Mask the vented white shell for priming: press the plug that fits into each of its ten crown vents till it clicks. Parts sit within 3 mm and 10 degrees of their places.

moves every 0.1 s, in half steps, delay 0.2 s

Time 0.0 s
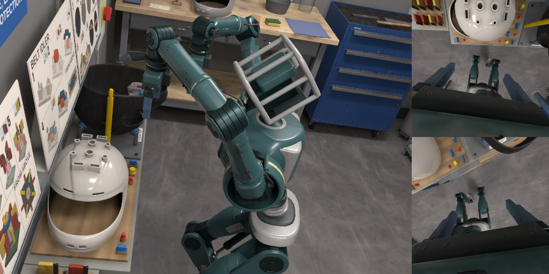C535 R524693601500600501515499599110e569655659 L492675528500600501515499599110e538642473

hold
B500502501
B500506504
B500512508
B499518512
B499523515
B499528518
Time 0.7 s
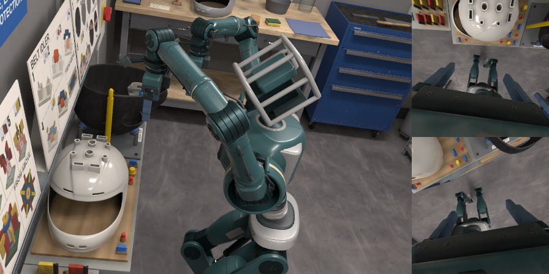C535 R523693597500600501513499599110e567655656 L491675523500600501514499599110e539642470

B499531520
B499534522
B499535523
B499535523
B498534523
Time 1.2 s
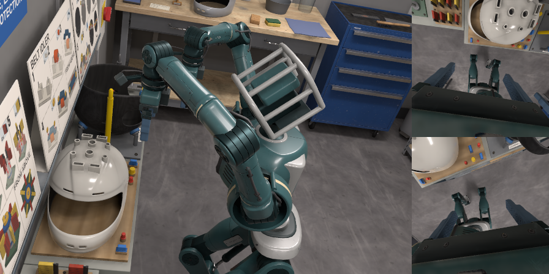C535 R518693575500600501506499600110e558655639 L492675499500600501506499600110e543642451

B498533521
B499530519
B499526517
B499521514
B500516511
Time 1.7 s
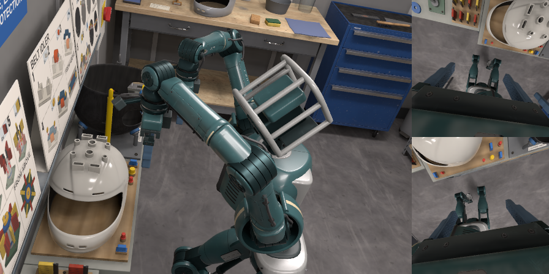C535 R514693551500600501498499600110e550655617 L495675474499600501498499600110e549642429

B500510507
hold
hold
hold
hold
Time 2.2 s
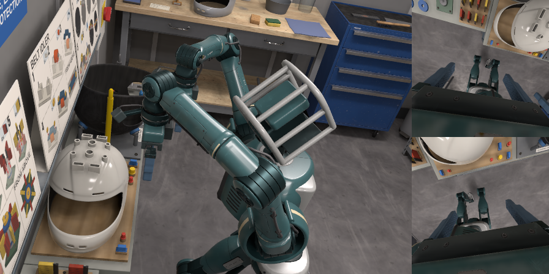C535 R514693542500600501495499600110e546655608 L496675465499600501495499600110e553642420

hold
hold
hold
R487516510500500500460 L499522508500500500460e490508492
R471534523501500503460 L496546516499500502460e478518480
R453552537501502507460 L490570524500500506460e470528473
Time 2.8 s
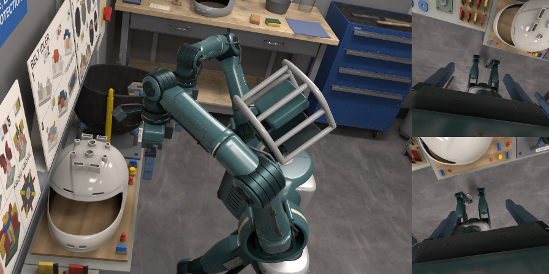C535 R514693543499600501495499600110e546655608 L496675465499600501495499600110e553642420

R442564547503504514460 L490586530501500509460
R436570550503506519460 L489594532499500513460
R436570551504508521460 L489596532500500515460
R434570551505508524460e503536529 L489596532499500517460e488506504
R432568550505508526465e506534528 L487594531501500520466e488500513
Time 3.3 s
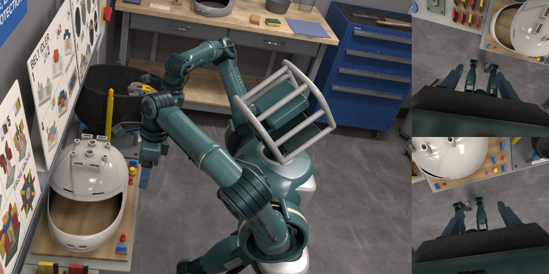C535 R501707553491600502498497600071e544663615 L494694472493600500495500600070e546647416

R432568550504508528500e504538528 L488594534500500522500e485498520
R431570552503508529500e501550530 L488594534500502522500e480500528
R431570552504510532500e498560532 L487596531499502519500e477500540
R432568550504510532500e497564529 L487594531499500519500e467508543
R433566548502508531500e498562525 L487592531501500520500e458516545
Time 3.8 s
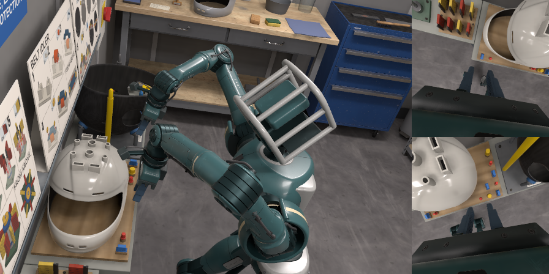C535 R482726566468594507506495600027e544674623 L490721481475597499496500600027e542648420

R433566548501508530500e501556520 L487592531501500520500e459514559
R433566548501508529500e498556516 L486592533499500519500e459516574
R431566547501508529500 L486592533499500517500e447536567
R430568545500506526500 L487594531500500515500e442552558
R428568538501506524500e482540497 L488592530500500511500e438570546
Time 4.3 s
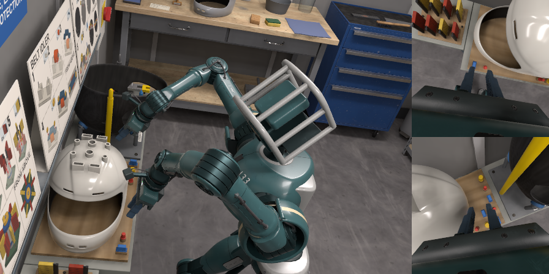C535 R464744579444582512516496599027e544690629 L486746490458591498496500600027e531651436

R428570533500506522500e471544490 L490580524500500506500e448568533
R431572526499504517500 L491562516500500504500e459560516
R449566518500502511500 L497542507e470548499
R468556511500500506500 L499526502e480534492
R483540504 L501512498
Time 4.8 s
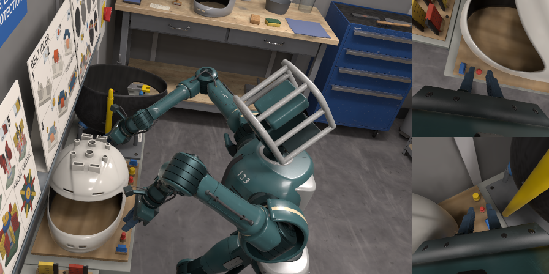C535 R445763589430570516521500598027e537700627 L483769497450587497495500600027e517667447

R494526500
R499512497 L500500500
hold
hold
hold
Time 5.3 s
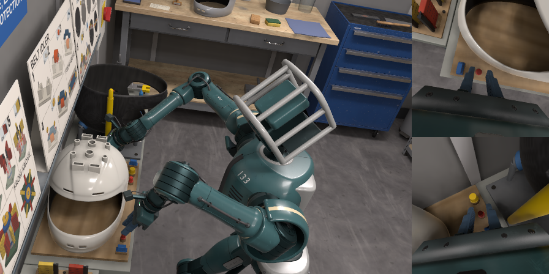C535 R440773590428568516521500598027e533704625 L483773497450586497495500600027e514672446

R496506498502500501500
R494514498
R495522496
R497522497
R501520498
R500514500
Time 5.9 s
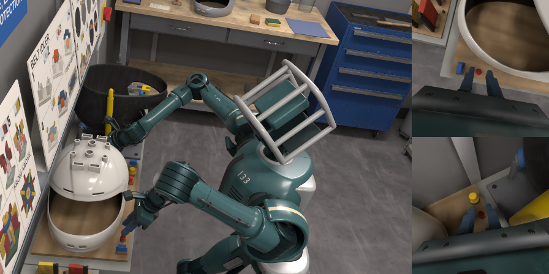C535 R439776590428567516522500598027e531705624 L483773497450587497495500600027e514672446

R500508500
hold
R500500500
R500500500500500500473
hold
hold
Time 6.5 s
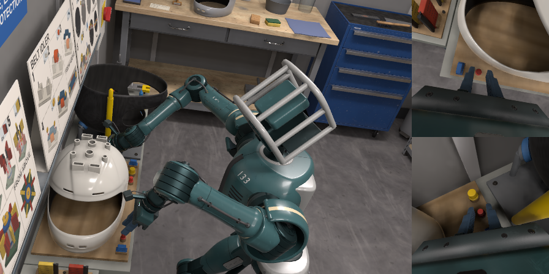C535 R439779589428567516521500598027e530707623 L483772497450586497495500600027e514672446

hold
hold
hold
R500498500
R500486500
R500470500
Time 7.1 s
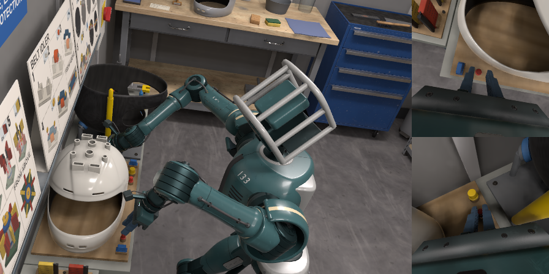C535 R439779589428567516521500598011e530707623 L483772497450587497495500600027e514672446

R506452500
R511436500
R519420497
R523408492501498498500
R518402483e522464509
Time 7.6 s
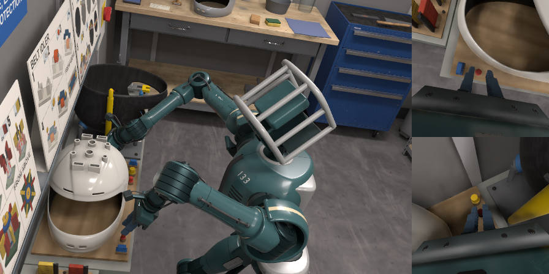C535 R441769589428567516521500598011e534703625 L483773497450587497495500600027e514672446

R509404473500498500500e509462499
R499408461500496500500
R490412451500496500500
R482418443500496500500
R478424437500496500500
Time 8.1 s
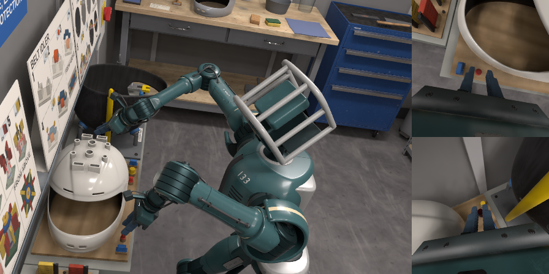C535 R445744584428567514519499598011e538694627 L483773497450587497495500600027e514672446

R479428429500496500500
R481434425499496502500
R481440421499496502500e462456445
R480446416
R480450412500498500500
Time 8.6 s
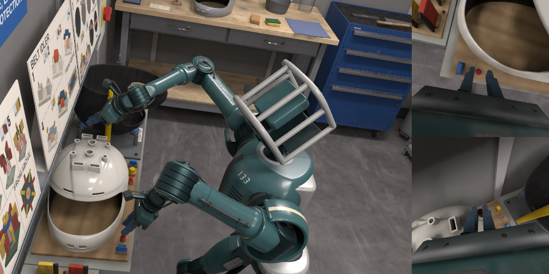C535 R440723566427567512515499599011e529684617 L483772497450586497495500600027e514672446

R483460411
R486472423500498500500
R490486440
R494500467
R498510488
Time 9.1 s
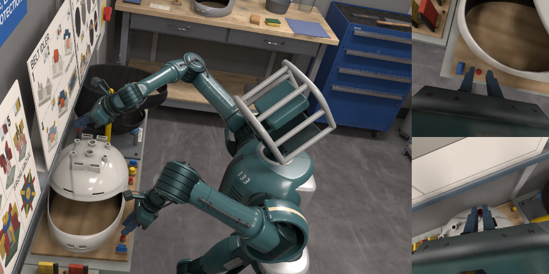C535 R435711543427568510513499599011e518675599 L483772497450586497495500600027e514672446

R500510500 L500500500
R500508500
R500504500
hold
hold
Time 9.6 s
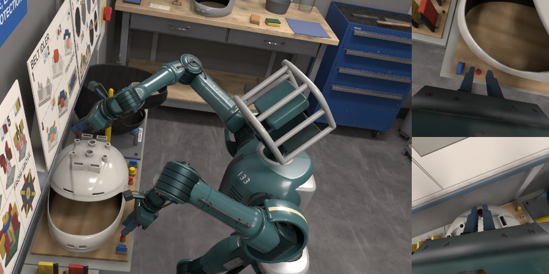C535 R435713539427568510513500599011e516675596 L483772497450586497495500600027e514672446

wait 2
R503506503496500498500
R507512505495500496500
R505516504
R503516503498500499500
R501518503
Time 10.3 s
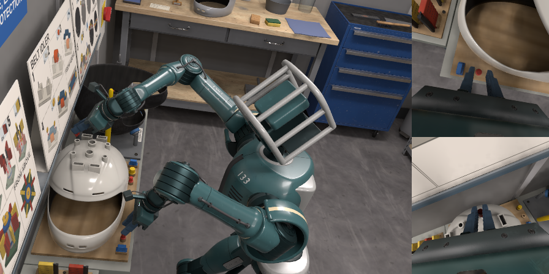C535 R435714539428569509513501599011e517676597 L483772497450587497495500600027e514672446

R502520501
R501522498
R500522500
R500522500
R500522500
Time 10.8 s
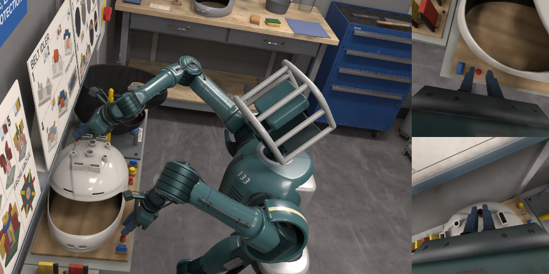C535 R436719539428569508513502599011e516678598 L483772497450587497495500600027e514672446

R500530500
R500538500
R500538500
hold
hold
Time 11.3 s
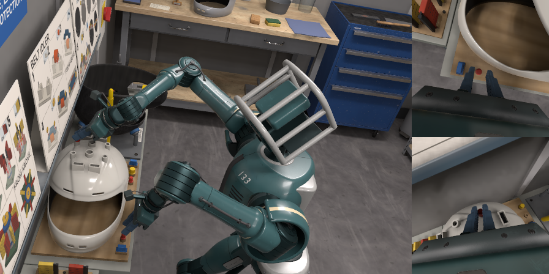C535 R436721539426566508513502599012e516679599 L483772497450586497495500600027e514672446

R500524500
R500510500
R500504500
R500498500e502490496
hold
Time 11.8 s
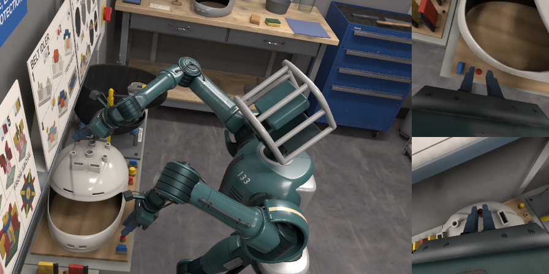C535 R436721539427568508513502599011e516679599 L483773497450586497495500600027e514672446

hold
hold
hold
R500498500500500500511
hold
R500498500
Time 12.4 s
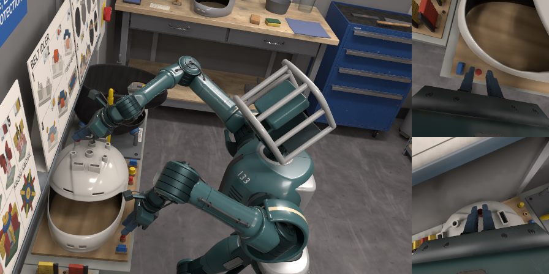C535 R436721539428569508513502599012e516678598 L483772497450587497495500600027e514672446

hold
L500502500
R502494501 L496508500e494512493
R504488500 L489516500502502501500e488526487
R504484500 L491524501e483536482
R504484500 L496528498e486532492
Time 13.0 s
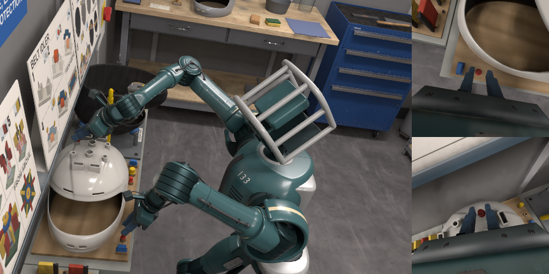C535 R436720539428569508513502599022e516678598 L483773497450587497495500600027e514673446

R504484500 L500524500e491522501
R503484499 L500518500
R503490499
hold
hold
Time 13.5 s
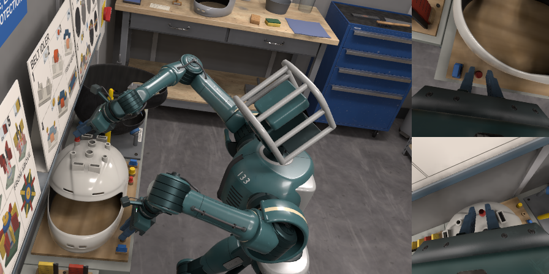C535 R437716539428569508513502599022e517676598 L481779497450586498496500600027e511680444

L500500500501500498473
hold
L499500502500500500500
hold
hold
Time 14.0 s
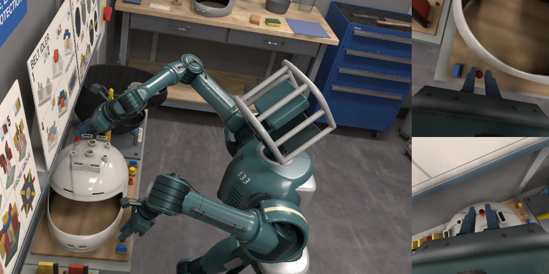C535 R437715539428569508513502599022e517676598 L481780497450587499496499600017e510680444

L500500500
R500500504 L500498500
R509500530501500498500 L500486500
R520502558502498496504 L500468500
R524516579500496494500 L503448497
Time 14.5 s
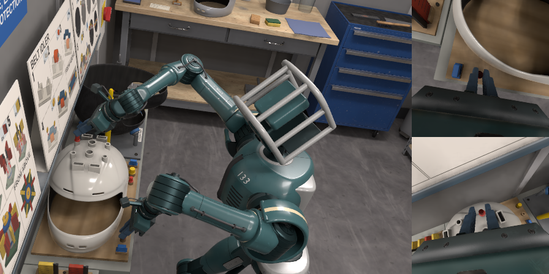C535 R437715540428569508513502599022e517676599 L481779497450587499496499600012e510680444

R525534588499496491500 L505430493
R525548588500494489500 L504412491
R523554585501492487500 L497400490
R523562581500492485500e547534554 L483396493
R522570574500492485500e543530543 L468400500
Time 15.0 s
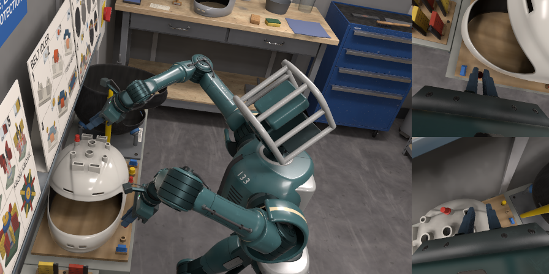C535 R443723562433574505509500600026e528682615 L482761496450587499496499600012e516670438

R522578563499492487500 L452404506
R523586555499492487500 L443408511
R522592548502492486500 L437412517499498502500
R520594541501492487500 L433418522e500492526
R515596537500492489500 L429424531e495498539
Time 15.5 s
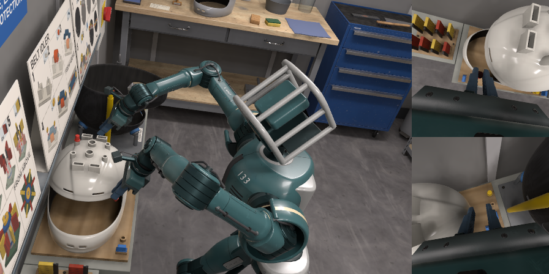C535 R449744580443582500501500600026e538692627 L471734496451587499496499600012e523660432

R512596535499494491500 L423430540e486506550
R506584528 L421442550
R501566518 L421452556
R501544509 L426462560
R502524501 L429472562
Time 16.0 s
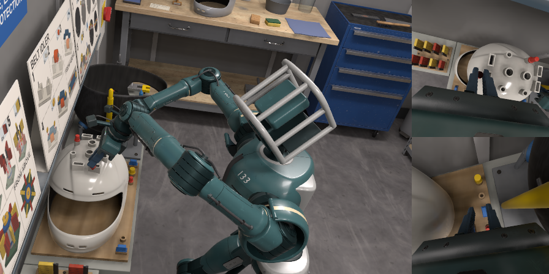C535 R452768589450586498495500600026e541700630 L452715507451587498495500600012e521661443

R503512499 L438482557
R500504500 L449494550500500504500
L465500538
L482508518
L495510502499500502500
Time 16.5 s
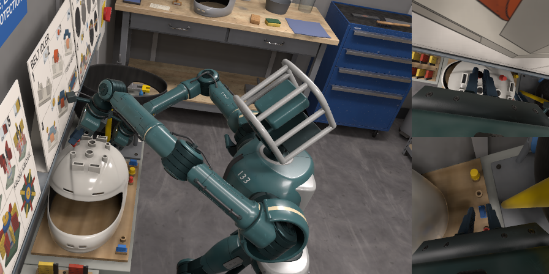C535 R452773589450586498496500600026e540702629 L436711521451587498495499600012e517674469

L499510497
R500500500 L500506500
hold
hold
hold
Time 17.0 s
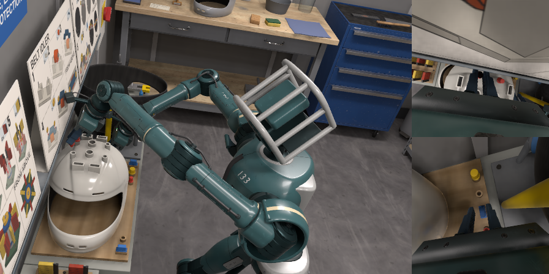C535 R452773589450586498496500600026e540702629 L434713522450587498496500600012e517677474

L503506499499500497500
L507512499498500495500
L507516499
L504518500
L501518498
L501520498
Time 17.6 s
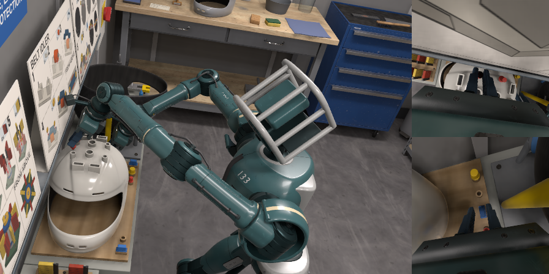C535 R452773589450586498496500600026e540702629 L436715522452588497496501600012e516678473

L500520500
L500522500
L500522500
L502522501
L502532501
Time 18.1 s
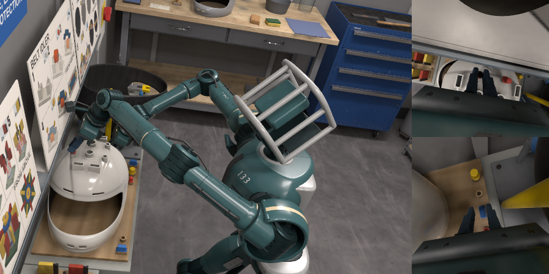C535 R452773589450586498496500600026e540702629 L436720522452587497495501600012e515678471

L502540501
L502538501
hold
hold
L500522500
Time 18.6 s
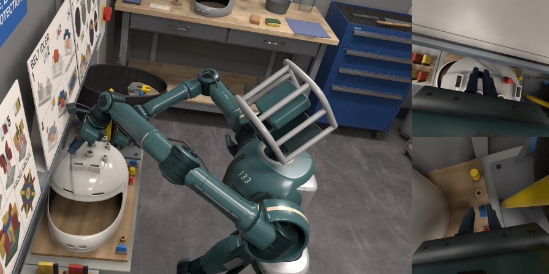C535 R453773589449586498496500600026e540702629 L436721522449586497495500600012e515678469

L500510500
L499504502
L500498500
hold
hold
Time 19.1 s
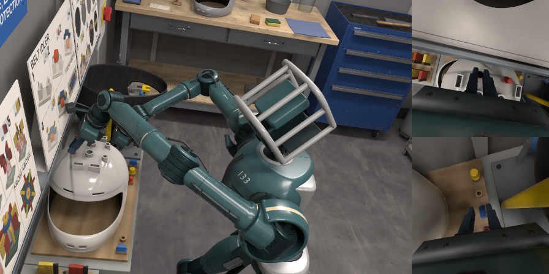C535 R452773589450586498496500600026e540702629 L436721522451587497495501600012e515678470

L500498500498500499511
hold
L500500500500500500500
L500500500
R500512500 L501494498
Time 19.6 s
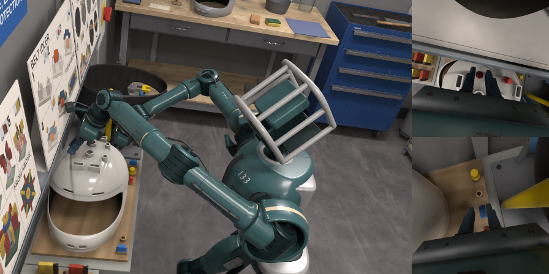C535 R452773589450586498496500600026e540702629 L436721522452588497496501600023e515679471

R502528501501500498500 L503484499
R502534501 L504476502
R500526500 L506476502
R500516500 L504482500
hold
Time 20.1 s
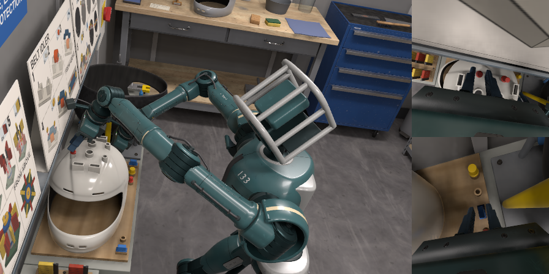C535 R452778589450587498496500600026e539704629 L436717522452588497496501600023e515677471

L500498500
hold
R502500501500498500474
hold
R500500500500500500500
hold
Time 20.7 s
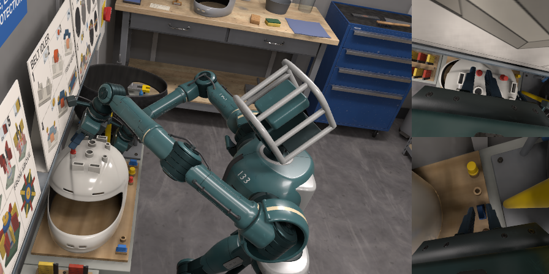C535 R453780589450587498495500600023e539704629 L437715522452588497496501600023e516676471

hold
hold
R500492500 L510500487
R500480500 L529500462
R500464496 L547504437501500498504e506446405
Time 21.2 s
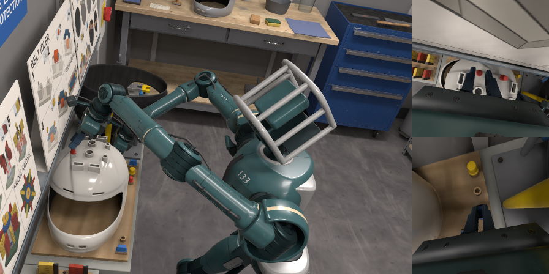C535 R453780589450587498495500600011e539704629 L437715522452588497496501600023e516676471

R499446491e509482504 L562518424500500494500
R500430485e504472500 L569534420501500492500
R499416476 L570546425501500492500
R497408471 L569558431499498491500
R491406470 L569568442499498491500
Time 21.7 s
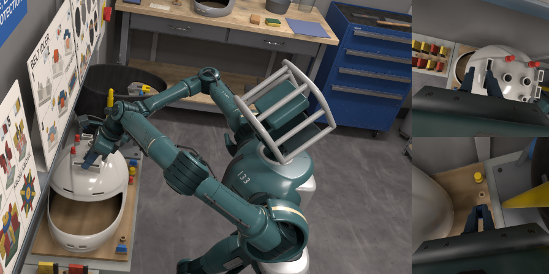C535 R453766587450587498495500600011e541700629 L451720504454589498496500600027e518665447

R487408469 L565576451499500491500
R481408466 L563584457502500490500
R479410461 L560590464502500490500
R477414456e470456468 L557594471499500491500e493518480
R478418448e467452460 L553596476499500491500e489520491
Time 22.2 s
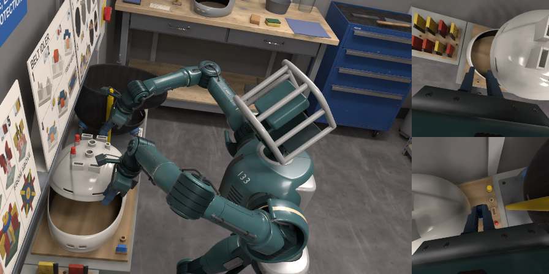C535 R450740578450587498495500600011e538693626 L469740490461592498495500600027e521665428

R477426439 L550598479500500494500e484528496
R478432433 L539594484502500496500e480534501
R478438426 L526582489502500496500e480534507
R480450427 L515562495e482532508
R483466435 L505538498e487530501
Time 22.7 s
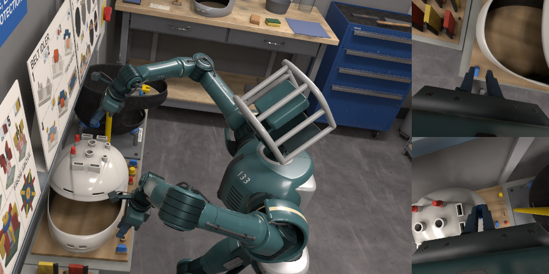C535 R444720562451587498495500600011e528681615 L481766485465594499496500600027e518672426

R488484454 L502520501e491522496
R495500481 Le496510500
R499510497
R499510502
R500506500
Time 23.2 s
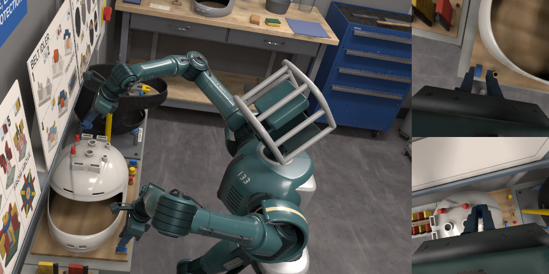C535 R441714550451587498495500600011e521675604 L483773485466594499495500600027e514678426

hold
hold
hold
R502516501498500499500
R502530501
R502530501497500501500
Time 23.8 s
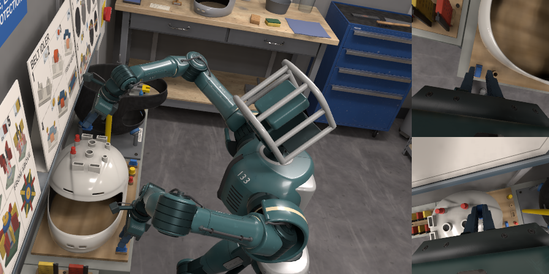C535 R441715550450587498495500600011e521676605 L483773485466594499496500600027e514678426

R502522501
R502520501
R501520498
R501524498
R500524500501500498500
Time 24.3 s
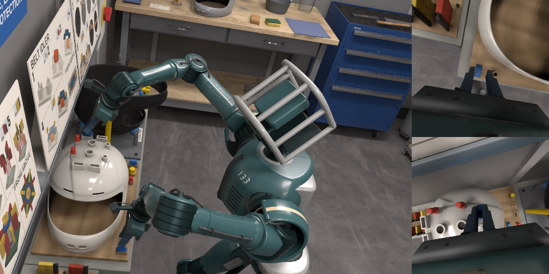C535 R442722550450587496495501600011e521679607 L483773485466594499496500600027e514678426

R500532500
R500540500
R503540499
hold
hold
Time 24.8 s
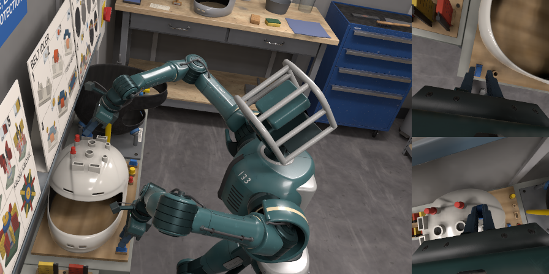C535 R441723550448585496495501600011e521680607 L483773485466594499496500600027e514678426

R500524500
R500512500
R500504500
R500498500
hold
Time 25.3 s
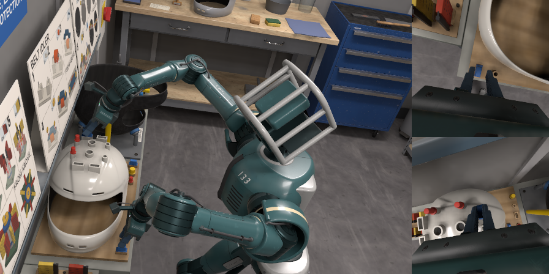C535 R441724550449586496495501600011e521680607 L483773485466594499496500600027e514678426

hold
R500498500499500497511
hold
hold
hold
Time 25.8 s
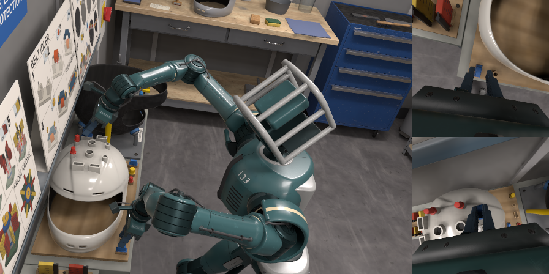C535 R441723550450587496495501600015e521680607 L483773485466594499496500600027e514678426

R503494499 L498512499
R504484500 L497530497e490528498
R504478500 L499536497e487542490
R504476500 L500528500e489536489
R503480499 L500516500e494522493
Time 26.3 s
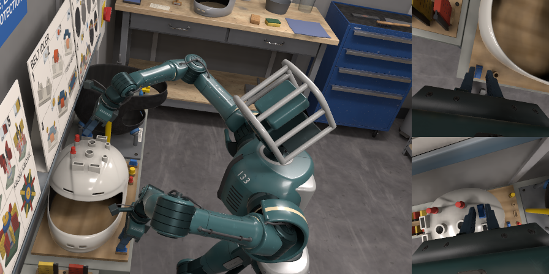C535 R442722550451587496495502600022e521679606 L482776484466594499496500600027e513680426

R502490501
hold
hold
L500500500500500500474
hold
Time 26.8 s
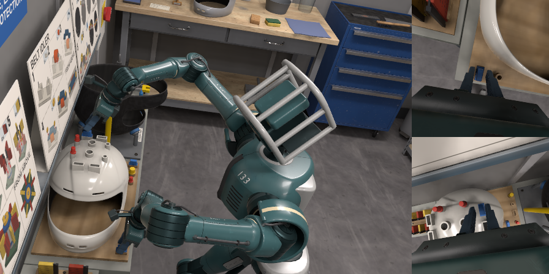C535 R442718550451587496495502600022e522678606 L482780484466594499495500600027e512686425

hold
hold
hold
hold
R498500516 L500492500
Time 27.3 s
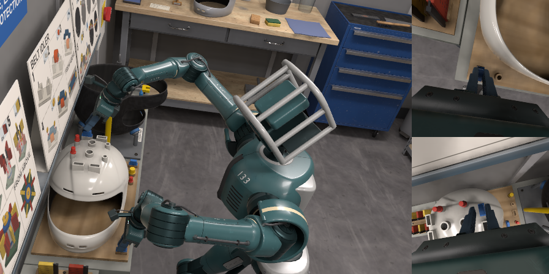C535 R442718550451587496495502600022e522678606 L482780484466594499495500600011e512686425

R493500545500502500500 L500478500
R487514568501502498513e517510527 L497458501
R482540577500502494500 L495440502
R477564573501504492500 L490422504
R475580566501506492500 L482406508
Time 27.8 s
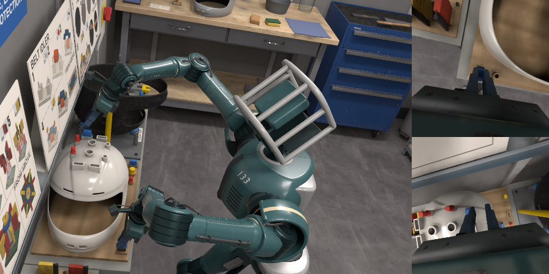C535 R440720561452588497496501600027e524679610 L482774484466594499495500600011e513683423

R475586557501506492500 L473398513499500502500
R476588553502506490500 L465400518
R475590550502504490500 L456404523e512466518
R475592546501504492500 L450410527e508472529
R476594542500506494500 L446412532
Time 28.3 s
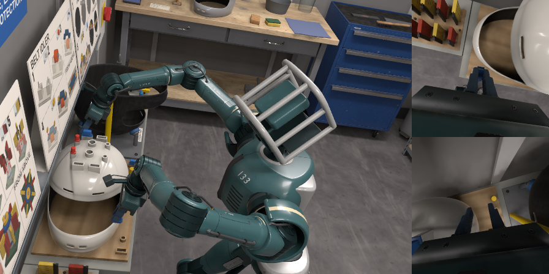C535 R433742577460592500501500600035e522689613 L475748487466594499496500600011e519672422

R477594540500504494500e478538485 L442418537
R481586536500502496500 L436422541
R488572523501502498500 L434428546499500502500
R493554512 L433434553
R498534504 L431440558
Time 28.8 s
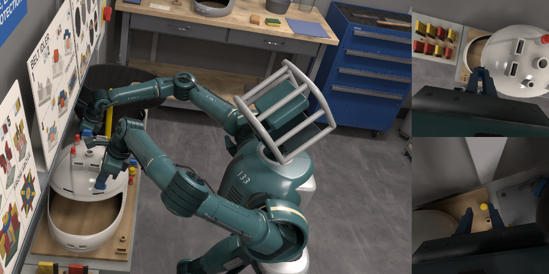C535 R427767588466594501504501600035e517700610 L460725497466594499496500600011e518667432

R500520500 L434450555
L445466549
L461484532
L481500514
L494508500
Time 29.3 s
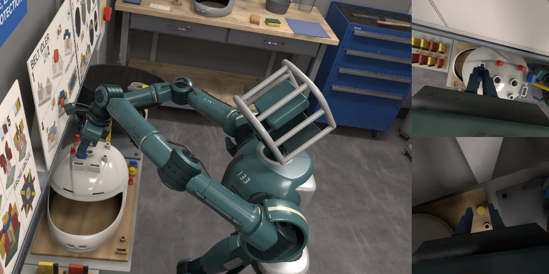C535 R427773588466594502505500600035e516704608 L444712511467594499496500600011e515672457

L499508497
L500506500
L500504500
hold
hold
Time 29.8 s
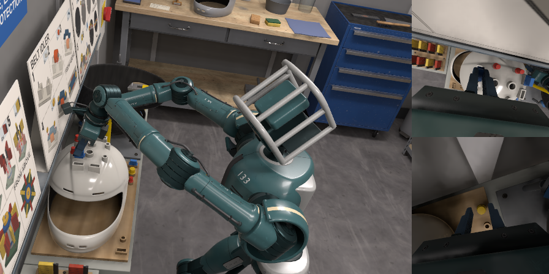C535 R427773588466594502505500600035e516704608 L443714511466594498496500600011e515674461

hold
L500512500498500499500
L500526500497498497500
L500528500
L500522500500500500500
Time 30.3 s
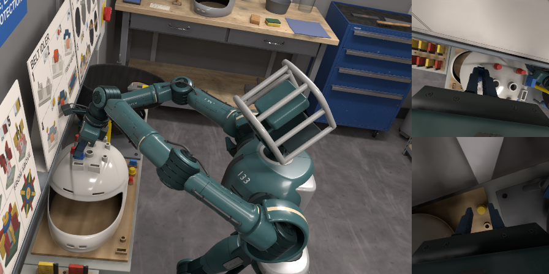C535 R427773588466594502505500600035e516704608 L443716511466594498495501600011e514674461

L501520498
L500520500
L500522500
L500524500
L501530498
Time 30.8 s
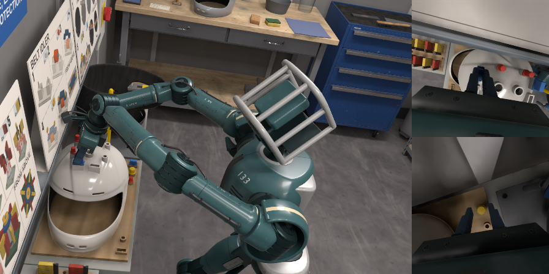C535 R427773588466594502505500600035e516704608 L442722511467594497495501600011e513676460

L502536501
L501536503
hold
hold
L500522504
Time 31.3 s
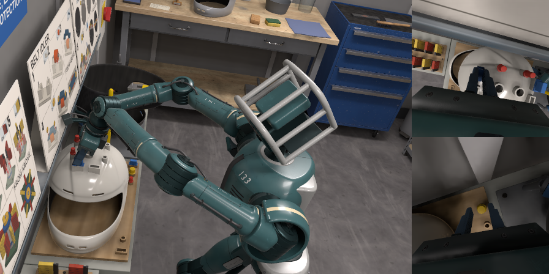C535 R427773588465594502505500600035e516704608 L442722510465593498494501600011e513676458

L500510504
L500504504
L501498503
L500498500
hold
hold
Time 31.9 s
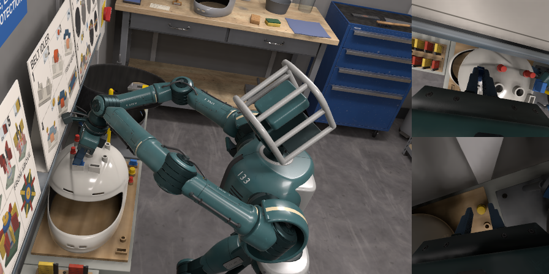C535 R427773588466594502505500600035e516704609 L442722511466594497495501600011e513676459

L501498498499500497511
hold
L500500500501500498500
hold
R500512500 L502496501
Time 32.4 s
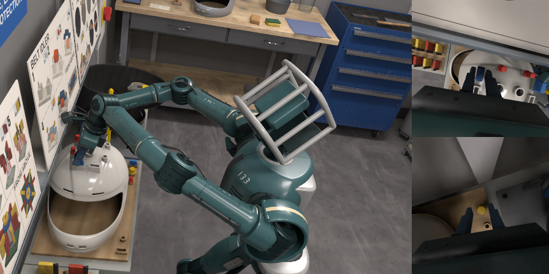C535 R427773588466594502505500600035e516704608 L442721511467594497495502600022e513676459

R503530499500498500500 L504484500
R503538499 L502476501
R500528500 L502474501
R500514500 L502480501
hold
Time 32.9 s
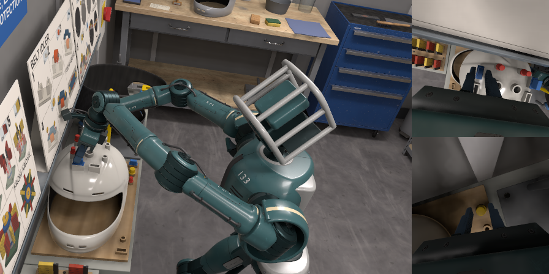C535 R427779588466594501504500600035e516706608 L443718511467594497495501600022e513676460

R500502500
hold
R500500500500500500465
hold
hold
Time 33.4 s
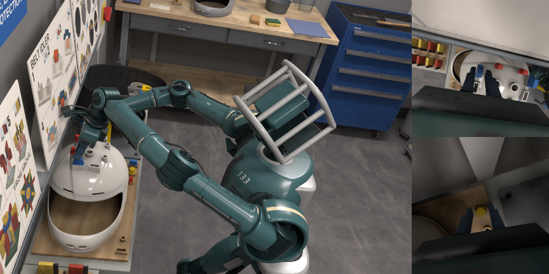C535 R427780588466594501504500600035e515707608 L443716511467594497495501600022e514675460

hold
hold
hold
R500492500 L515494491
R500478500 L540486471e510462444
R502458496 L564482450e520448413
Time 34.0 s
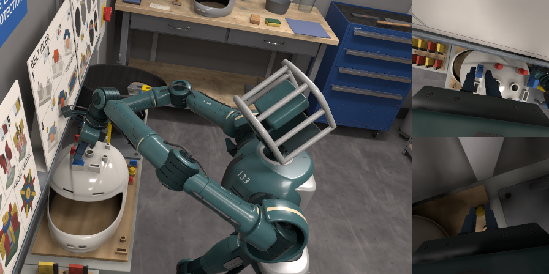C535 R427780588466594501504500600019e515707608 L443716511467594497495501600022e514675460

R506442492 L579486439
R510426487 L585490435
R516412481500498500500e513450510 L587490434
R521404474e514448508 L587490434499500497500
R526402468499496497500 L587490434
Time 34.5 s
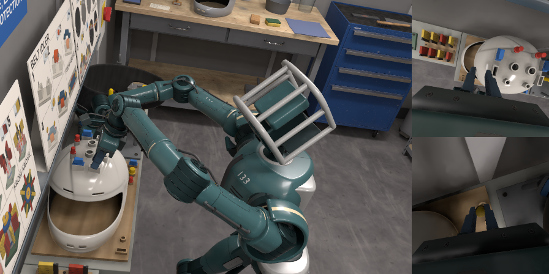C535 R428768587465594501504500600019e517701610 L460713499466594497495501600022e520664438

R528406464499496497500 L585490435
R529408460500496500500 L586488433
R532410455500496500500 L581488438e552490431
R531412450 L571490447e548494442
R530416447498496499500 L553494459e537500457
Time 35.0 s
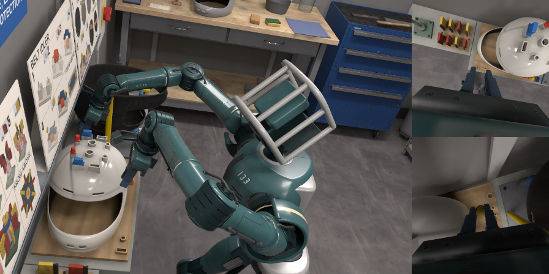C535 R435742578465594500500500600019e522689612 L483710481466594497495501600022e532659415

R528420442 L536496471
R527424435501496498500 L521496485
R526430426 L509498493
R523444418500496500500
R516460409e484466450
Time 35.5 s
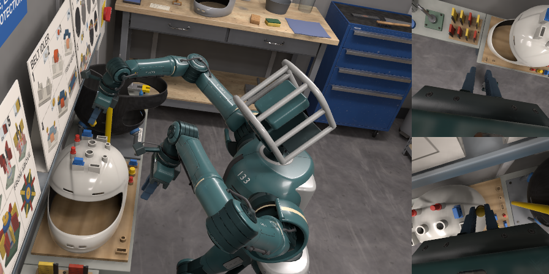C535 R444719563466594499497500600019e523679608 L496708472466594497495501600022e542658404

R510476411
R508492423
R505506450
R502512479 L499500502
R500512496
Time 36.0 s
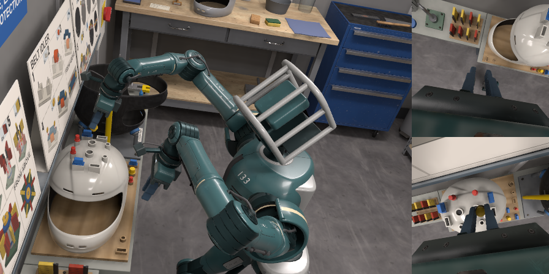C535 R448710541466594499496500600019e518671595 L496708471467594497495501600022e542659403

R500510500
R500506500
hold
hold
R497516501498500499500
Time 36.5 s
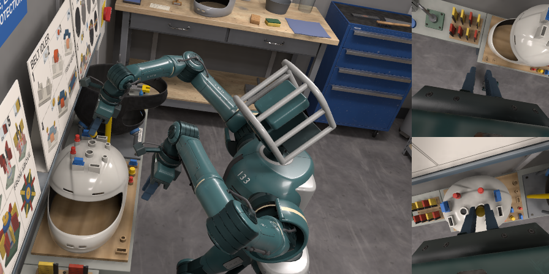C535 R449712538466594498495500600019e517672594 L496708472467594497495501600022e542658404

R497532501497500497500
R499532502
R500522500
R500520500
R500522500
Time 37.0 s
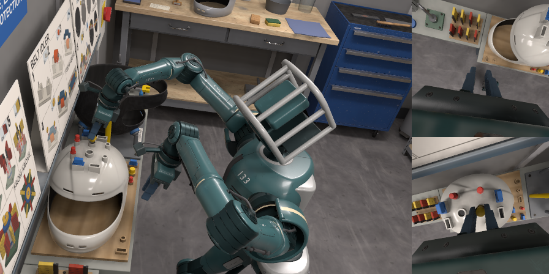C535 R448717538467594497495501600019e516674595 L496708472467594497495501600022e542659404

R500522500
R500526500
R500534500
R500542500
R500542500
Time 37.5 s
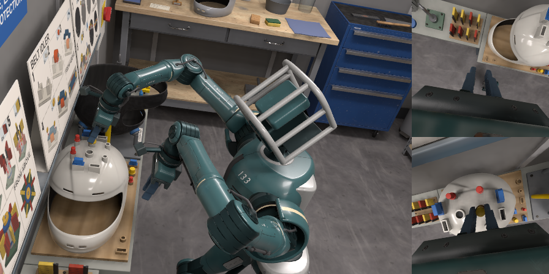C535 R448720538465594497496502600019e516675596 L497708472467594497495501600022e542658404

hold
hold
R499524502
R499512502
R499504502
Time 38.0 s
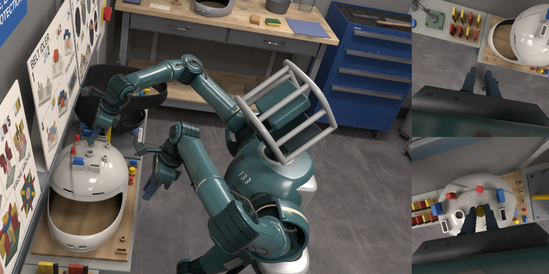C535 R448721538464593497496502600019e516676597 L497708471467594497495501600022e542658404

R500500500e500492494
R500498500
hold
hold
R499498502500498500511
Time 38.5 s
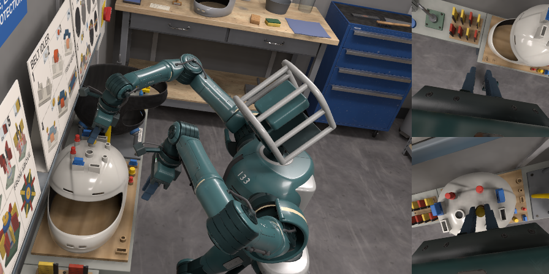C535 R448721538467594497496502600019e516675596 L496708472467594497495501600022e542659404

hold
hold
hold
R501490498
R503468499
R515464511
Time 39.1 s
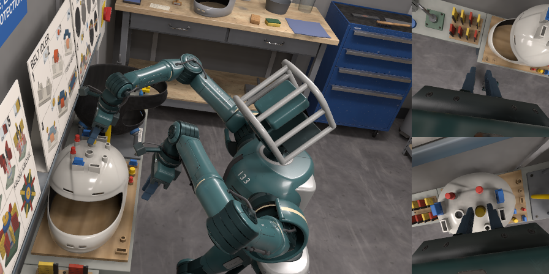C535 R448720538467594497495502600030e516675596 L496708472467594497495501600022e542658404

R537482532
R552508552500500500505
R558530565
R559544567
R556552564
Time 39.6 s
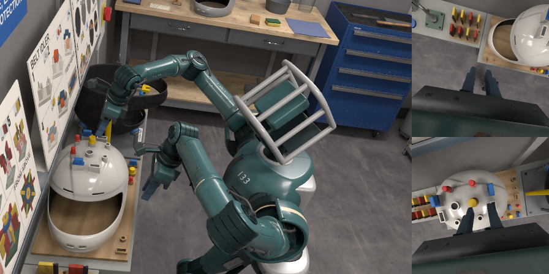C535 R455716544467594497495501600034e522674603 L496708472467594497495501600022e542659404

R552562562e552534562
R549570559
R543574552
R536582549503502499500
R530588543
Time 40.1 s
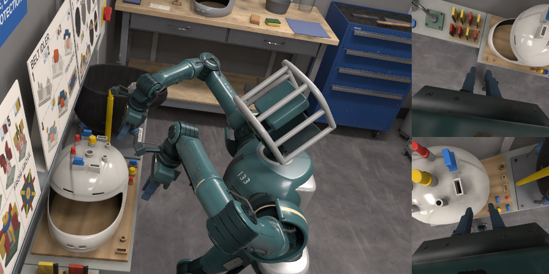C535 R470731562466594497495501600035e536683622 L496708472467594497495501600022e542659404

R524592536
R521594532e528536522
R519596532e527532520
R515590526e518530514
R510576517e508522507
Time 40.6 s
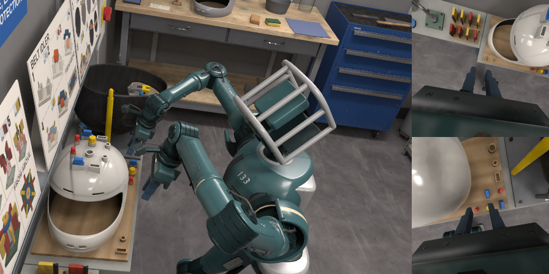C535 R477755573466594498496500600035e545696631 L496708472467594497495501600022e542659404

R507556509
R503534503
R500518500
hold
hold
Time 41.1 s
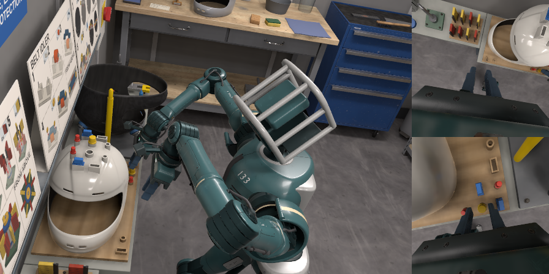C535 R480773577467594498496500600035e547701632 L496708472467594497495501600022e542658404

hold
R500500500
R500504500
R500518500501498503500
R501532503
R501530503e494514498
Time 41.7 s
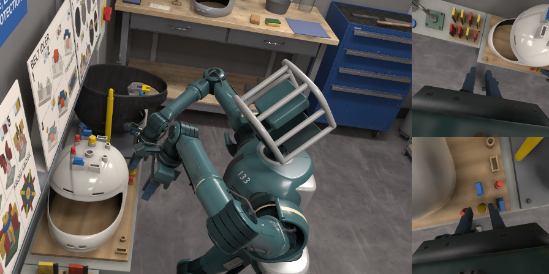C535 R480774577466594498495500600035e546701632 L496708472467594497495501600022e542658404

R499520502e496514498
Re500510500
R500502500
hold
R500500500502500501465
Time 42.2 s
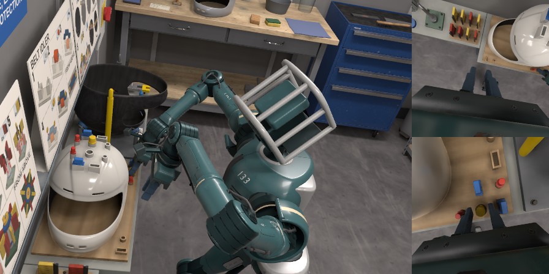C535 R480780577465594498495500600035e545704632 L496708472467594497495501600022e542658404

hold
R500500500500500500500
hold
R500500500
hold
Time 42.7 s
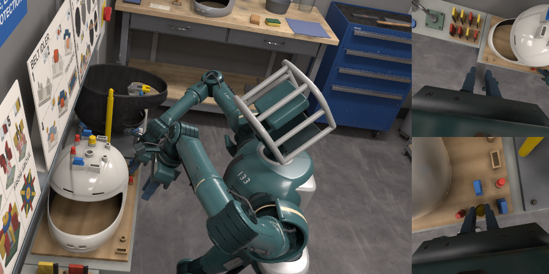C535 R480780577465594499495499600020e545704632 L496708472467594497495501600022e542659404

R500498500
R500484500
R501468498
R499448493
R499430487
R497412475
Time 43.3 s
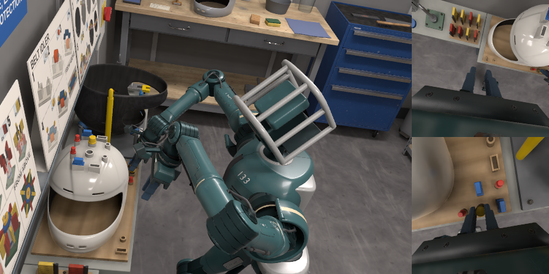C535 R480775577465594499495499600019e546704632 L496708472467594497495501600022e542659404

R497400466
R494396461e478458485
R493398460e474452479
R490400457e469452475
R485402453e463452468
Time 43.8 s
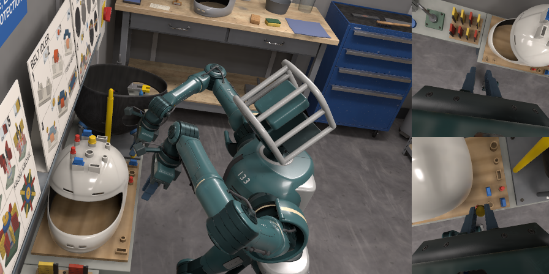C535 R479750569465594499495499600019e544696631 L496708472467594497495501600022e542659404

R477408445e455448456
R469414438e452446448
R461424432e450448438
R452432426e448452431
R445446423e447460424
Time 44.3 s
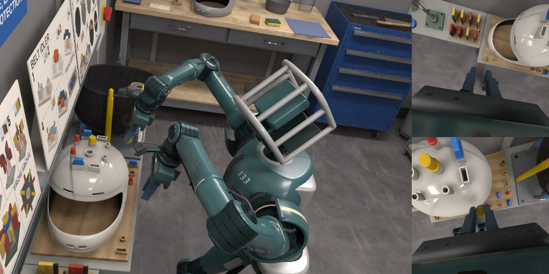C535 R473725554465594499495499600019e534683620 L496708472467594497495501600022e542658404

R439454421e448466416
R435464421
R433470421
R441484433499502502500
R451494450
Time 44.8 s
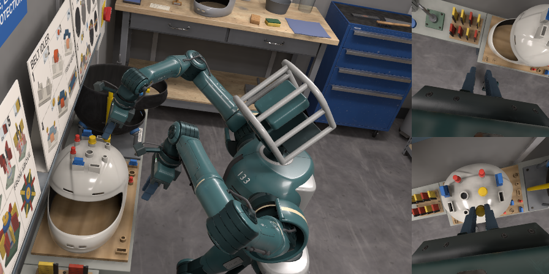C535 R458711533466594499495499600019e519672598 L496708472467594497495501600022e542659404

R472504473
R490510494
R499512502
R501510503
hold
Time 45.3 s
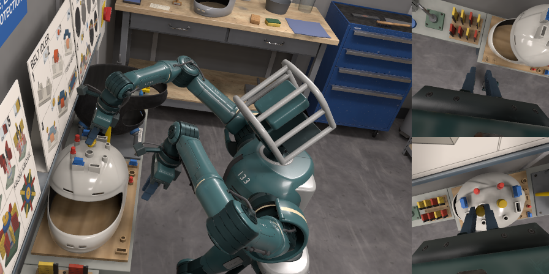C535 R450711524465594499496500600019e513672584 L496708472467594497495501600022e542658404

hold
hold
R497506501498500499500
R497512503497500497500
R497516503497500497500
R497518501
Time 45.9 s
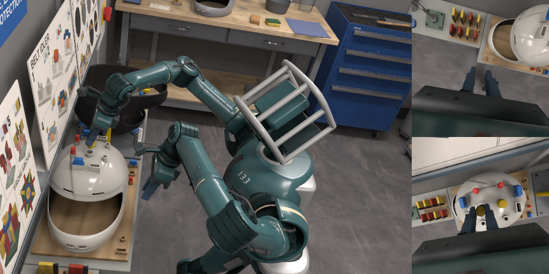C535 R450713524466594498496500600019e513673585 L496708472467594497495501600022e542659404

R499520502
R499520502
R500520500
R501522498
R500522500
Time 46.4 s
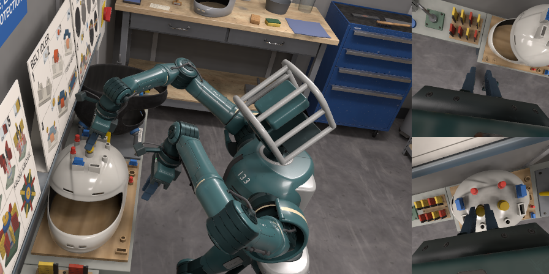C535 R449717525467594497496501600019e512675586 L496708472467594497495501600022e542659404

R500526500
R500536500
R500542500
R500542500
hold
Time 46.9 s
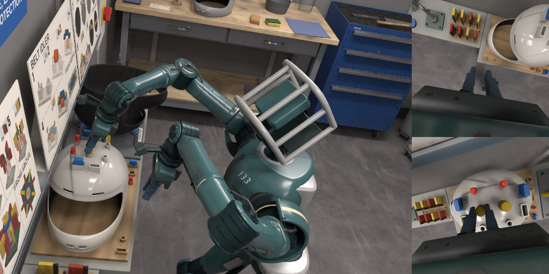C535 R449720524465594497496502600020e511676587 L497708472467594497495501600022e542658404

hold
R500522500
R500510500e500496496
R500502500e500494494
R500498500e500496496
hold
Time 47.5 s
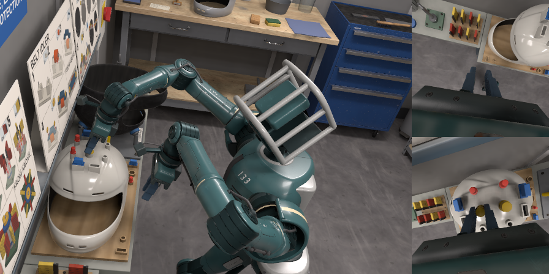C535 R449720524466594497496502600019e512676587 L496708472467594497495501600022e542659404

R500496500
hold
hold
R500496500500500500511
hold
hold
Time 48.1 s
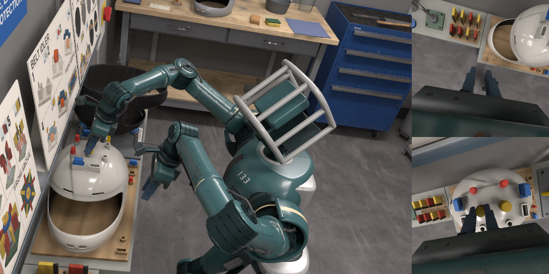C535 R449720524467594497496502600019e512676587 L496708472467594497495501600022e542658404

R500502500
R502490501
R504470500
R512464513
R525480540
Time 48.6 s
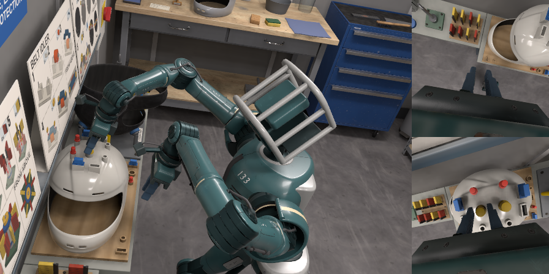C535 R449719524467594497496502600030e512675587 L496708472467594497495501600022e542658404

R535502566500500500496
R540518581499500502500
R542528587501500503500
R541534584501500503500e551522581
R539540583501500503500e555526577
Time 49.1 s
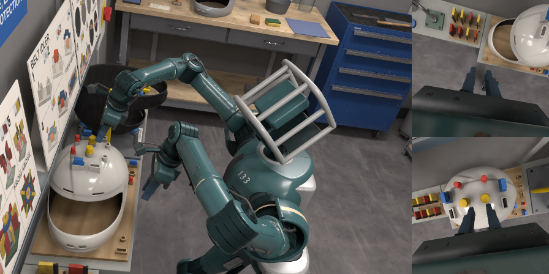C535 R456716537466594497496502600026e518675599 L496708472467594497495501600022e542658404

R536544582501500503500
R532552580501500503500
R527560576501500503500
R522568567500500504500
R514578560
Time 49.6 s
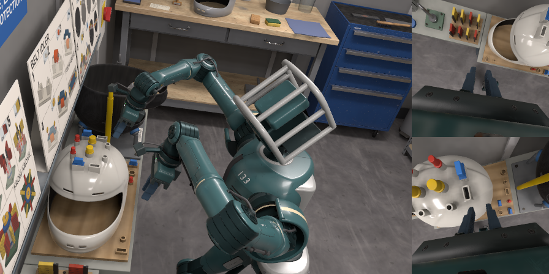C535 R466727560462593498495501600026e533684620 L496708472467594497495501600022e542659404

R507586551501500503500
R501592539501500503500
R493594527500500504500e510526508
R488598519
R487590512501500503500
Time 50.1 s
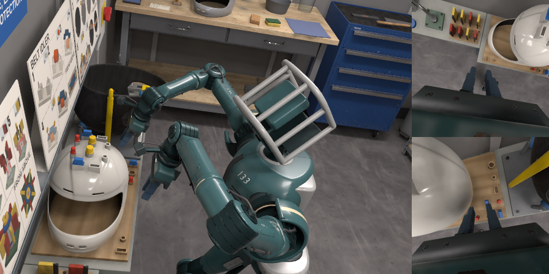C535 R469749575459591498495500600026e544697630 L496708472467594497495501600022e542659404

R491578507
R495554502
R498534499
R500518500
hold
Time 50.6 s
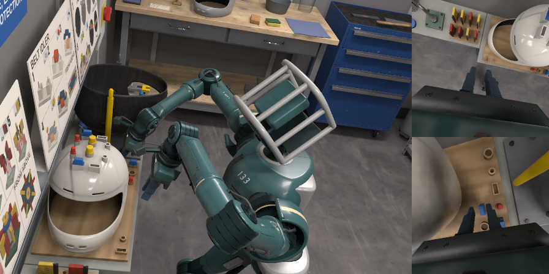C535 R466771578458591498495500600026e541702630 L496708472467594497495501600022e542658404

hold
R500500500
hold
R502512501
R502530501
R502536501
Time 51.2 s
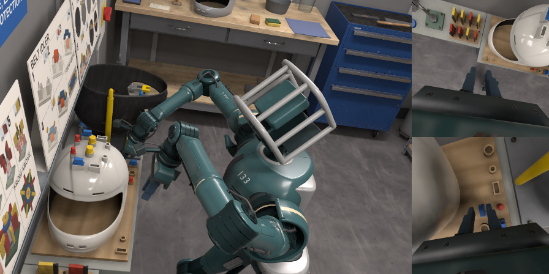C535 R466773578458591498495500600026e541703630 L496708472467594497495501600022e542658404

R500526500
R502514501
R500506500
hold
hold
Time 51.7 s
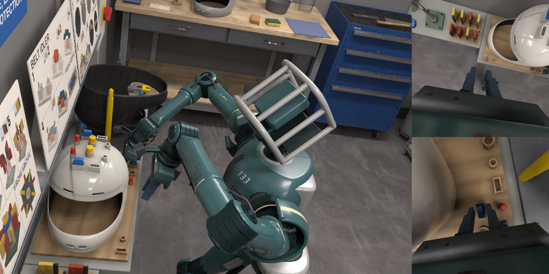C535 R466780578458591498495500600026e540705629 L496708472467594497495501600022e542658404

R500500500500500500474
hold
hold
hold
hold
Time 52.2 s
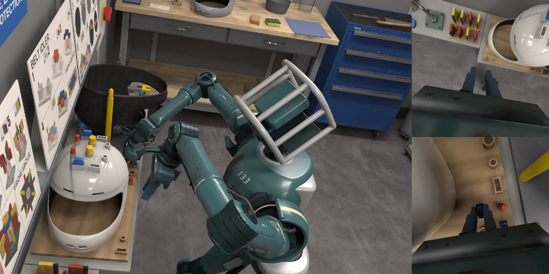C535 R466780578458591498495500600012e540705629 L496708472467594497495501600022e542658404

hold
R500492500
R500476500
R500456500
R502438501e515476506
R502420501
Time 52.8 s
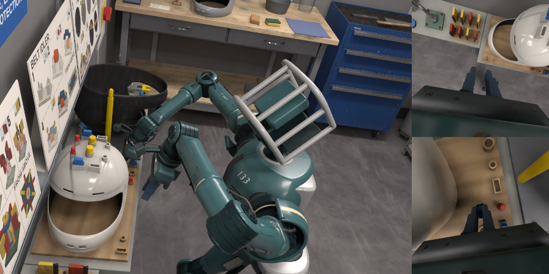C535 R466776578458591498495500600011e540704629 L496708472467594497495501600022e542658404

R500402500
R498394495
R496394490
R489396478
R483398467
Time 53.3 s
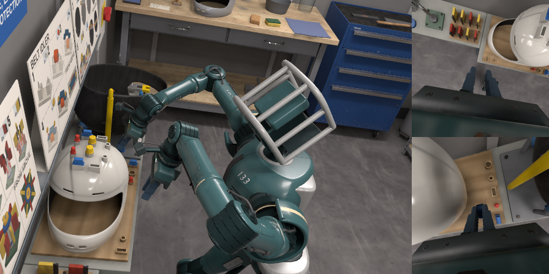C535 R467752577458591498495500600011e544698631 L496708472467594497495501600022e542659404

R477406456e463450468
R473412446e457446458
R467420437e451448450
R464428429e448452442
R466442430e451458439
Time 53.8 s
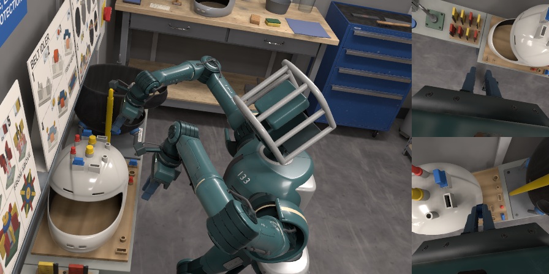C535 R461726566458591498495500600011e536687624 L496708472467594497495501600022e542658404

R469458438
R478480459
R490500483
R499510497
R501510503
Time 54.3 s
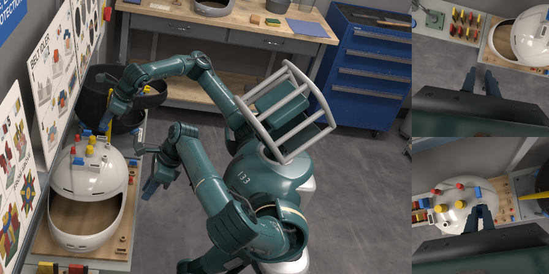C535 R454715551458591498495500600011e525677609 L496708471467594497495501600022e542658404

R499506502
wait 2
R500500500
hold
R500506500498500499500
R498516499
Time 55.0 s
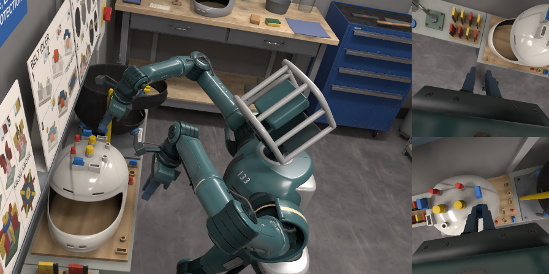C535 R454716551458591498495500600011e525678609 L496708472467594497495501600022e542658404

R498522499498502499500
R500522500
R500522500
R500522500
R500520500
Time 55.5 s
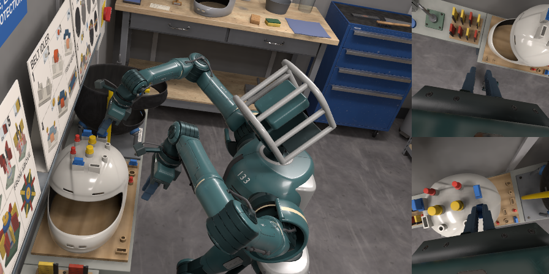C535 R454721551458591497496501600011e524679610 L496708472467594497495501600022e542658404

R500520500
R500526500
R500534500
R500538500
R502538501500498496500
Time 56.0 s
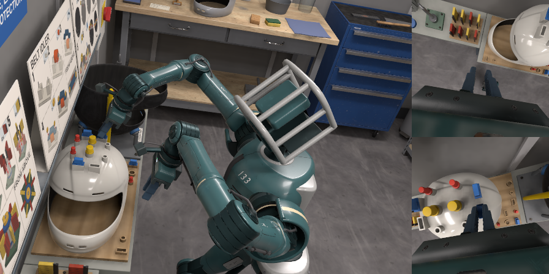C535 R454724551456590497496501600011e524681611 L497708472467594497495501600022e542658404

hold
hold
R500524500
R500512500
R500504500
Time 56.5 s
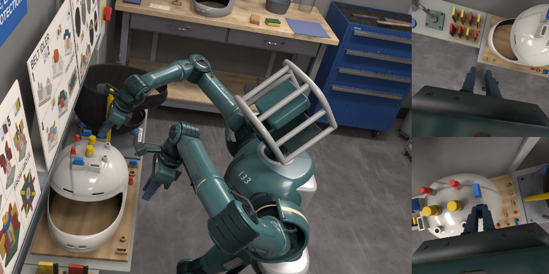C535 R453724551455589497496502600011e525682612 L497708471467594497495501600022e542658404

R500498500
R500498500500500496500
hold
hold
R501498498499500497511
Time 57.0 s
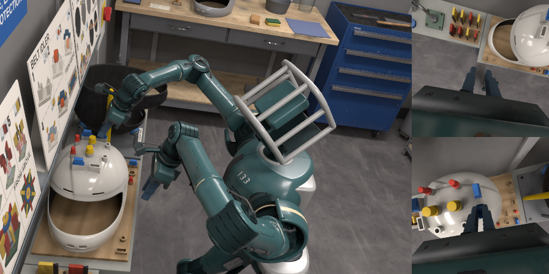C535 R453724551457590497496501600011e524681611 L496708472467594497495501600022e542659404

hold
hold
hold
R502490501500500500500
R504468502e506482496
R519466506
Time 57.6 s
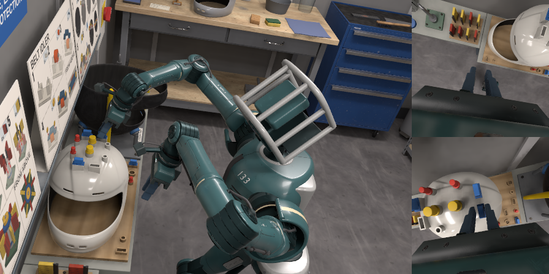C535 R453723551458591497496502600022e524681611 L496708472467594497495501600022e542658404

R545486512
R563514521501500498505
R570540531502500496500
R566560534500500496500
R559572535500500494500
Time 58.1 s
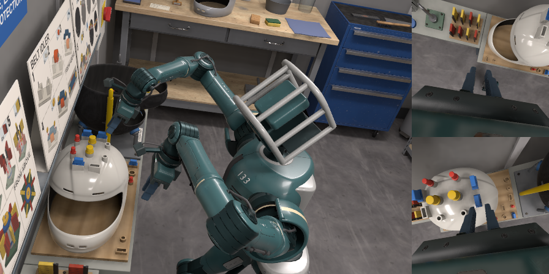C535 R462720553458591497496501600024e529680615 L496708472467594497495501600022e542658404

R551580534
R544584529502500494500e531534530
R536590523500500494500e525530523
R527594518500500494500
R517598511
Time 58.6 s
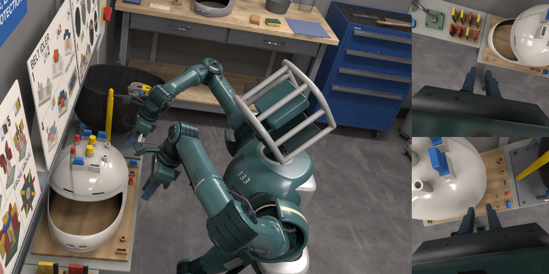C535 R477739563462592498496501600027e539690627 L496708472467594497495501600022e542658404

R506598502502500496500
R501590498
R497574497
R496554498
R498534499
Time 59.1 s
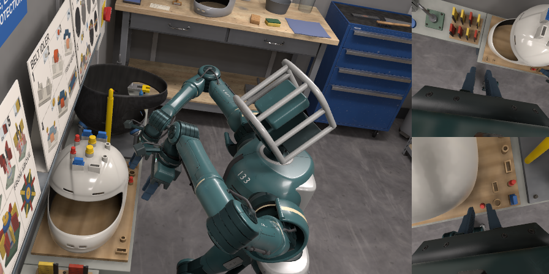C535 R481765565466594499496500600027e539698628 L496708472467594497495501600022e542658404

R500518500
R500506500
hold
hold
R501522503e495500496
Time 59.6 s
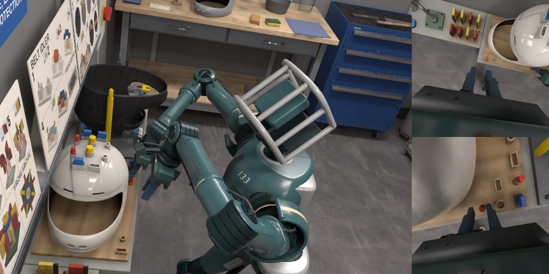C535 R480773564465594498496500600027e537701627 L496708472467594497495501600022e542658404

R501540503
R499534502500498500500
R500520500
R502510501
R500504500
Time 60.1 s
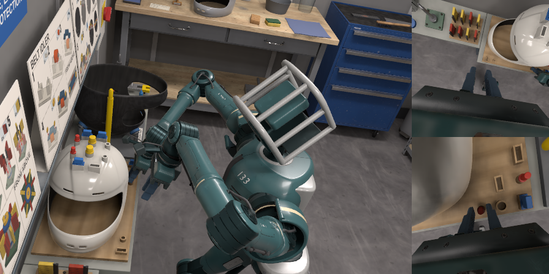C535 R480780565466594498495500600027e536702627 L496708472467594497495501600022e542659404

hold
R500500500500500500473
hold
hold
hold
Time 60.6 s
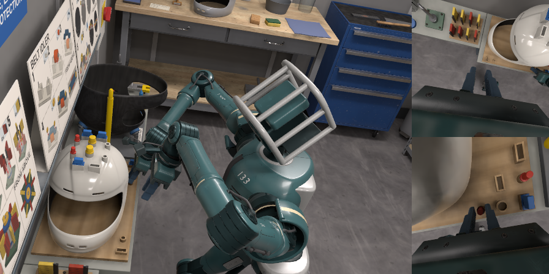C535 R480781565466594498495500600018e535703627 L496708472467594497495501600022e542659404

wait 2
R500498500
R500486500
R500470500
R501452498
R503436497
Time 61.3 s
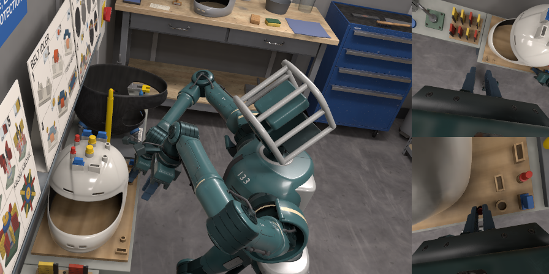C535 R480779565466594498495500600012e536703627 L496708472467594497495501600022e542659404

R507418494
R507406492
R505402489e509460499
R501402487
R492402482
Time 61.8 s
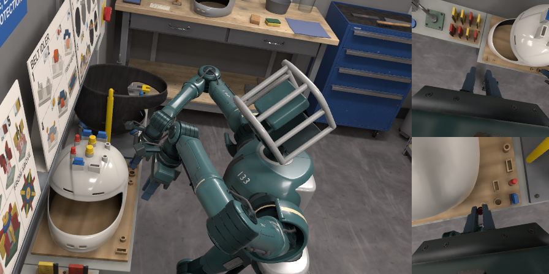C535 R482760564465594498495500600012e540697628 L496708472467594497495501600022e542659404

R485404474
R476408469
R467414465
R457422458e461452452
R450428454e458452444
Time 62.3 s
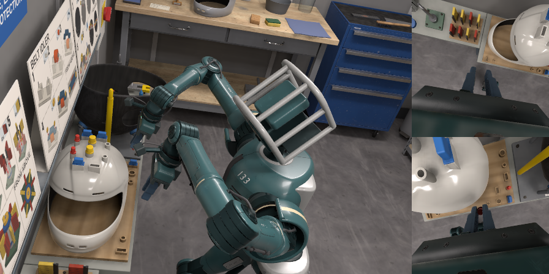C535 R479734558466594498495500600012e537686624 L496708472467594497495501600022e542659404

R445436449500500500500e456458439
R441444450e457466435
R445458454
R458474466
R477492482
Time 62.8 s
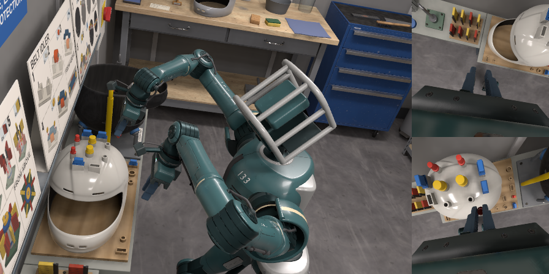C535 R466715545467594498495500600012e525675608 L496708472467594497495501600022e542658404

R492506494
R498510499
R502508501
R502506501
hold
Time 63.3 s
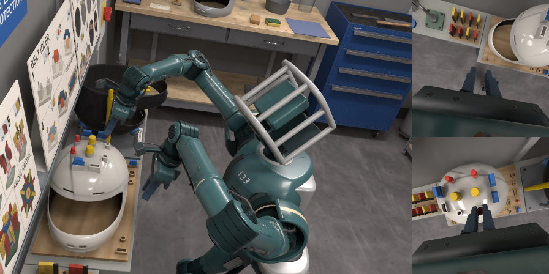C535 R460713540466594498495500600012e521673602 L496708472467594497495501600022e542659404

hold
hold
R500516500498500499500
R500532500
R500532500
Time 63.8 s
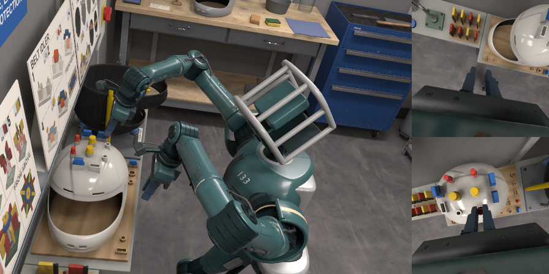C535 R460714540466594498495500600012e521674603 L496708472467594497495501600022e542659404

R502524501
R503520499
R500520500
R500522500
R500522500
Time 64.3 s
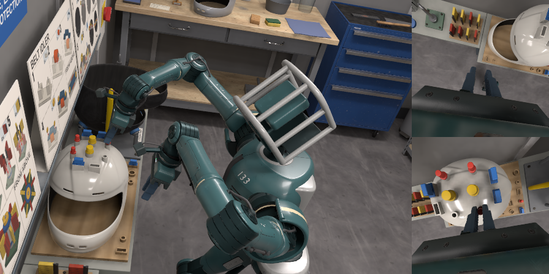C535 R460721540466594497495501600012e521677604 L496708472467594497495501600022e542659404

R500532500
R500540500500500496500
hold
hold
R500524500
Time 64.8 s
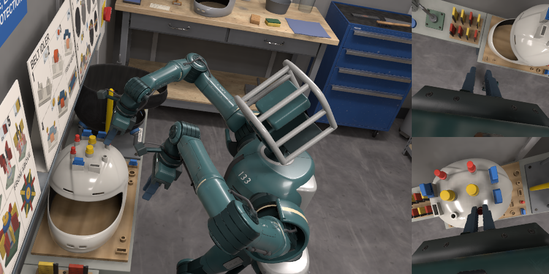C535 R460722540464593497495502600012e521678605 L497708471467594497495501600022e542659404

R500510500
R500502500
R498498499
R498496499
hold
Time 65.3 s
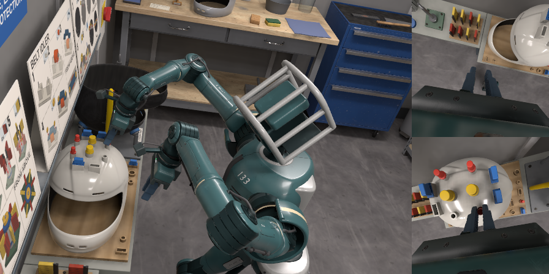C535 R460722540466594497495501600012e521678605 L496708472467594497495501600022e542659404

hold
hold
R500498500500500500511
hold
hold
hold
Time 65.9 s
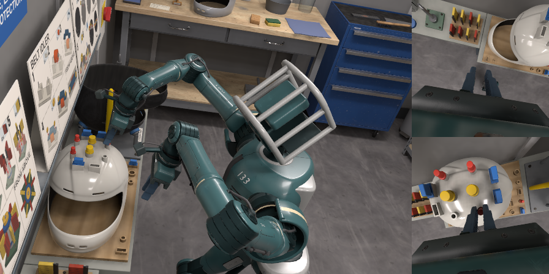C535 R460722540466594497495501600018e520678604 L496708472467594497495501600022e542659404

R502490501e503488497
R504468500
R509464515
R517478542
R520506567500500500504
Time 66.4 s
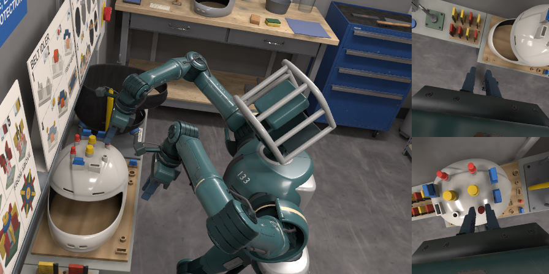C535 R460719540466594497495501600023e521675604 L496708472467594497495501600022e542658404

R519532579
R517552580
R515562575
R511568569
R508574566e538538539
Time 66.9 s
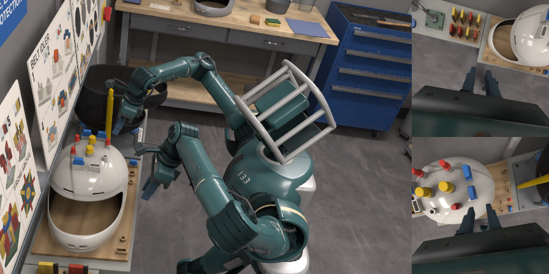C535 R465722557466594497495501600027e530681617 L496708472467594497495501600022e542658404

R505578562502502501500e538534535
R504580560
R503582557
R500586554
R498586551
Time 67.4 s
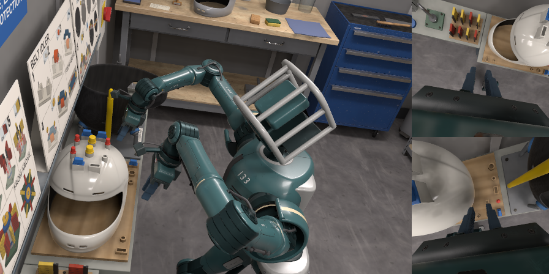C535 R467742575466594498496500600027e540692628 L496708472467594497495501600022e542658404

R499586549
R499580540
R499570528
R500552515
R500534504
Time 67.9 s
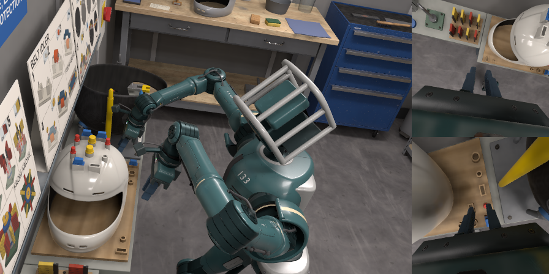C535 R466765588466594498496501600027e546702632 L496708472467594497495501600022e542658404

R500518500e496498498
R500508500e498496499
Re500498500
hold
hold
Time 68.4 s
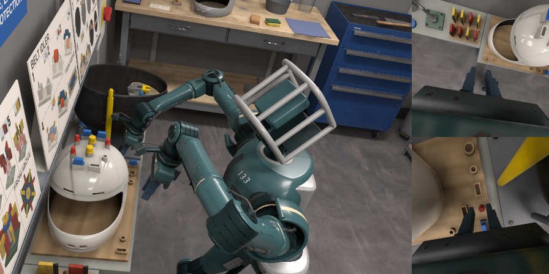C535 R466774590466594498496501600027e545703632 L496708472467594497495501600022e542658404

R500516500502500501500
R500532500
R500532500
R499518502
R500508500
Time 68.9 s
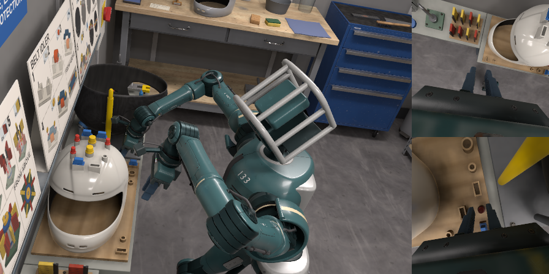C535 R466778590466594499496500600027e545704632 L496708472467594497495501600022e542658404

hold
hold
R500500500500500500474
hold
hold
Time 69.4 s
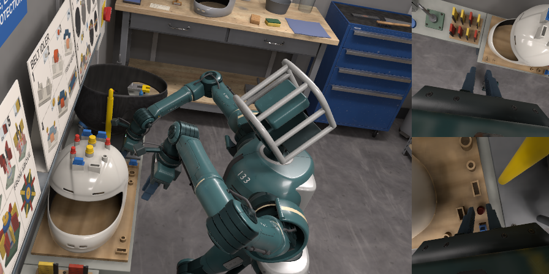C535 R466780590465594499496500600026e544705631 L496708472467594497495501600022e542658404

hold
hold
hold
R500496500
R500486500
R501472498
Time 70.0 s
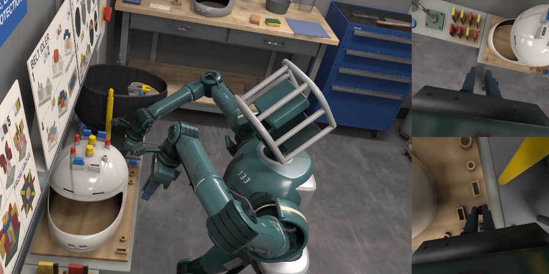C535 R466780590465594499496500600012e544705631 L496708472467594497495501600022e542658404

R504454491
R508438481
R514426467
R518418456e499474497
R519416449e490470492
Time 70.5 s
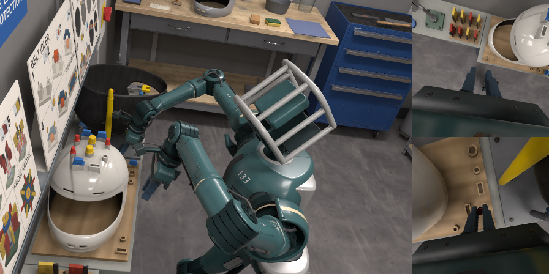C535 R467768587465594499496500600012e546703632 L496708472467594497495501600022e542658404

R519418447e489470491
R519420443e482468486
R517420442e477464482
R514422439e471460475
R511424435e467456469
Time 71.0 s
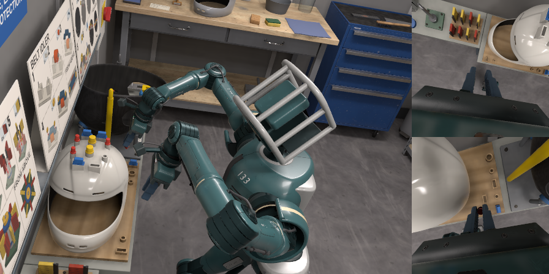C535 R473746573465594499496499600012e544695630 L496708472467594497495501600022e542659404

R505428431e461454463
R500432426e458452455
R492438423e455452447
R483444420e454452438
R476450417
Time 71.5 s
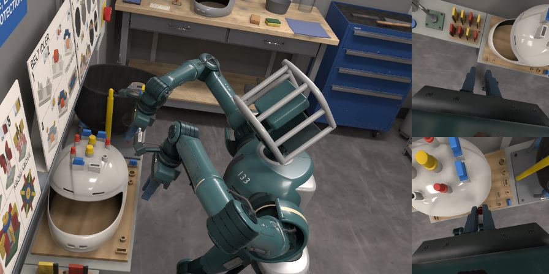C535 R475726555465594499496499600012e534683621 L496708472467594497495501600022e542658404

R469454416
R462460419
R455466421
R456478432
R464490451499498502500
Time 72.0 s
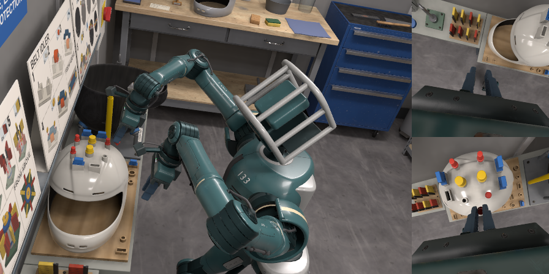C535 R467713532466594499496499600012e521672601 L496708472467594497495501600022e542658404

R480502475
R492510493
R500510500
R502508501
R500504500
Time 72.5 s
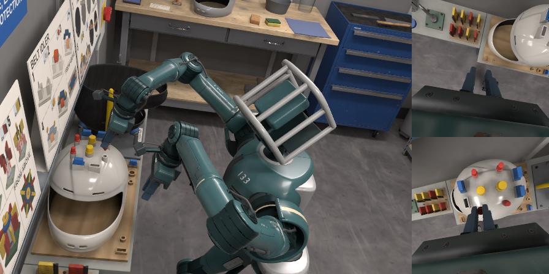C535 R461713523465594499495500600012e515671590 L496708472467594497495501600022e542658404

hold
hold
hold
R501512503499500497500e502500505
R500526504497500497500
R498526504
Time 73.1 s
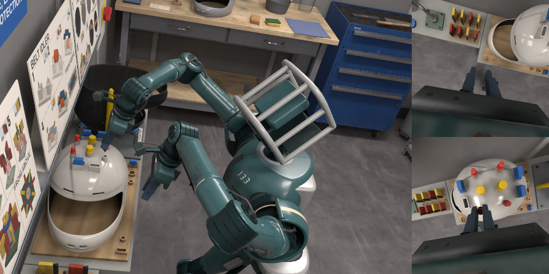C535 R461713523466594499495500600012e515671590 L496708472467594497495501600022e542658404

R499522502
R501520498
R501522498
R500522500
R500522500
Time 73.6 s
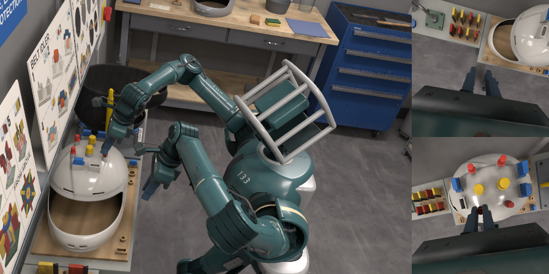C535 R461719524467594497495501600012e515673591 L496708472467594497495501600022e542658404

R500532500
R499538502
R499536502
hold
hold
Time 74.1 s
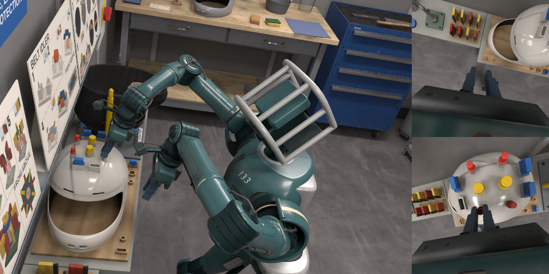C535 R461722524465594497495501600012e514674592 L497708472467594497495501600022e542658404

R499522502
R500510500
R500504500
R500498500
hold
hold
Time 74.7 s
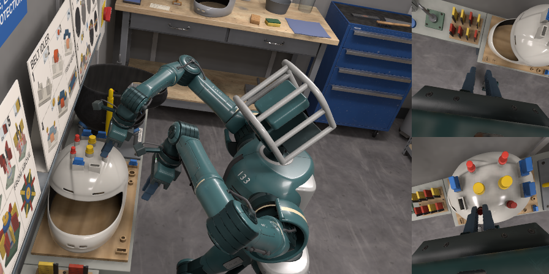C535 R461722524466594497495501600012e514674592 L496708472467594497495501600022e542659404

R500498500500500500511
hold
R502498501
hold
R502488501
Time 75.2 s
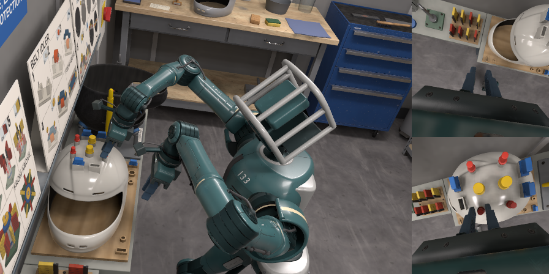C535 R461721524466594497495501600023e514674592 L496708472467594497495501600022e542658404

R502468501
R512466513
R525482540
R534504566500500500504e535504562
R536522580e542514576
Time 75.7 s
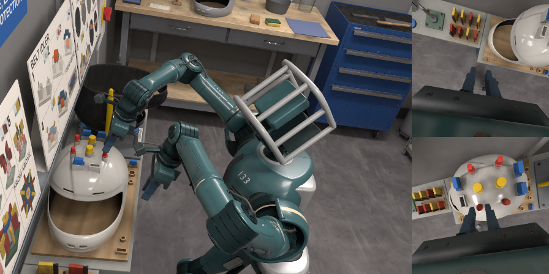C535 R463716526466594497495501600023e516673593 L496708471467594497495501600022e542658404

R537538584e544528578
R535548583e545536575
R531556582e547542569
R526560580e550544564
R523562576
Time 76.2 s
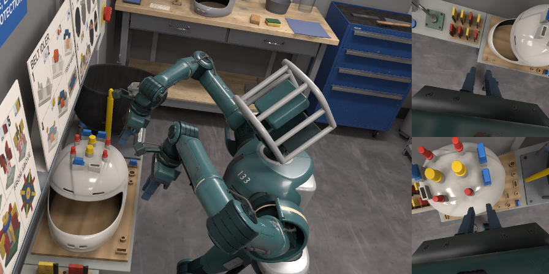C535 R472724547466594497495501600027e527678612 L496708472467594497495501600022e542658403

R520566573
R515570573
R512572570
R511574569503502499500
R507576568
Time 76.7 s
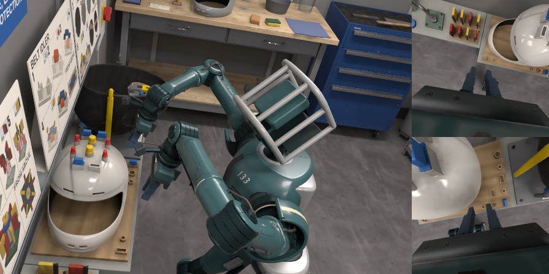C535 R477742568466594497495501600027e541691628 L496708472467594497495501600022e542658403

R507578568
R508578566
R506574554
R502566538
R502550520
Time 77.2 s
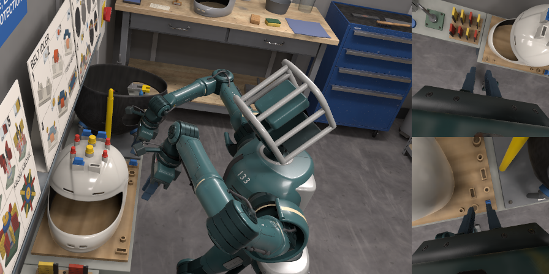C535 R479763586467594498496500600027e554703635 L496708472467594497495501600022e542658404

R501534509
R501518503
hold
R501500498
hold
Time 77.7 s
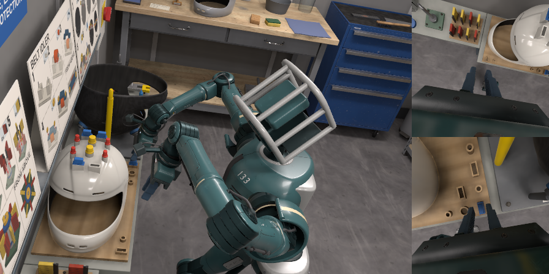C535 R479773590467594498496500600027e556706636 L496708472467594497495501600022e542658404

hold
R498518499501500503500
R498536499
R498534499
R498520499
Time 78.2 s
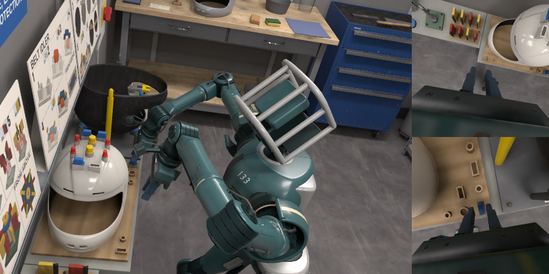C535 R479776590466594499496500600027e556706636 L496708472467594497495501600022e542658404

R500510500
Re501494498
hold
R501498498500498500474
hold
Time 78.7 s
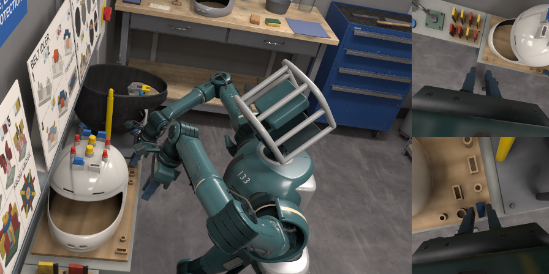C535 R479780590465594499496500600027e554706635 L496708472467594497495501600022e542658404

R500500500
hold
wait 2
R500498500
R500486500
R498470499
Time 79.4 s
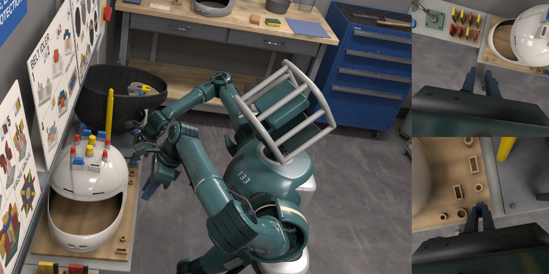C535 R479780590465594499495500600011e554706635 L496708472467594497495501600022e542658404

R499452491
R500438478
R500426463
R496418451
R497414445e467466486
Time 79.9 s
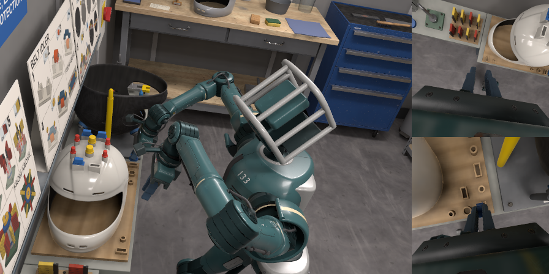C535 R479770587465594499495500600011e555705636 L496708472467594497495501600022e542658404

R496414442e464458483
R495418439
R495420439
R492422436
R488424435
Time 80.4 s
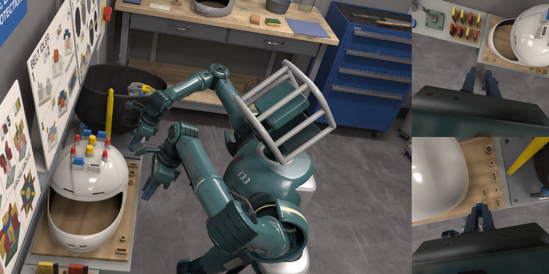C535 R479747573465594499495499600011e546696631 L496708472467594497495501600022e542659404

R484426433
R483428430e457446452
R479432429e458444444
R474436427
R469442423
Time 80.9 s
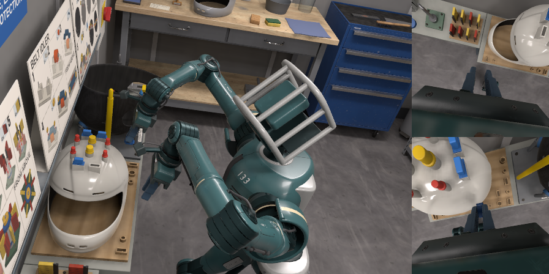C535 R476727555466594499495499600011e533683620 L496708472467594497495501600022e542658404

R466448419
R462456418
R457466415
R453482414e464480414
R452496416
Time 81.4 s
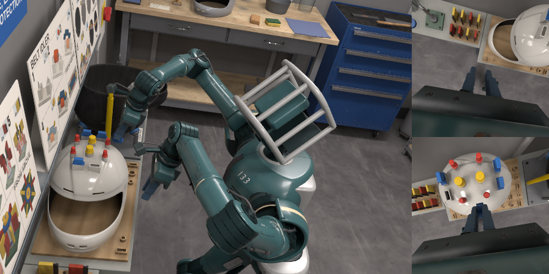C535 R468712533466594499495499600011e521671600 L496708472467594497495501600022e542658404

R460510429
R467518448
R481520473
R494516493
R500512500
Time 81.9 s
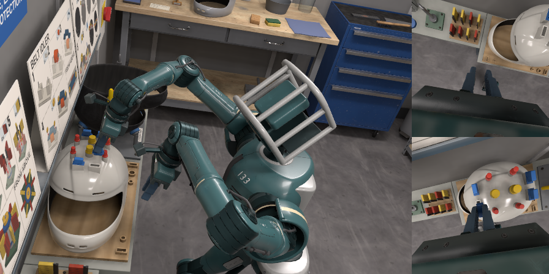C535 R457711513466594499495499600011e512670579 L496708471467594497495501600022e542658404

R500508500
R500504500
hold
hold
hold
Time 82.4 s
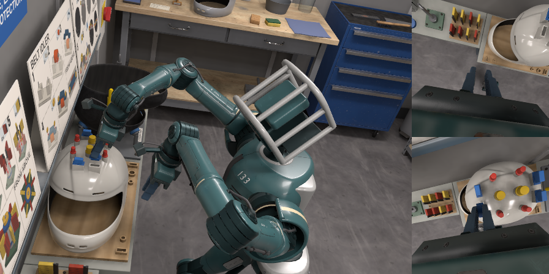C535 R456714512466594499495500600011e511671578 L496708472467594497495501600022e542658404

hold
R499514502497500501500
R499526502496500500500
R499528502
R500522500
R500522500
R500522500
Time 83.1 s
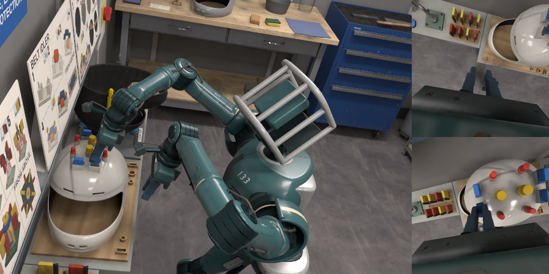C535 R456718512466594497495502600011e511673580 L496708472467594497495501600022e542658404

R500522500
R500524500
R499532502
R500540504
hold
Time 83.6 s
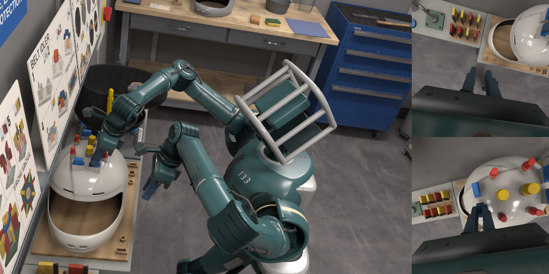C535 R456722512464593496495502600011e510674581 L497708471467594497495501600022e542658404

hold
R500524506
R500510506
R499504502
R500500500
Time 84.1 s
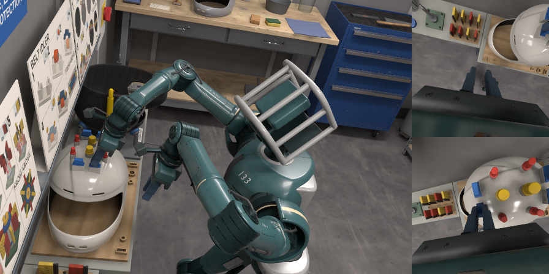C535 R456722512463593496495502600011e510675581 L497708471467594497495501600022e542658404

R500498500
hold
R500498500
hold
R500498500501498498511
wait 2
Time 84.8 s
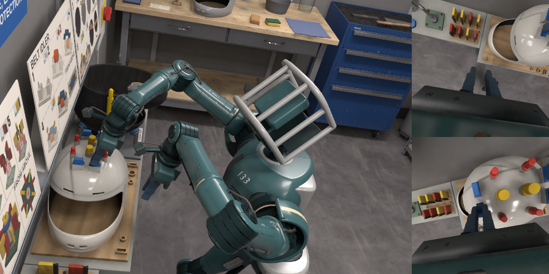C535 R456722512465594497495502600011e510674581 L496708472467594497495501600022e542658404

hold
R502498501
R504480500
R507462503e513478501
R519458523
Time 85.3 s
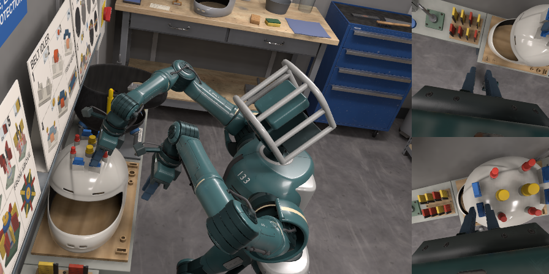C535 R456721512466594497494501600022e510674580 L496708472467594497495501600022e542658404

R532466550
R545474570
R552476580
R555476583
R555476583
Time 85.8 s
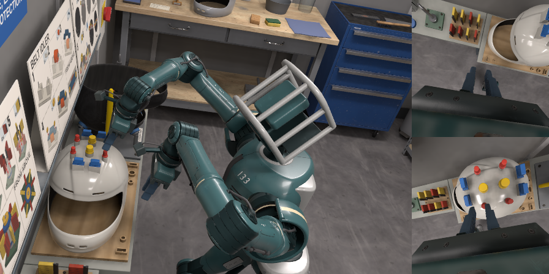C535 R464711524465594497494501600022e516670590 L496708472467594497495501600022e542659404

R555478583
R553478582e558508569
R548480574
R540482562499500497500
R528488544
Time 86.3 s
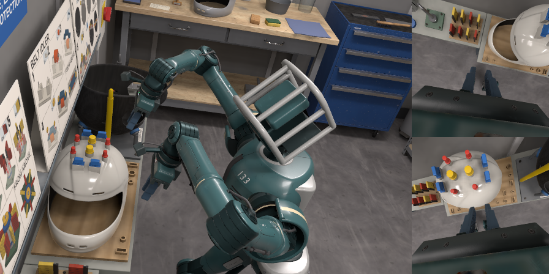C535 R478705546465594497494501600022e530672611 L496708472467594497495501600022e542659404

R518492529
R509496515
hold
hold
hold
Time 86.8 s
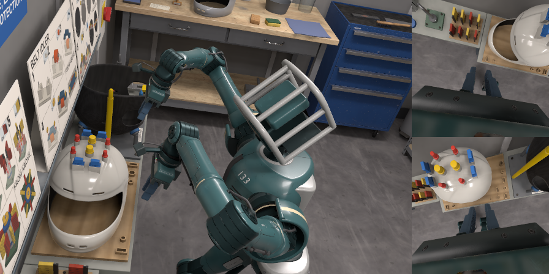C535 R484703555466594496494502600022e538675619 L496708472467594497495501600022e542659404

hold
hold
hold
hold
hold
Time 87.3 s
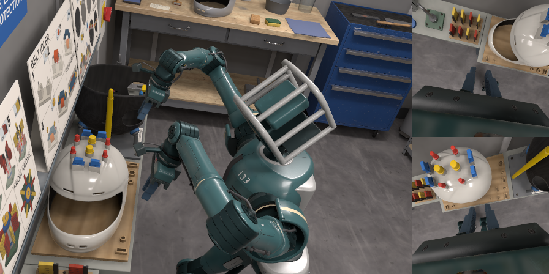C535 R484703555466594496494502600022e538675619 L496708472467594497495501600022e542658404

hold
hold
hold
hold
hold
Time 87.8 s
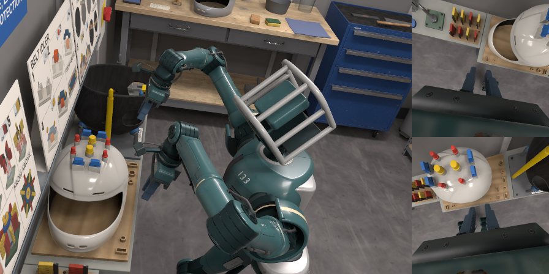C535 R484703555466594496494502600022e538675619 L496708472467594497495501600022e542658404

done
